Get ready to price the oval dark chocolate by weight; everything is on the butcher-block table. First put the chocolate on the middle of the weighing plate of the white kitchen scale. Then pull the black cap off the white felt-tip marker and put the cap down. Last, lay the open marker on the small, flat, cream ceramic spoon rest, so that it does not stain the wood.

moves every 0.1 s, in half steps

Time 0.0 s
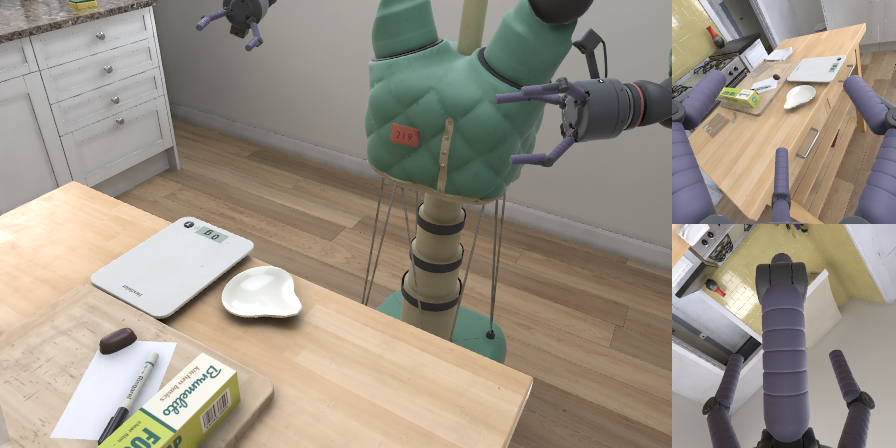C534 R452566516481507402596482480102e486478587 L561574424400507493493494600102e637490462

R501498503 L501498503
R501502503 L502502501
R501512503e498516499 L502512501e499516497
R502528501e496532500 L502528501e500532496
R502546501e496548500 L501544503e499548497
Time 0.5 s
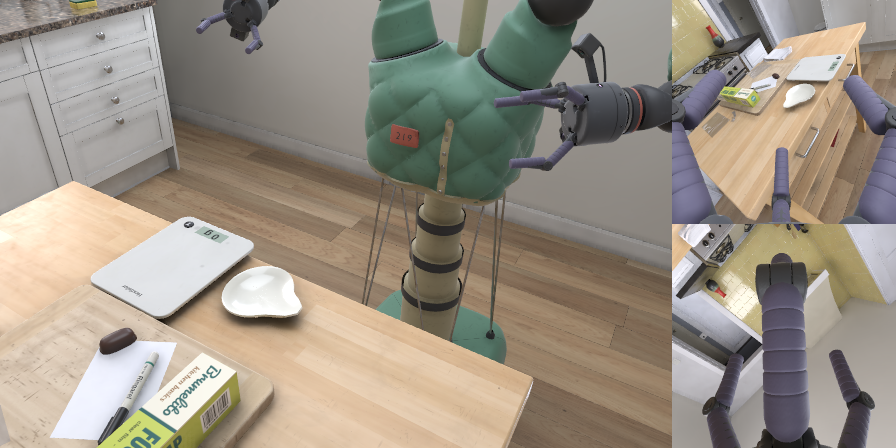C534 R452569516481507402596482480102e485480587 L561576424400507493493494600102e637492462

R502556501e491558499 L501556503e501558494
R501558503e494560499 L501556503e499560497
R501550503e496554500 L502550501e500554496
R501548503e498552499 L502548501e499552497
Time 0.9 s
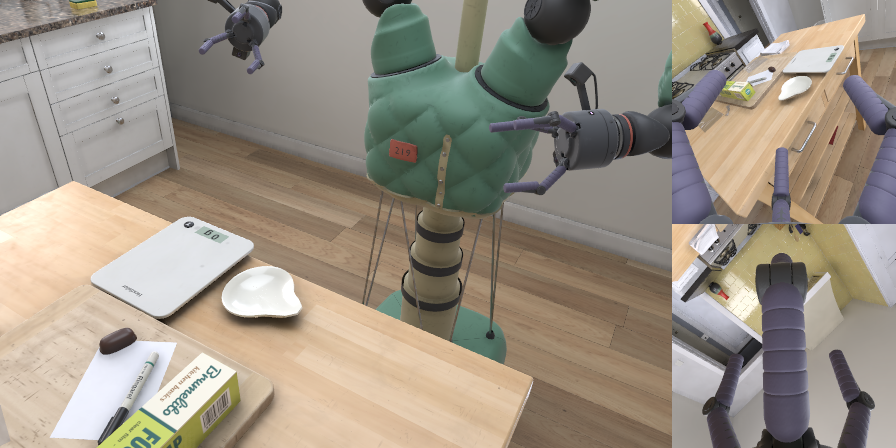C534 R452579516481507402596482480102e484490587 L561586424400507493493494600102e637502461

R503542502e500546500 L502542501e500546500
R502548501e498552499 L501548503e500552500
R502548501e500552500 L501548503e500554500
R501554503e500558500 L501554503e498558499
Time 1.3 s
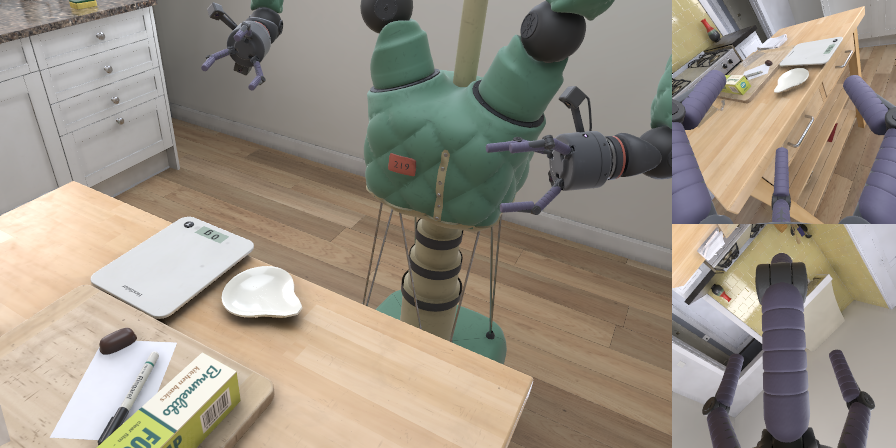C534 R452587516481507402596482480102e484499587 L561595424400507493493494600102e637511461

R501548503e500552500 L502548501e500552500
R501544503e505548499 L502542501e500548504
R502532501e510538499 L501532503e499538506
Re510524499 Le498522508
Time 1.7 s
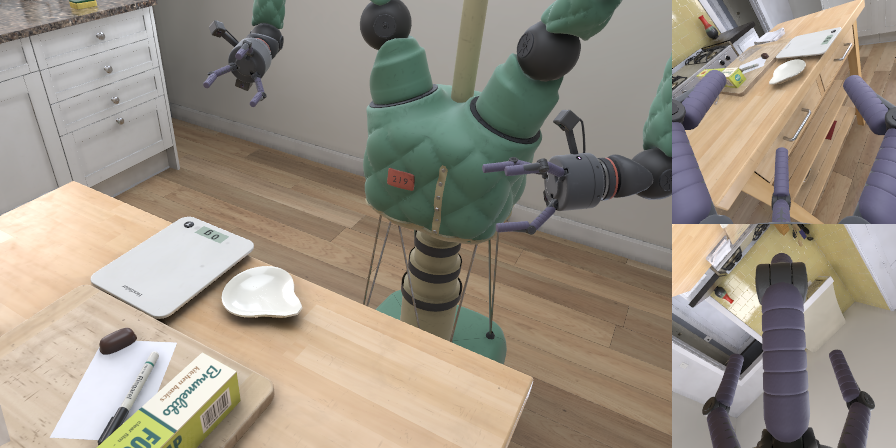C534 R452596516481507402596482480102e485507587 L561603424400507493493494600102e637519462

hold
R501498503 L502498501
hold
hold
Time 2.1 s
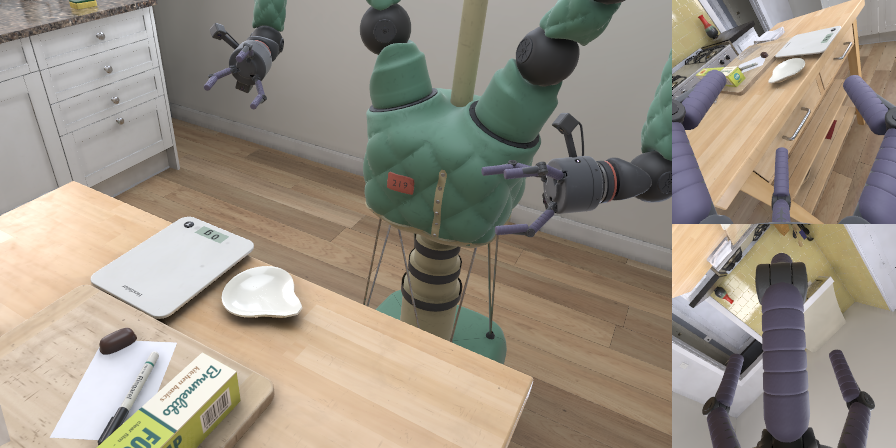C534 R452596516481507402596482480102e486508587 L561603424400507493493494600102e637520463

hold
R501500487504494505500
R500502468510488510496
R498504443516480516500
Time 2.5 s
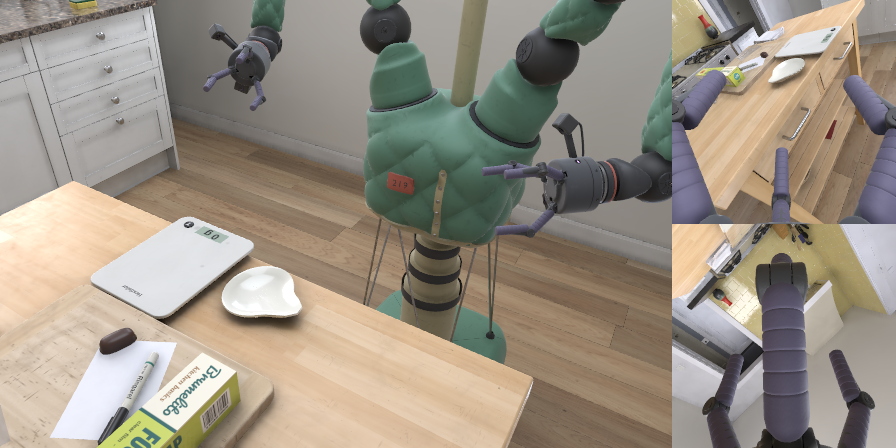C534 R452597514483509402597485482102e485508586 L561604424400507493493494600102e637520462

R498506427520476521493
R497506417523474525500
R498508411525474528495
R497508406525476528500
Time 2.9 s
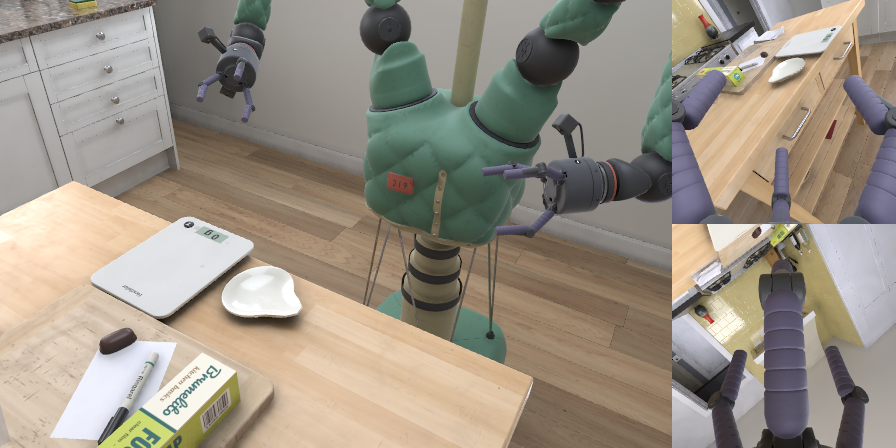C534 R451598500496520402600499496092e485507581 L561604424400507493493494600102e637520462

R496508403526476531497
R494508399526478531500
R495508398525478533496
R494510395524482535500
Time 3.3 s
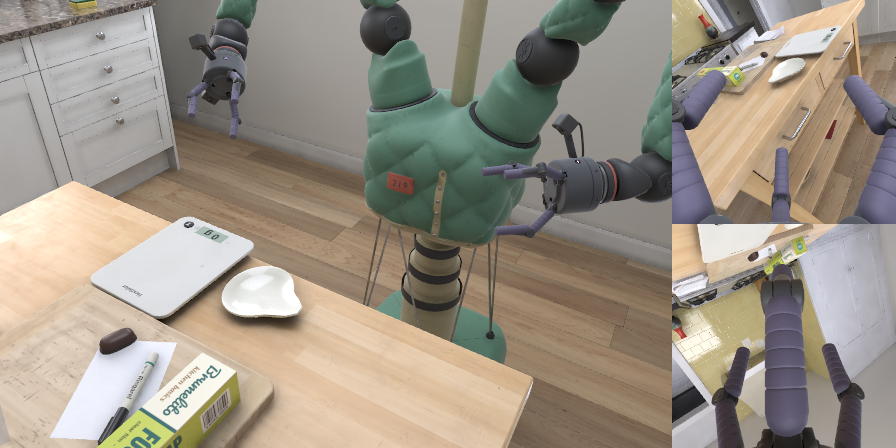C534 R450600483505535406598517511084e483507575 L561604424400507493493494600102e637520462

R493510392524482535497
R491510388523486536500
R491510384523488536496
R490510381524490539500
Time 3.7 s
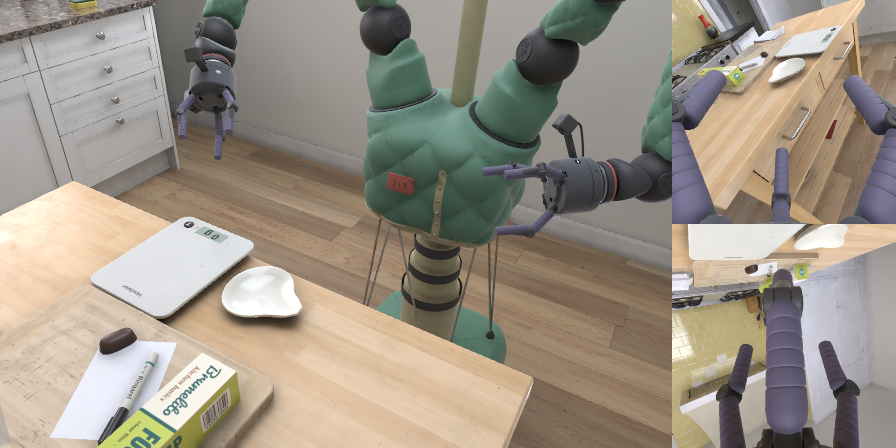C534 R448603463505548413591534524077e480508565 L561604424400507493493494600102e637520463

R490508378523492541497
R488508377522494543500
R487510375520496542496
R488510373519500543500
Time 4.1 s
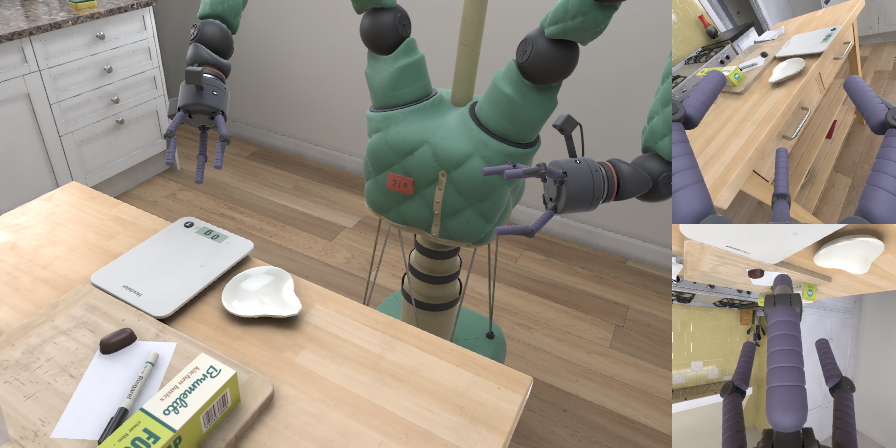C534 R446605442496560420579551534069e479511551 L561604424400507493493494600102e637520463

R487510370517502542496
R487508370517506542500
R485510371517508542496
R481516373514512543500
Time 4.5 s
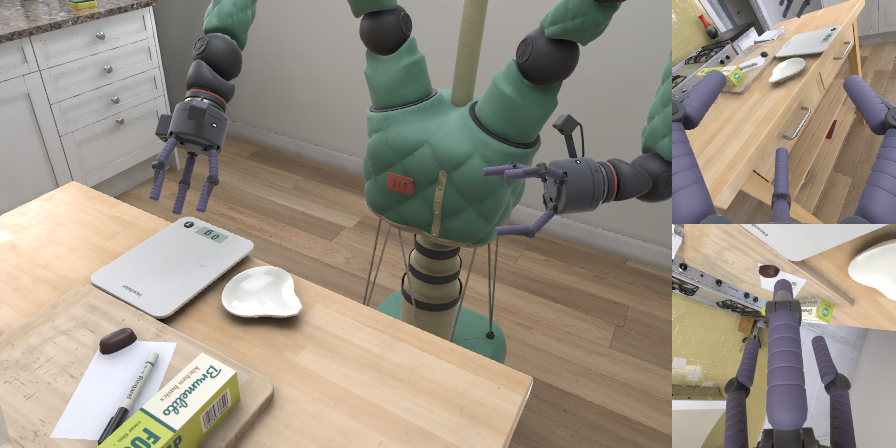C534 R444607419479565427565565539061e480518532 L562604424400507493493494600102e637520463

R476522378514516543500
R471532386513520542500
R467538393511522541500
R466546404508524537500
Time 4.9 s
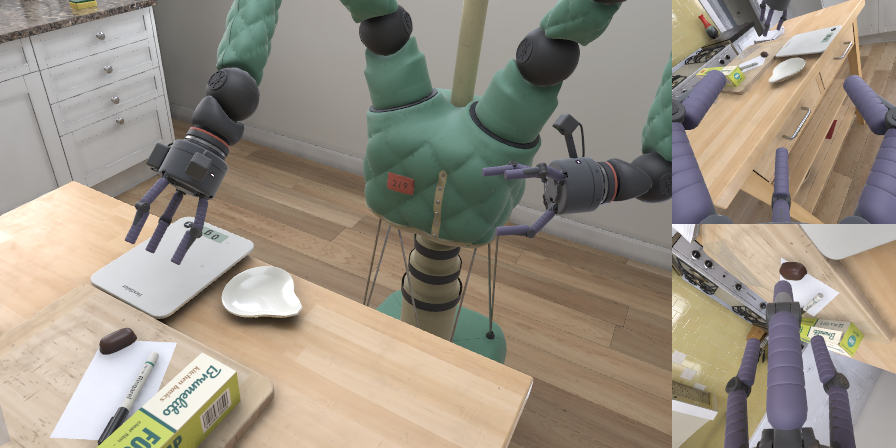C534 R440612399457563436552576539061e485531513 L562604424400507493493494600102e637520463

R465548417506524534500
R470544436503522527500
R477534456501518522500
R485520478
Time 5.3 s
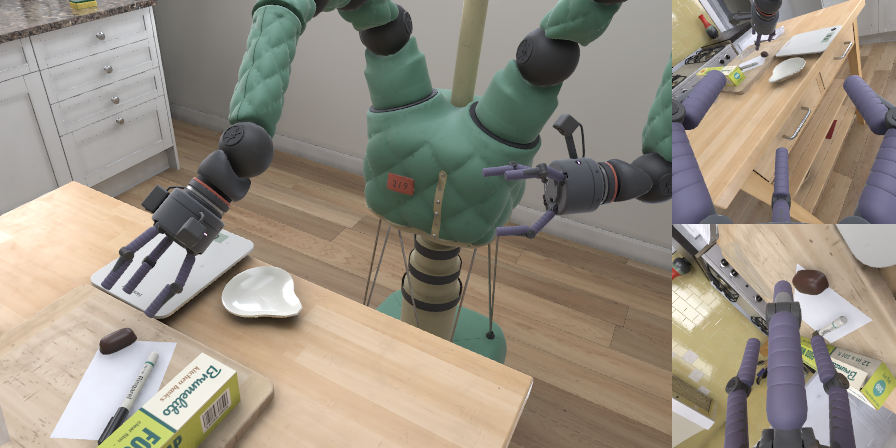C534 R435620386439556445543582536061e490548497 L562604424400507493493494600102e637520463

R492508493500506507500
hold
R498500503499500502500
hold
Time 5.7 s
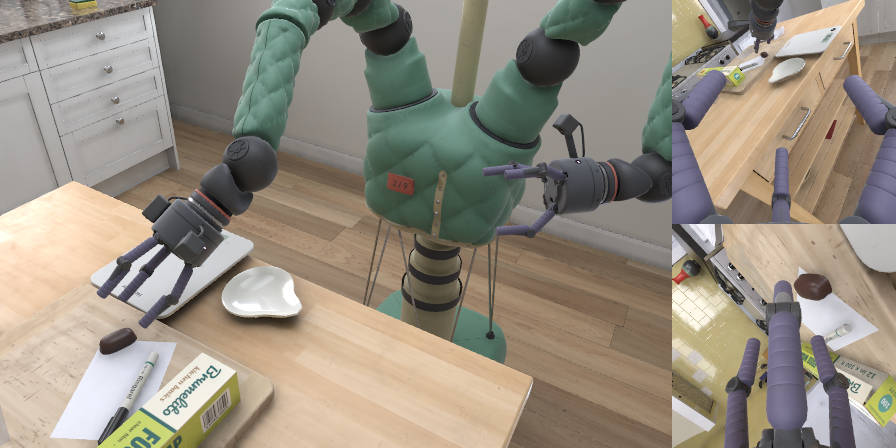C534 R434622385436555446542584535061e490551495 L562604424400507493493494600102e637520463

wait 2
R500496504
hold
R500494504
R499494506
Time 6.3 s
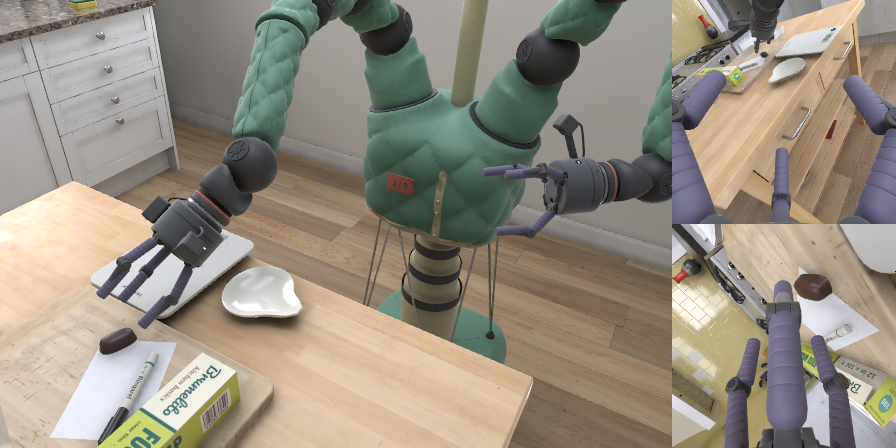C534 R434622385436554446541584535061e490551495 L562604424400507493493494600102e637520463

hold
R499494506
hold
hold
hold
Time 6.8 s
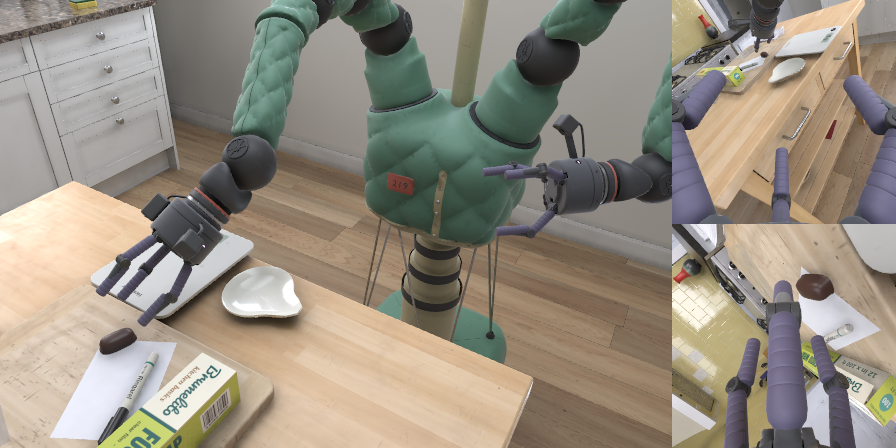C534 R434621385436554446542584535061e490550496 L562604424400507493493494600102e637520463

R491512495500500500482
R483528490500498500500
R479540485
R478538487
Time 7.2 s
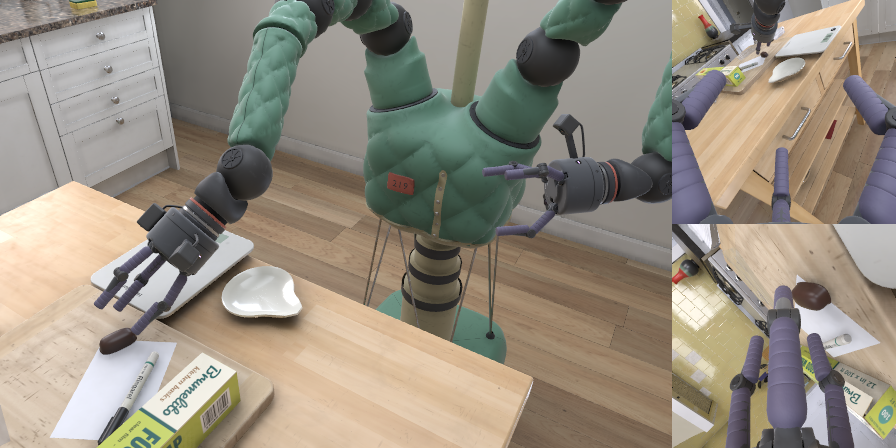C534 R431625383436555446541584536045e489555494 L562604424400507493493494600102e637520463

R484532488
R490528494
R492516498
hold
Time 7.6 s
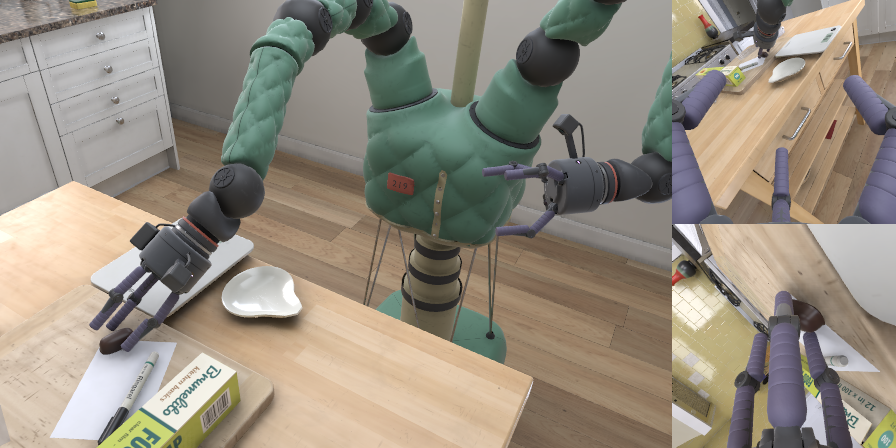C534 R429631381436555446541584536043e489561492 L562604424400507493493494600102e637520463

hold
R501496503500498500483
hold
hold
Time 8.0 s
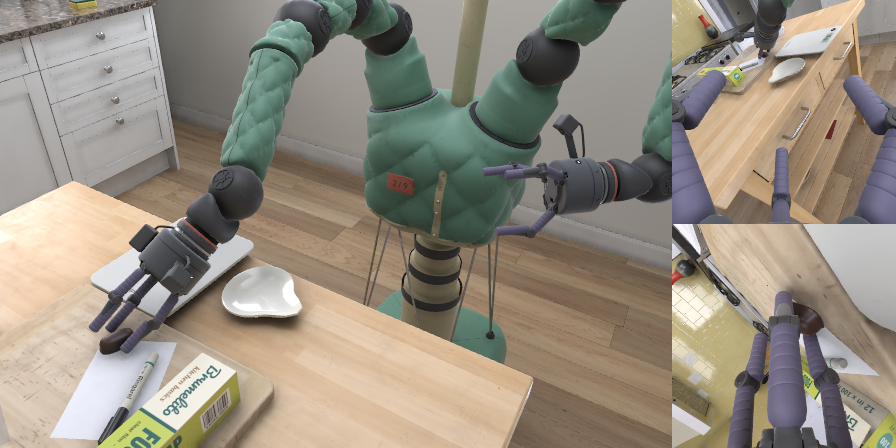C534 R429631381437554445541584536040e489561492 L562604424400507493493494600102e637520463

R500498504
hold
hold
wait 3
R501474510
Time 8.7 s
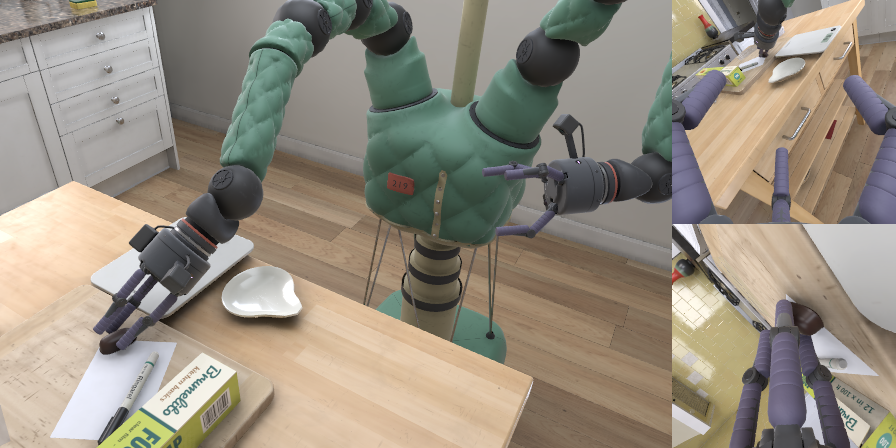C534 R429631381437554445541584536027e489561492 L562604424400507493493494600102e637520463

R503454523
R507442552
R512450583
R516464609
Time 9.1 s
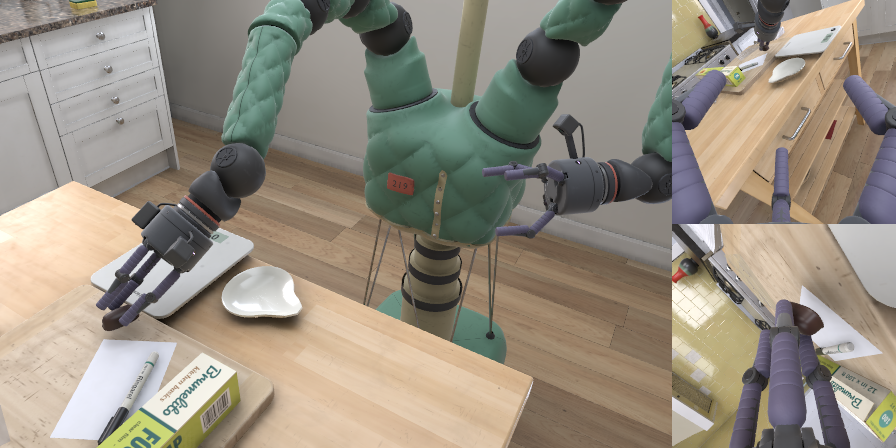C534 R430624388437554445541584536028e488551498 L562604424400507493493494600102e637520463

R516474620e492426581
R516482625e497436589
R516488625e497444584
R516504616e500460576
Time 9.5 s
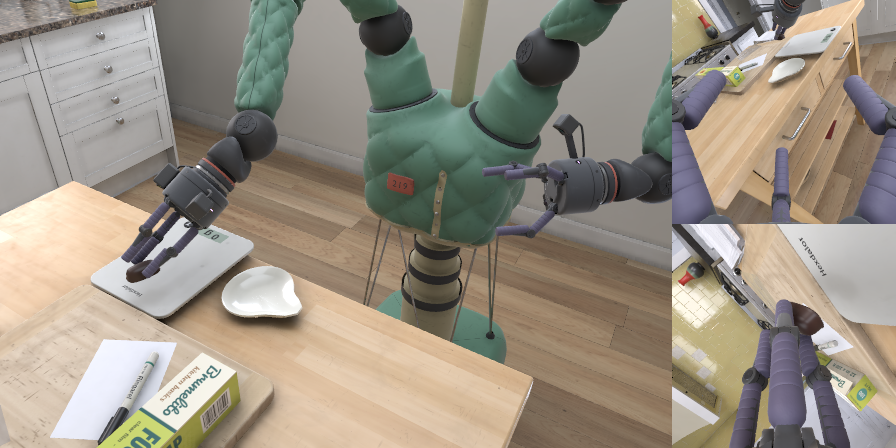C534 R433620408437554445541584536028e487538513 L562604424400507493493494600102e637520463

R514524603e496478558
R510540578
R506542554
R504528530
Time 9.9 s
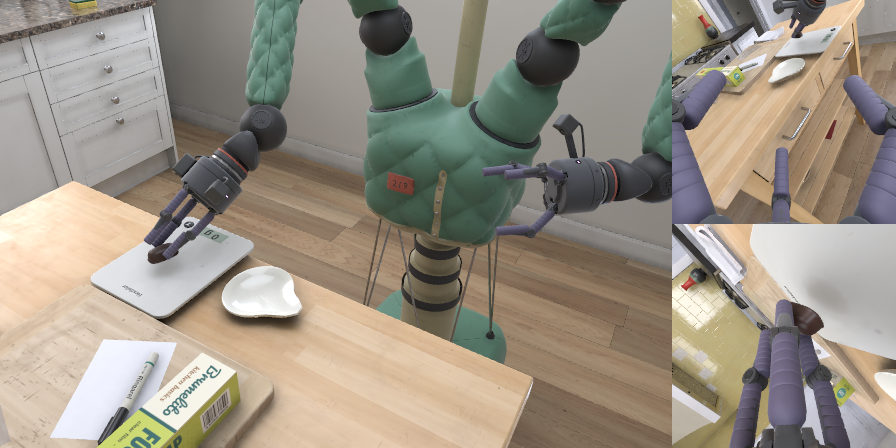C534 R435626422437554445541584536028e486535521 L562604424400507493493494600102e637520463

hold
R501500505
hold
hold
R499504502
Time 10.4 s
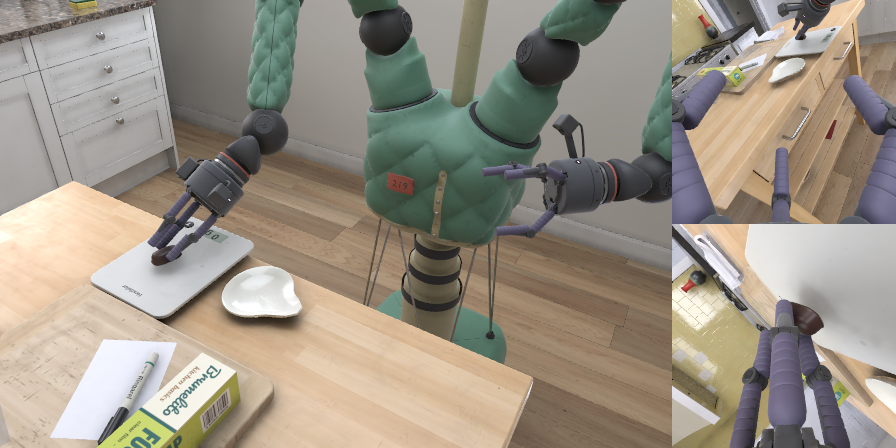C534 R435628424437555445541584536028e486536522 L562604424400507493493494600102e637520463

R499512502
R499518502
R499518502500500500515
hold
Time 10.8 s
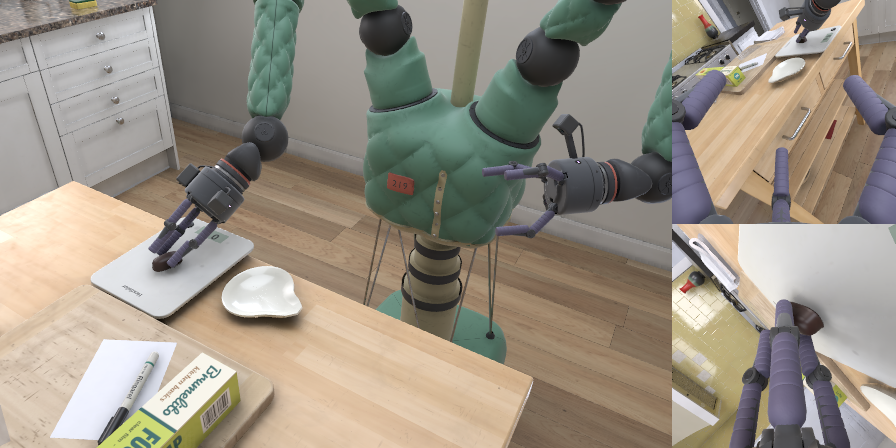C534 R435631423437555445541584536028e486538521 L562604424400507493493494600102e637520463

hold
hold
hold
hold
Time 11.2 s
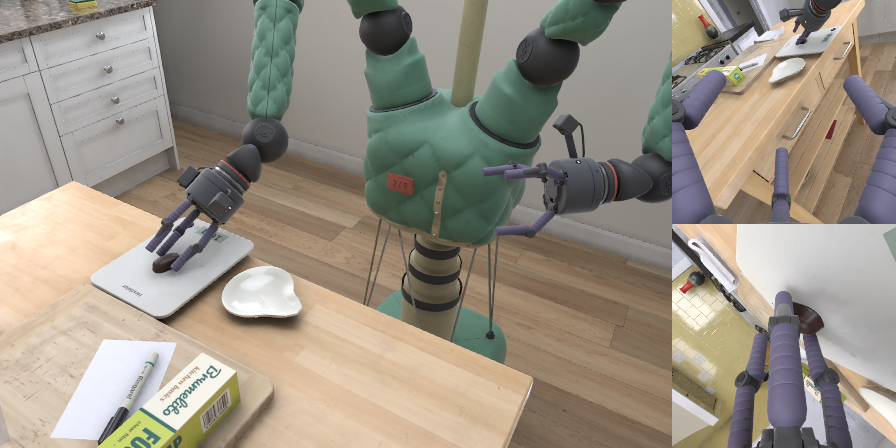C534 R435631423437555445541584536043e486538521 L562604424400507493493494600102e637520463

hold
hold
R505474503
R511452497500498500500
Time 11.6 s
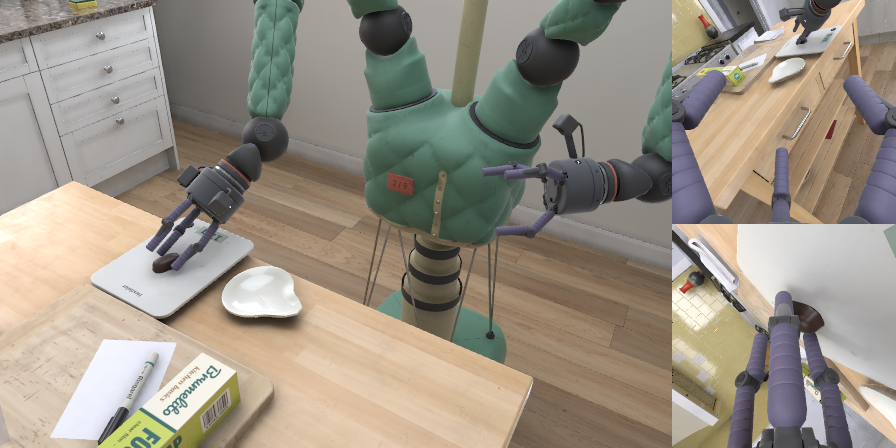C534 R436630423437555445541584536043e486538521 L562604424400507493493494600102e637520463

R515438470500486500500
R518448437500474500500
R517460403498462499500
R517470387498458499500
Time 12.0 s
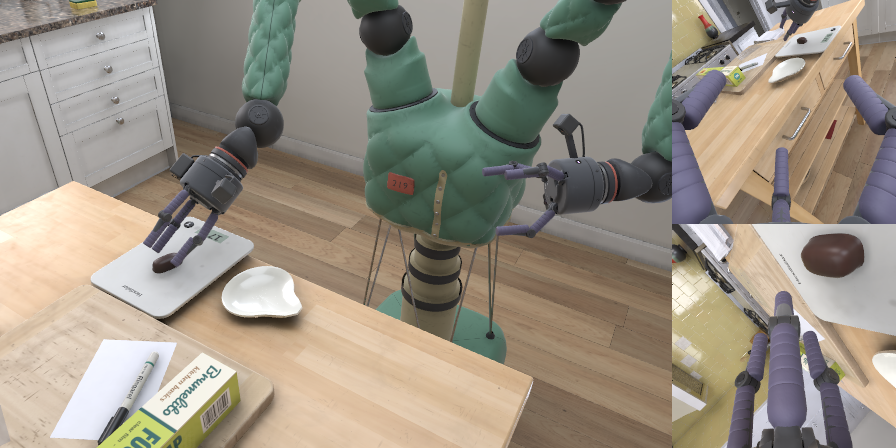C534 R439621412446555436535584542043e487535520 L562604424400507493493494600102e637520463

R515474382498456499500
R516478380497454501500
R515486382497454501500
R512496384497454501500
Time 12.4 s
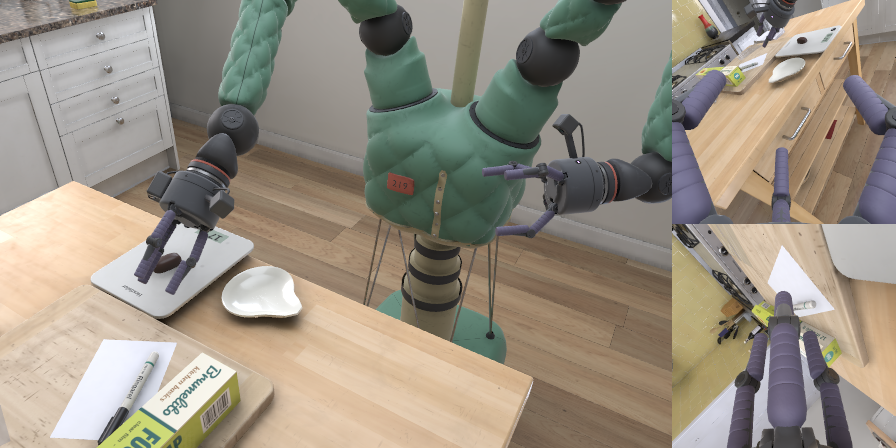C534 R441619391464554424523584549043e484540512 L562604424400507493493494600102e637520463

R508508394498458499500
R505514404498462499500
R504518421498468499500
R502518437499474502500
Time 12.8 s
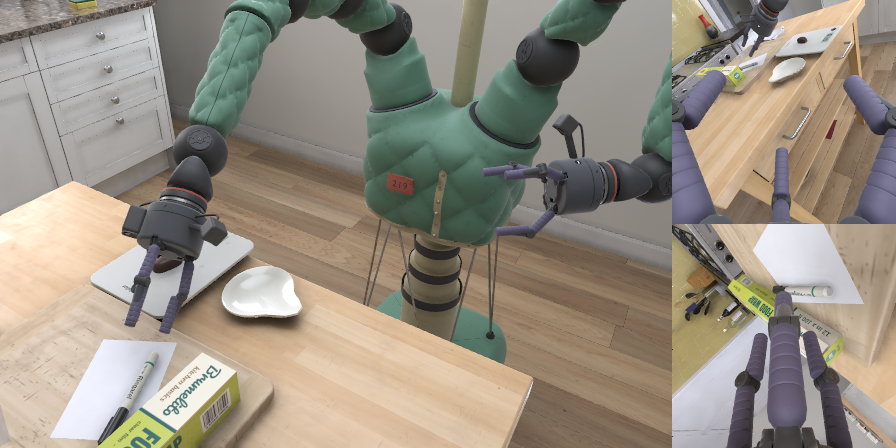C534 R442622375482554418512584553043e480549501 L562604424400507493493494600102e637520463

R501514462499482502500
R499506481
hold
hold
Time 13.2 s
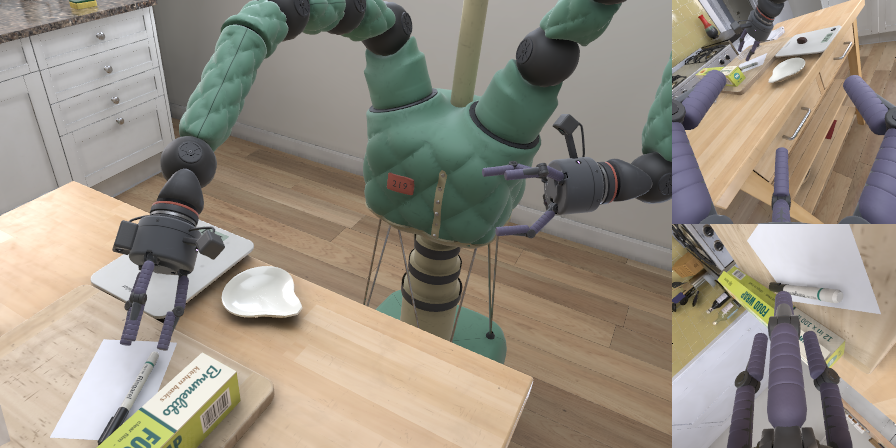C534 R442623371486554417508584553043e480555497 L562604424400507493493494600102e637520463

hold
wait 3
R501498505
hold
hold
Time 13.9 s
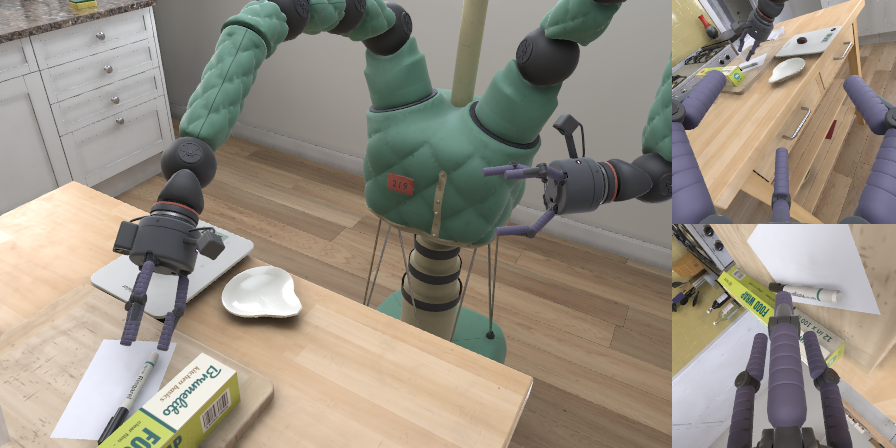C534 R442623371486554417508584553043e480555497 L562604424400507493493494600102e637520463

hold
R499512495498500499480
R497526485
R497538477
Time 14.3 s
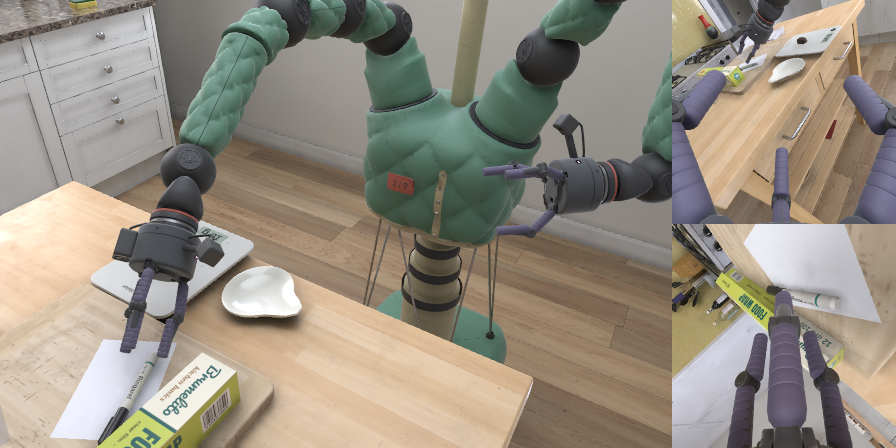C534 R442626369486554417509584553042e480558496 L562604424400507493493494600102e637520463

R496536479
R497532485
R498526492
R499516497500500500500
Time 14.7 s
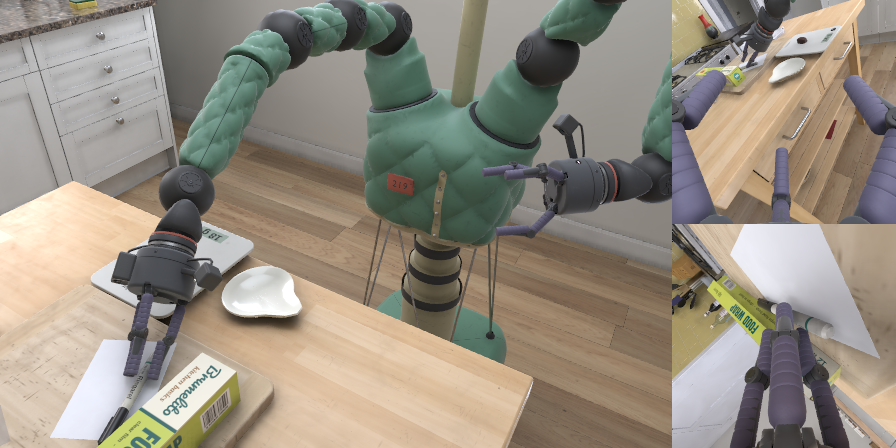C534 R442632365486554417509584553023e481566492 L562604424400507493493494600102e637520463

R500506500
hold
R500500504500500500489
hold
hold
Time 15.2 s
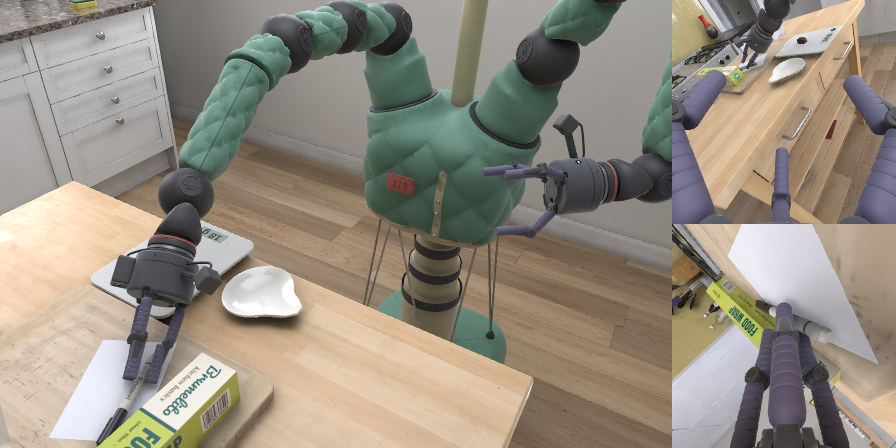C534 R441632365486554417509584553023e481568492 L562604424400507493493494600102e637520463

hold
hold
hold
hold
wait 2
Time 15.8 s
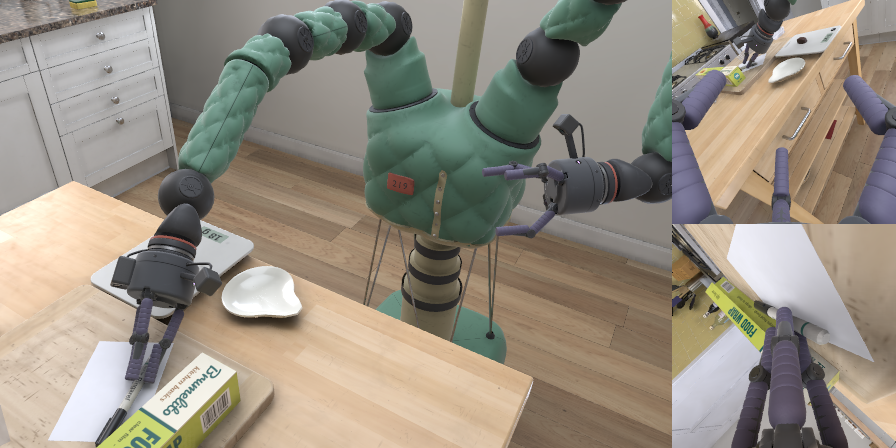C534 R441633365486554417509584553014e481568492 L562604424400507493493494600102e637520463

R502472508500500500486 L480496495495506497495
R504448514500498500500 L458494485489514496487
R507428525500486500500 L431492472482524492500
R513428538500474500500 L414490464477528489479
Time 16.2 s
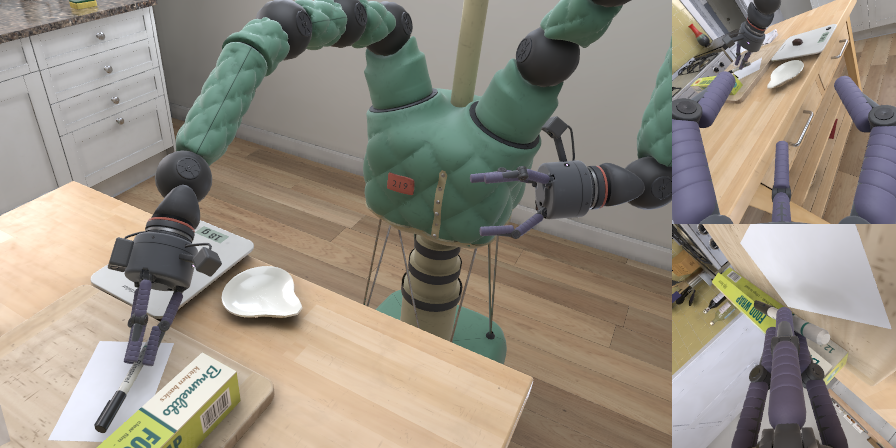C534 R442625367489554417507584554013e480562493 L554603420400510502502501600084e634521460

R517434551498462499500 L401492459473532487500
R519434559498458499500 L398490457473532487491
R522440566498456499500 L396490456473534487500
R525446568500456500500 L397490454473534487489
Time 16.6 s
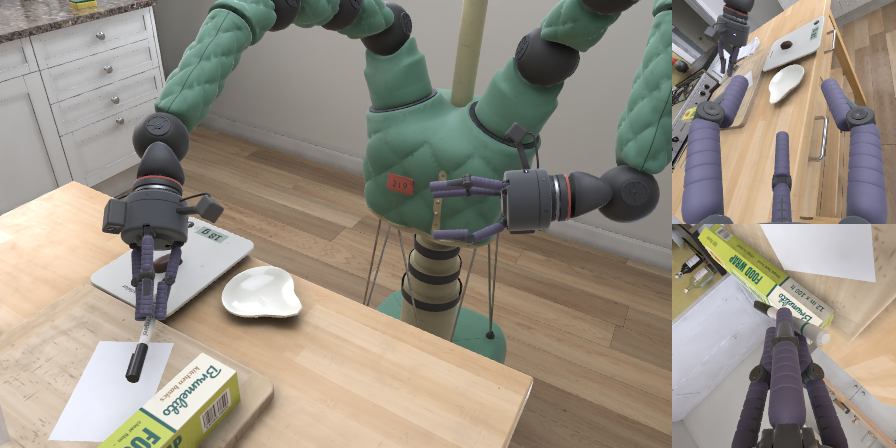C534 R445615376509553416494585553013e476552501 L537602413404519519522515596069e623523453

R527456573500454500500 L397490454471534486500
R528464576500454500500 L399492455471532486490
R526474582501454498500 L398490457471532486500
R530482584501456498500 L400492458473532487490
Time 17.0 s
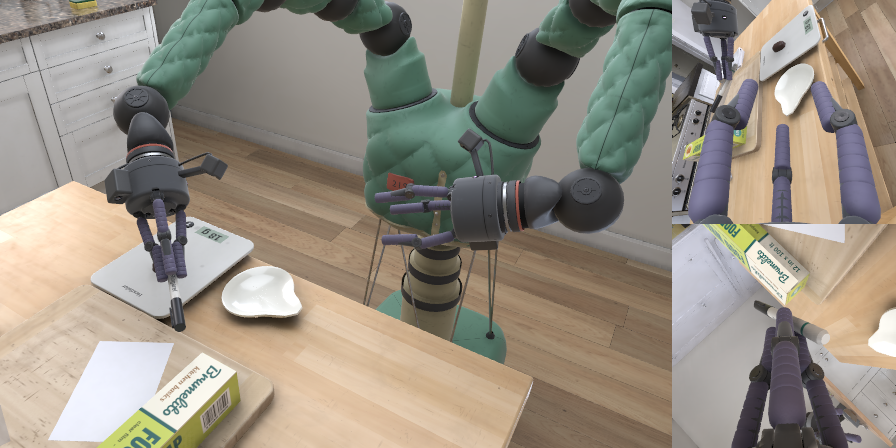C534 R450610389530554421481584550013e472545508 L519601404411532534543528586051e610528446

R528488588501456498500 L398494461473534487500
R529492589500454500500 L398498469473534487496
R529492589500454500500 L396500479473534487500
R531492590502454501500 L396504488473532487500
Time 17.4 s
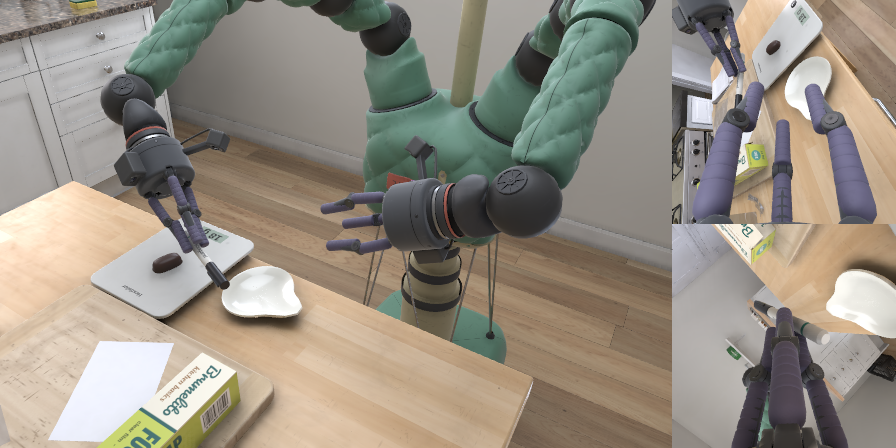C534 R455609403549554431468584543013e468542514 L501601399423545546562536570042e593537440

R529492586502458501500 L399508499473532487500
R526492580502460501500 L405510505475530488500
R522494566501468498500 L421508509478524490500
R516494548501474498500 L441508510483518493500
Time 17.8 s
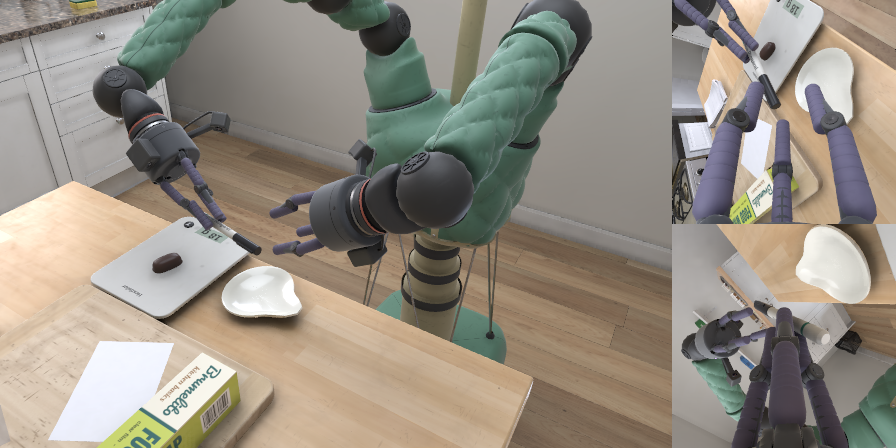C534 R459608416562554444460584536013e466540518 L485603399435557551576539552042e576549439

R511496529 L467502509
L487500506496504500500
hold
hold
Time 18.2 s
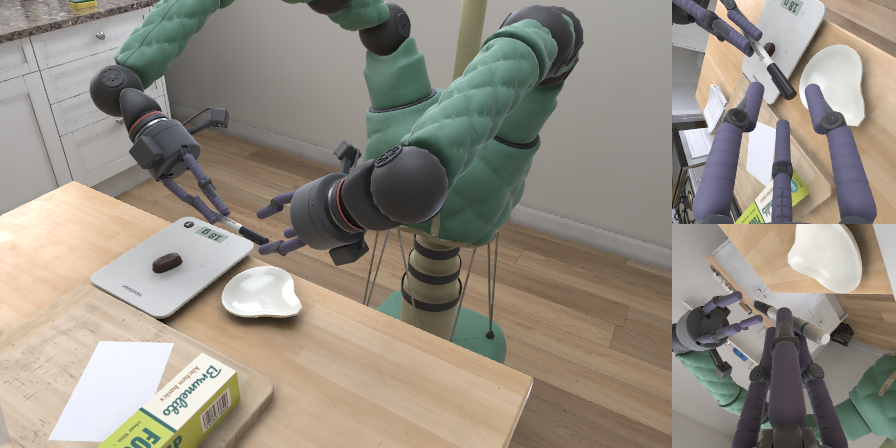C534 R460608418565554447458584535013e466541518 L482604400437559551578540548042e571552439

hold
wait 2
L505494503
R505496499
L505494503
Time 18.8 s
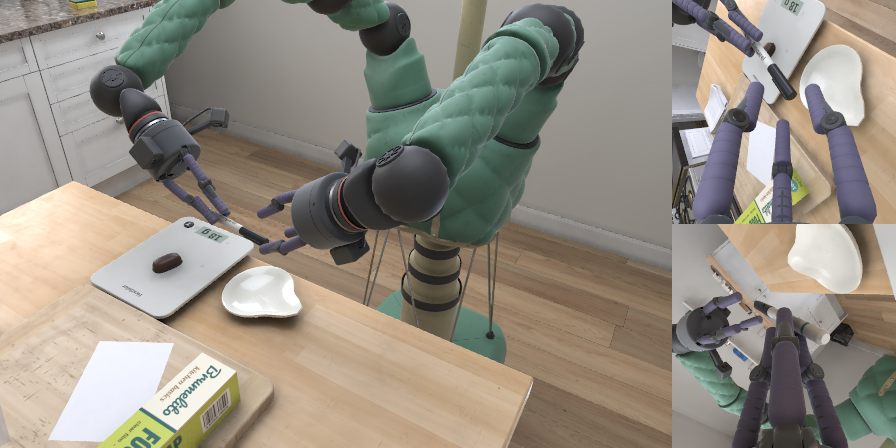C534 R460608418565554447458584535013e466541518 L482604400437559551577540549042e571552439

L504494505
hold
L502496504
hold
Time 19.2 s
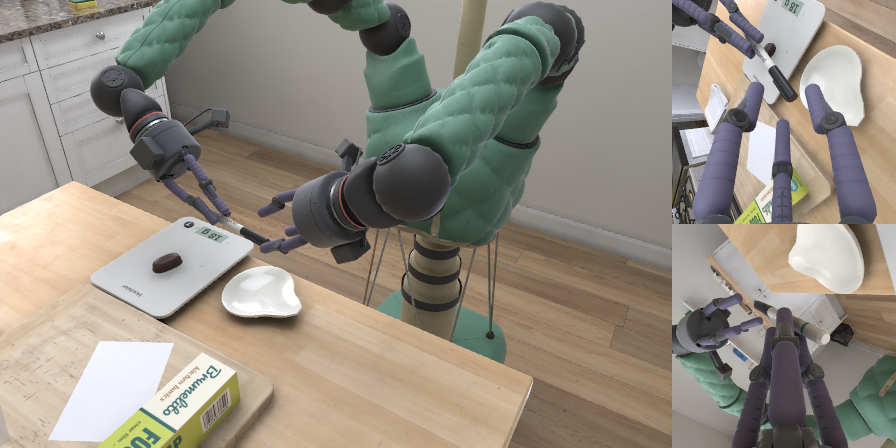C534 R460608418565554447458584535013e466541518 L483603400437559551577541549042e571551439

hold
hold
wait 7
L491504511500500500492
L479512520
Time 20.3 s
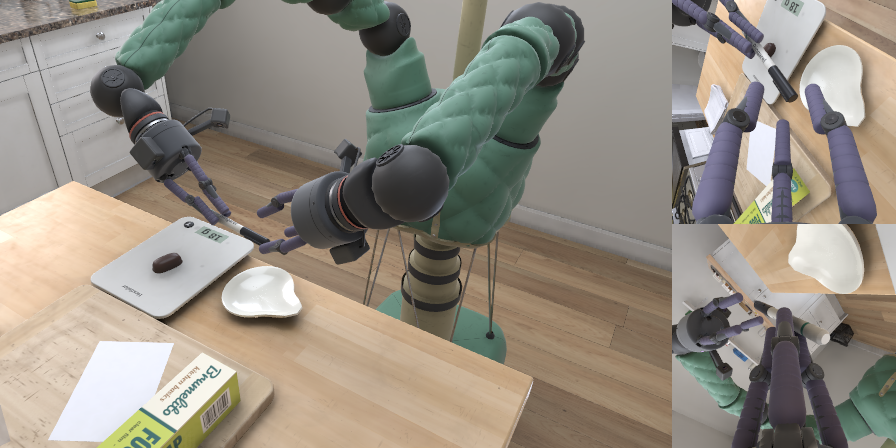C534 R460608418565554447458584535013e466541518 L482604400437559551577540549042e571551439

L468518528
L467516529
L471512527
L477508524
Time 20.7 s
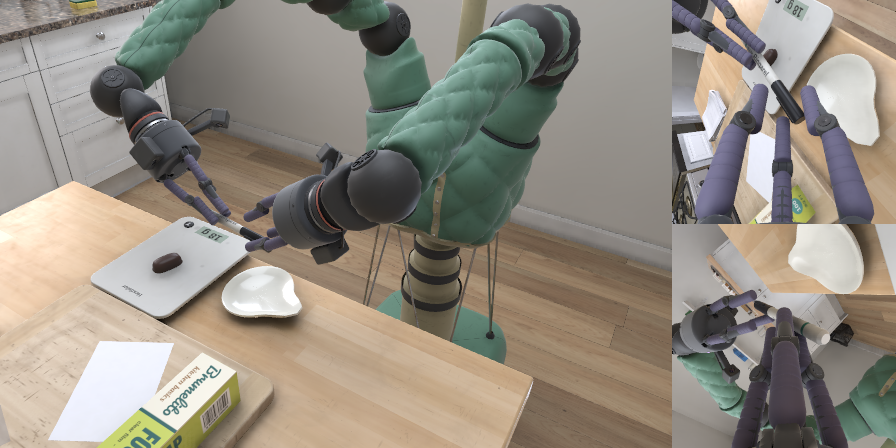C534 R460608418565554447458584535013e466541518 L476607405437559551578540549034e568552441

L487502515
hold
hold
L503496502500500500478
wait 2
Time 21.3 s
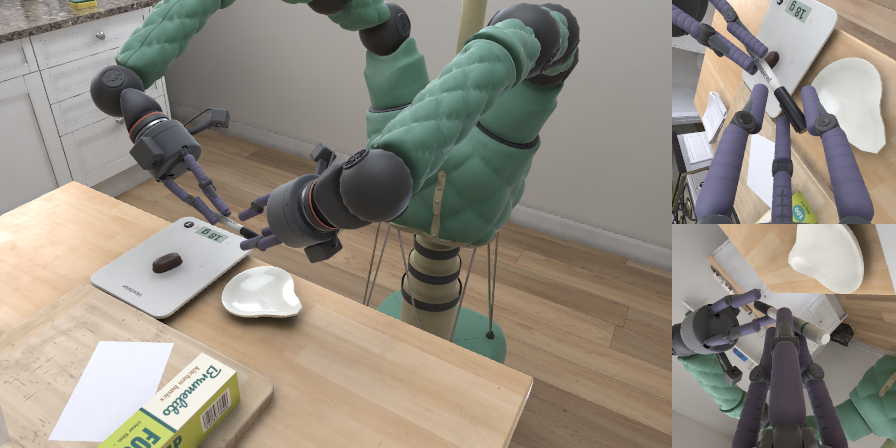C534 R460608418565554447458584535013e466541518 L474608406437559551578540549034e567552441

hold
hold
hold
hold
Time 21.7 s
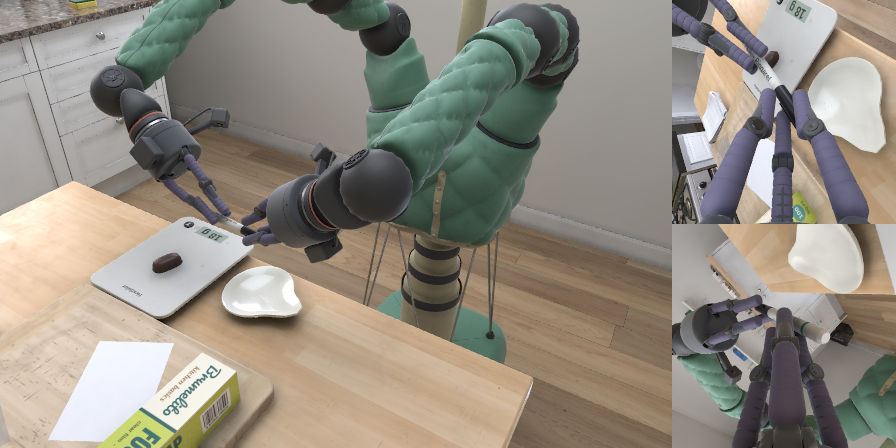C534 R460608418565554447458584535013e466541518 L474608406437559551578540549018e567552441

hold
hold
L502498504499500502490
hold
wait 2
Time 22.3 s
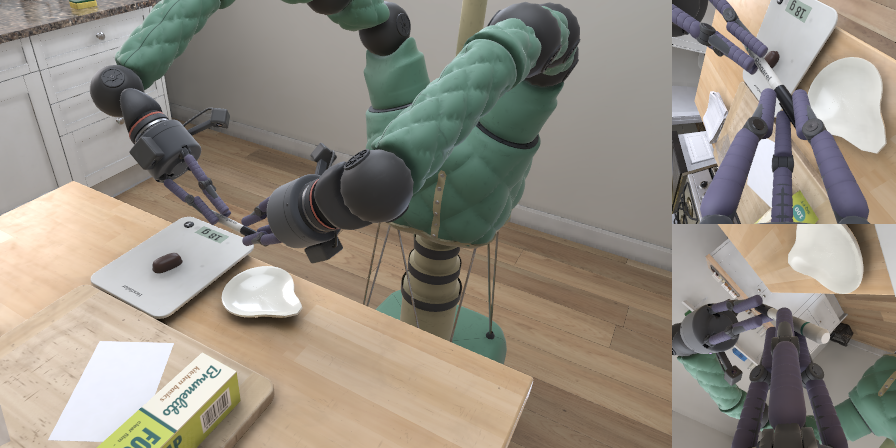C534 R460608418565554447458584535013e466541518 L474608406437559551577541549018e567552441

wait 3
R499496506 L507496500
R492496509 L512496495
R487496515 L519496488
R476496521 L527496481500500500500
R468496528 L537496473
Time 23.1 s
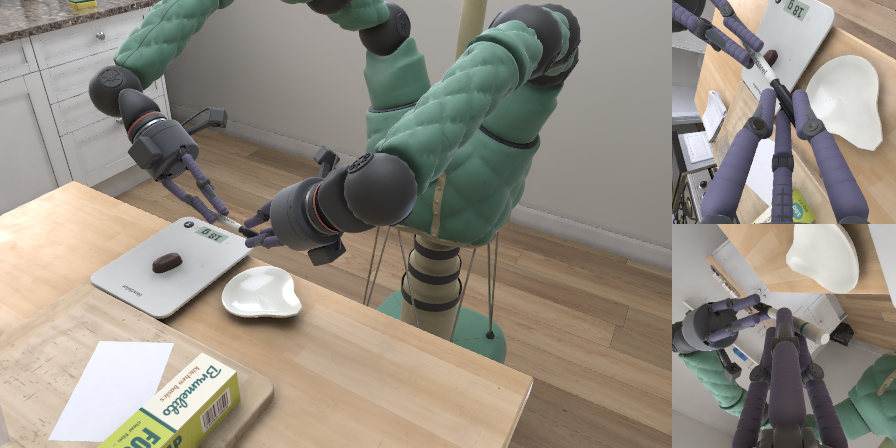C534 R458608419565554447459584535013e465541519 L476608404437559551577541549018e568552441

R474496524 L530496480
R483498518 L522498485
hold
hold
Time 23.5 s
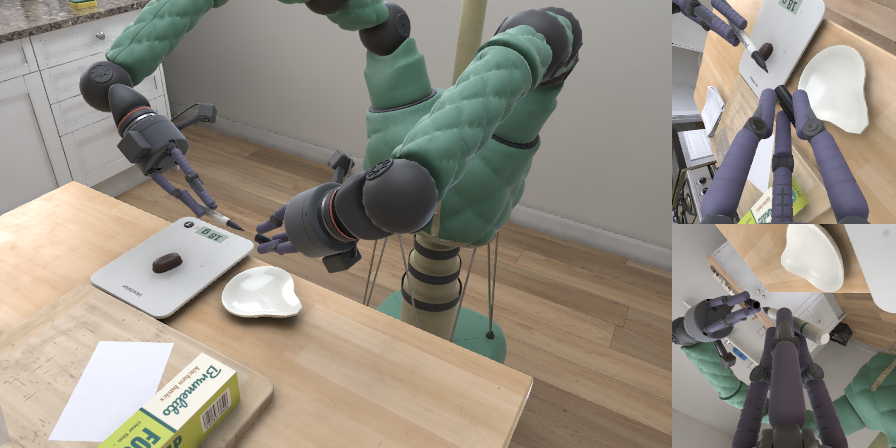C534 R454608422565554447458584535013e464541520 L480608401437559551577541549018e570554439

hold
hold
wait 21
R515502495 L521506487500492500500
R526508487 L543516470500484500500
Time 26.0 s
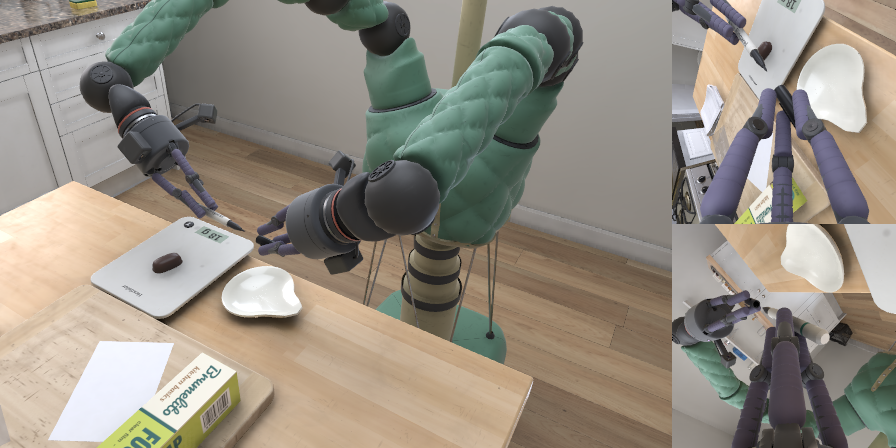C534 R455608422565554447458584535013e464541520 L481609400436559550576540550018e570553439

R541516477 L572528447502472501500
R550522469 L590534432501466503500
R555530465499502502500 L600542424499462502500
R557538461 L601548422499460502500
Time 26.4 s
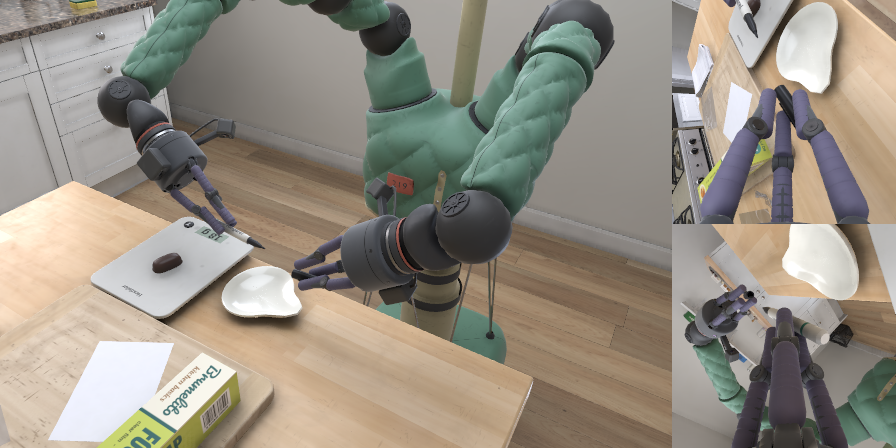C534 R463613416565554447458584535013e466542517 L496615388427557537565541564018e582549437

R552546466 L592564429500458500500
R547554472500502500500 L579580439502458501500
R535556479 L557586457500462500500
R524554486 L538582471500470500500
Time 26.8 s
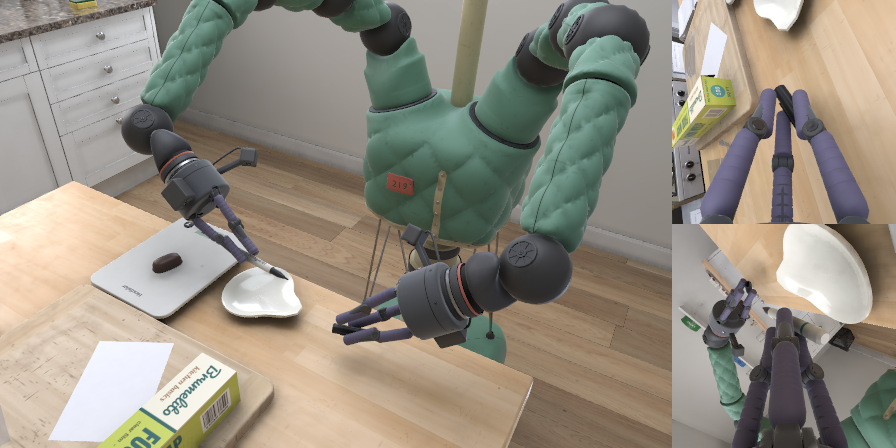C534 R470622411564554446458584535013e468546513 L509629378420557519547541578018e593551434

R514544492500502500500 L521564484498480499500
R508534498 L510548494500490500513
R504518500 L504528500
hold
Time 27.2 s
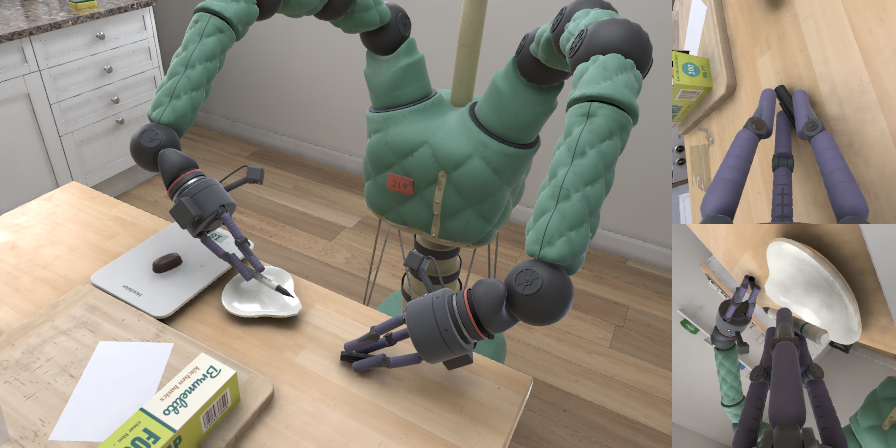C534 R472628410564554446459584535013e468550510 L511637376419556514542541581018e595555433

hold
hold
hold
hold
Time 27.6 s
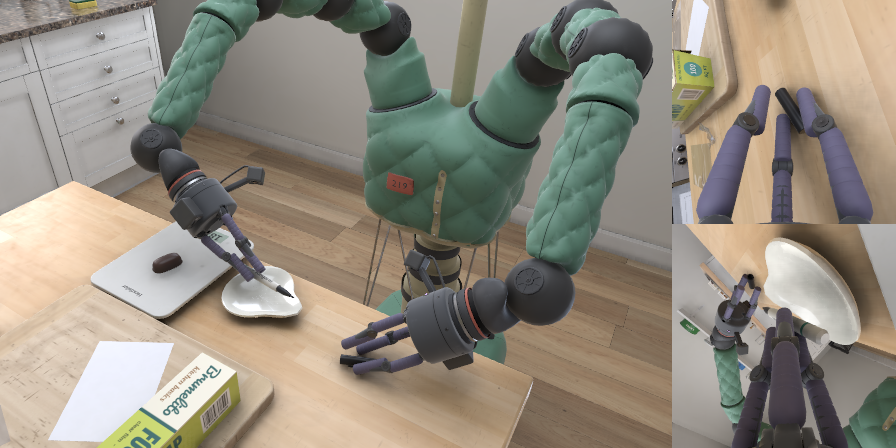C534 R472628410564554446459584535013e468550510 L511637376418556514542541581030e595555433

hold
hold
hold
R499496502
hold
hold
hold
hold
hold
R501498503
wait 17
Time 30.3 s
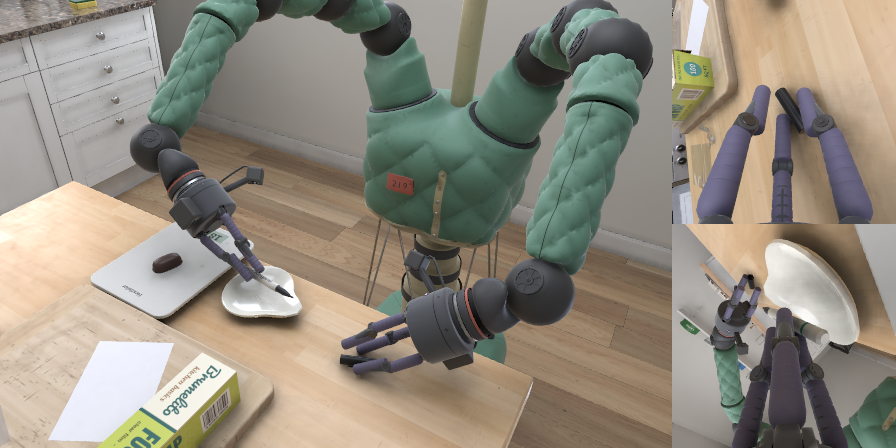C534 R472628410564554446459584535013e468550510 L511637376418556514542541581030e595555433

R501508503498500499500 L500478504
R501518503 L505452503498500499505
R501528503 L525422501
R501526503498502499514 L549408496498500499512
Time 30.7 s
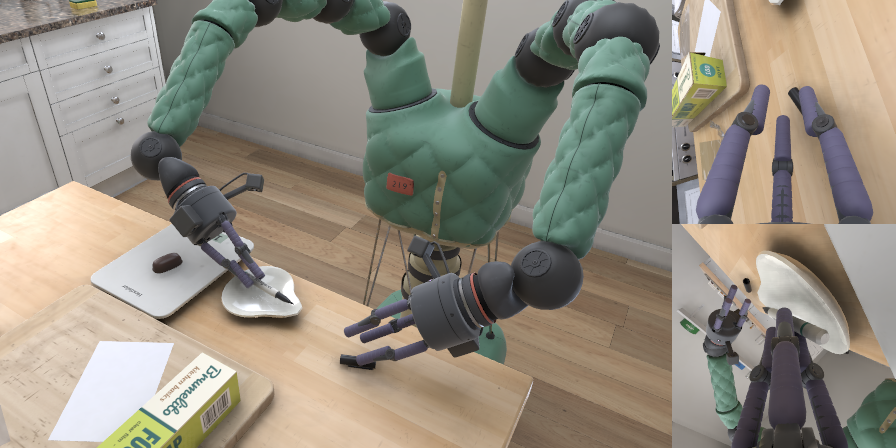C534 R471632410564554446459584535013e468552510 L512629376419557513542542581031e596550434

R502518504 L571412493500500500500
R503508502 L579424488500500500515
L571442490
L555456493
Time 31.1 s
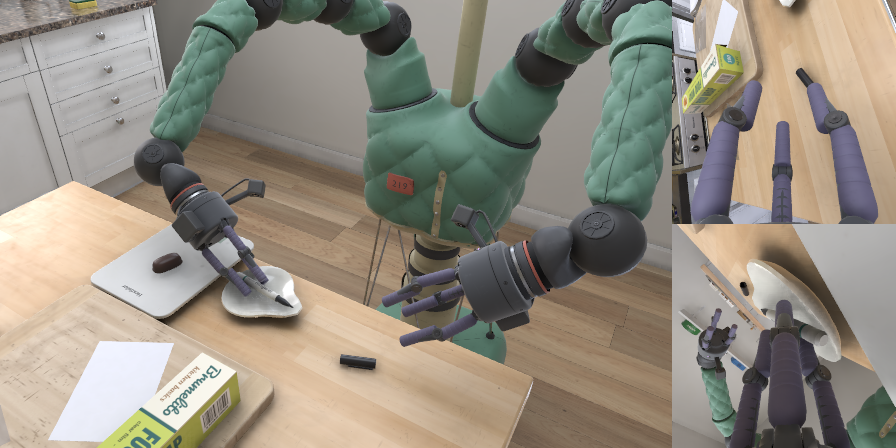C534 R472634410564553445460585535027e467554510 L525617374419557513542542581046e604541437

L532474497
L515486502
hold
hold
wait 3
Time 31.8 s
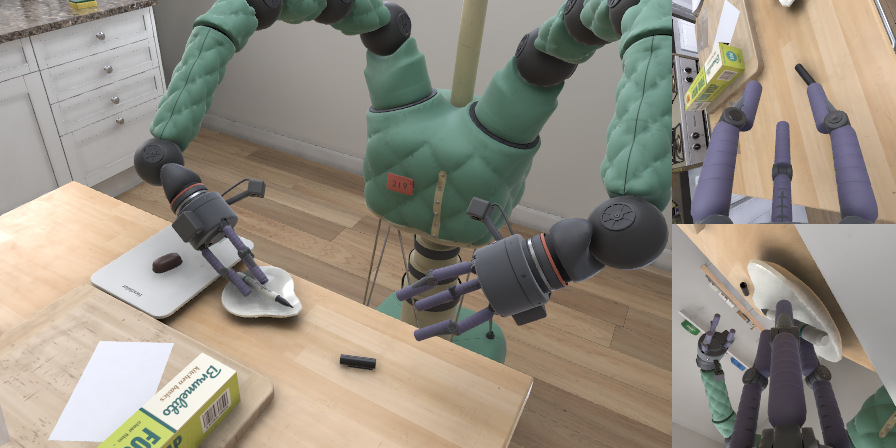C534 R472634410564553445460585535027e467554510 L528615373419557513542541581046e607539438

L498496503
L496496502
hold
hold
hold
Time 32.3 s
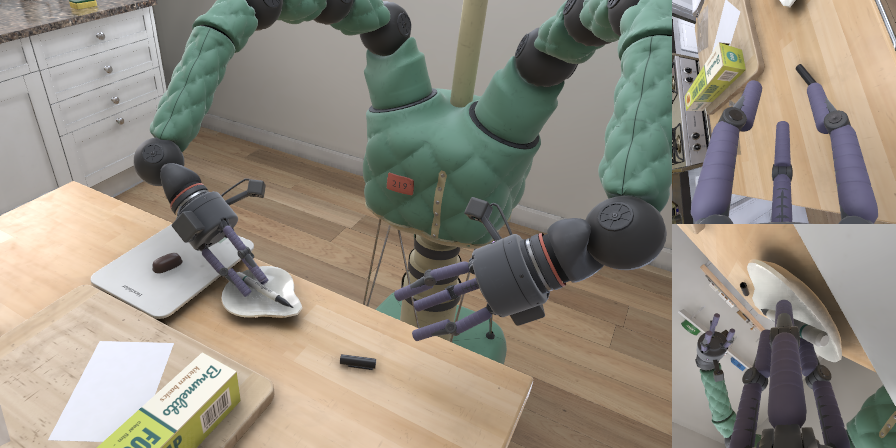C534 R472634410564553445460585535027e467554510 L527615373419557513542541581046e606539438

R500472504
R496446507500500500505
R482420519
R464410534500500500512
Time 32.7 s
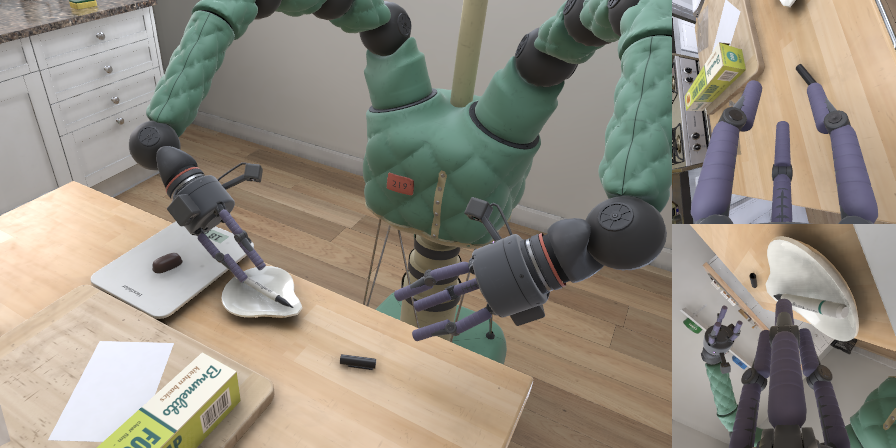C534 R470625412564554445460584535035e468549511 L527615373419557513542541581046e606539438

R447414548
R440424555
R446442550500498500503
R457456538
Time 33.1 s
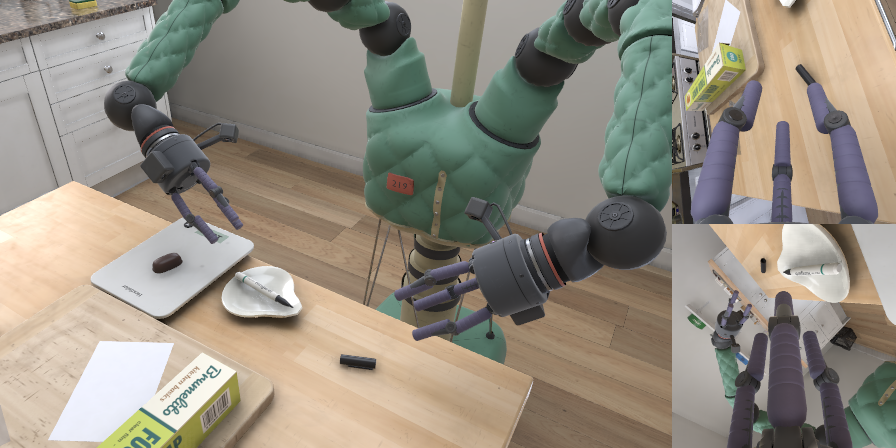C534 R461613420564553445459585535042e465542519 L527615374419557513542541581046e606539438

R477474524
R489486512
hold
hold
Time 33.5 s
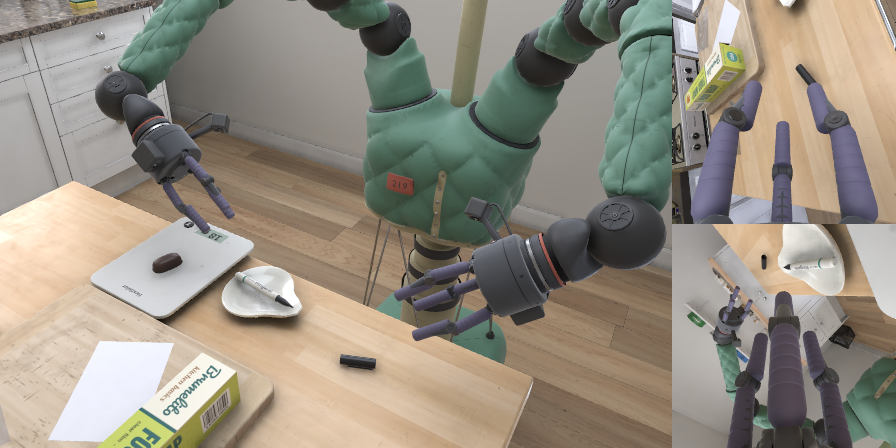C534 R458611422564554445459584535042e464541521 L527615373419557513542541581046e606539438

hold
hold
hold
hold
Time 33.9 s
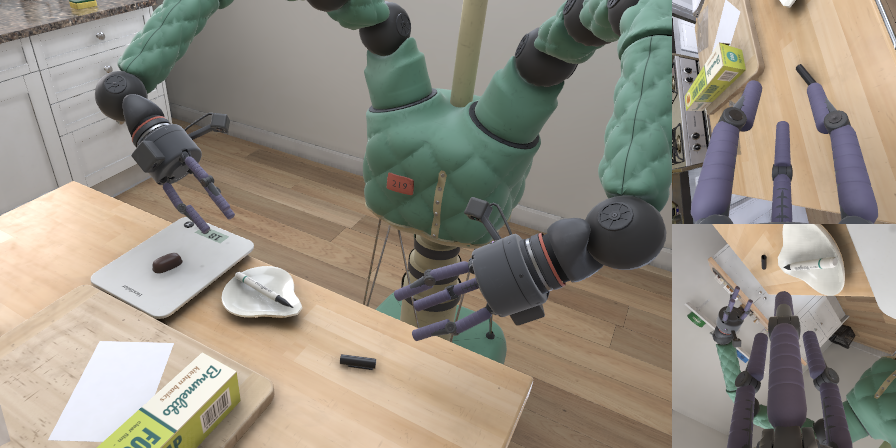C534 R458611422564553445459584535042e464541521 L527615373419557513542541581046e606539438

hold
hold
hold
hold
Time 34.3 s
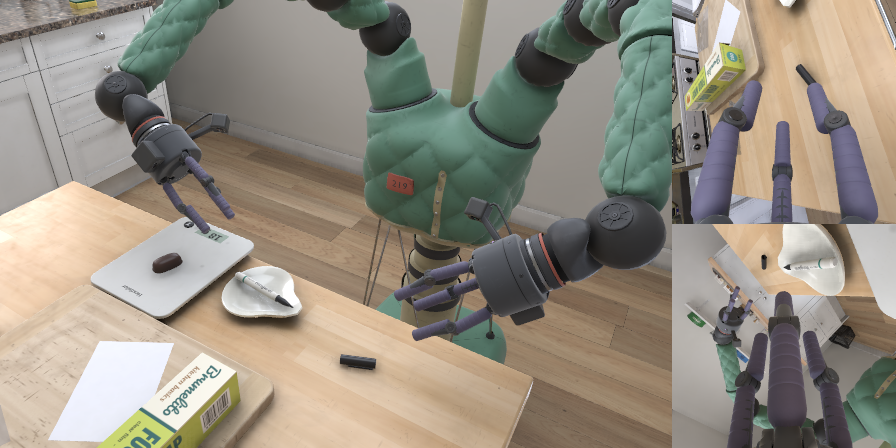C534 R458611422564553445459584535042e464541521 L527615373419557513542541581046e606539438

done
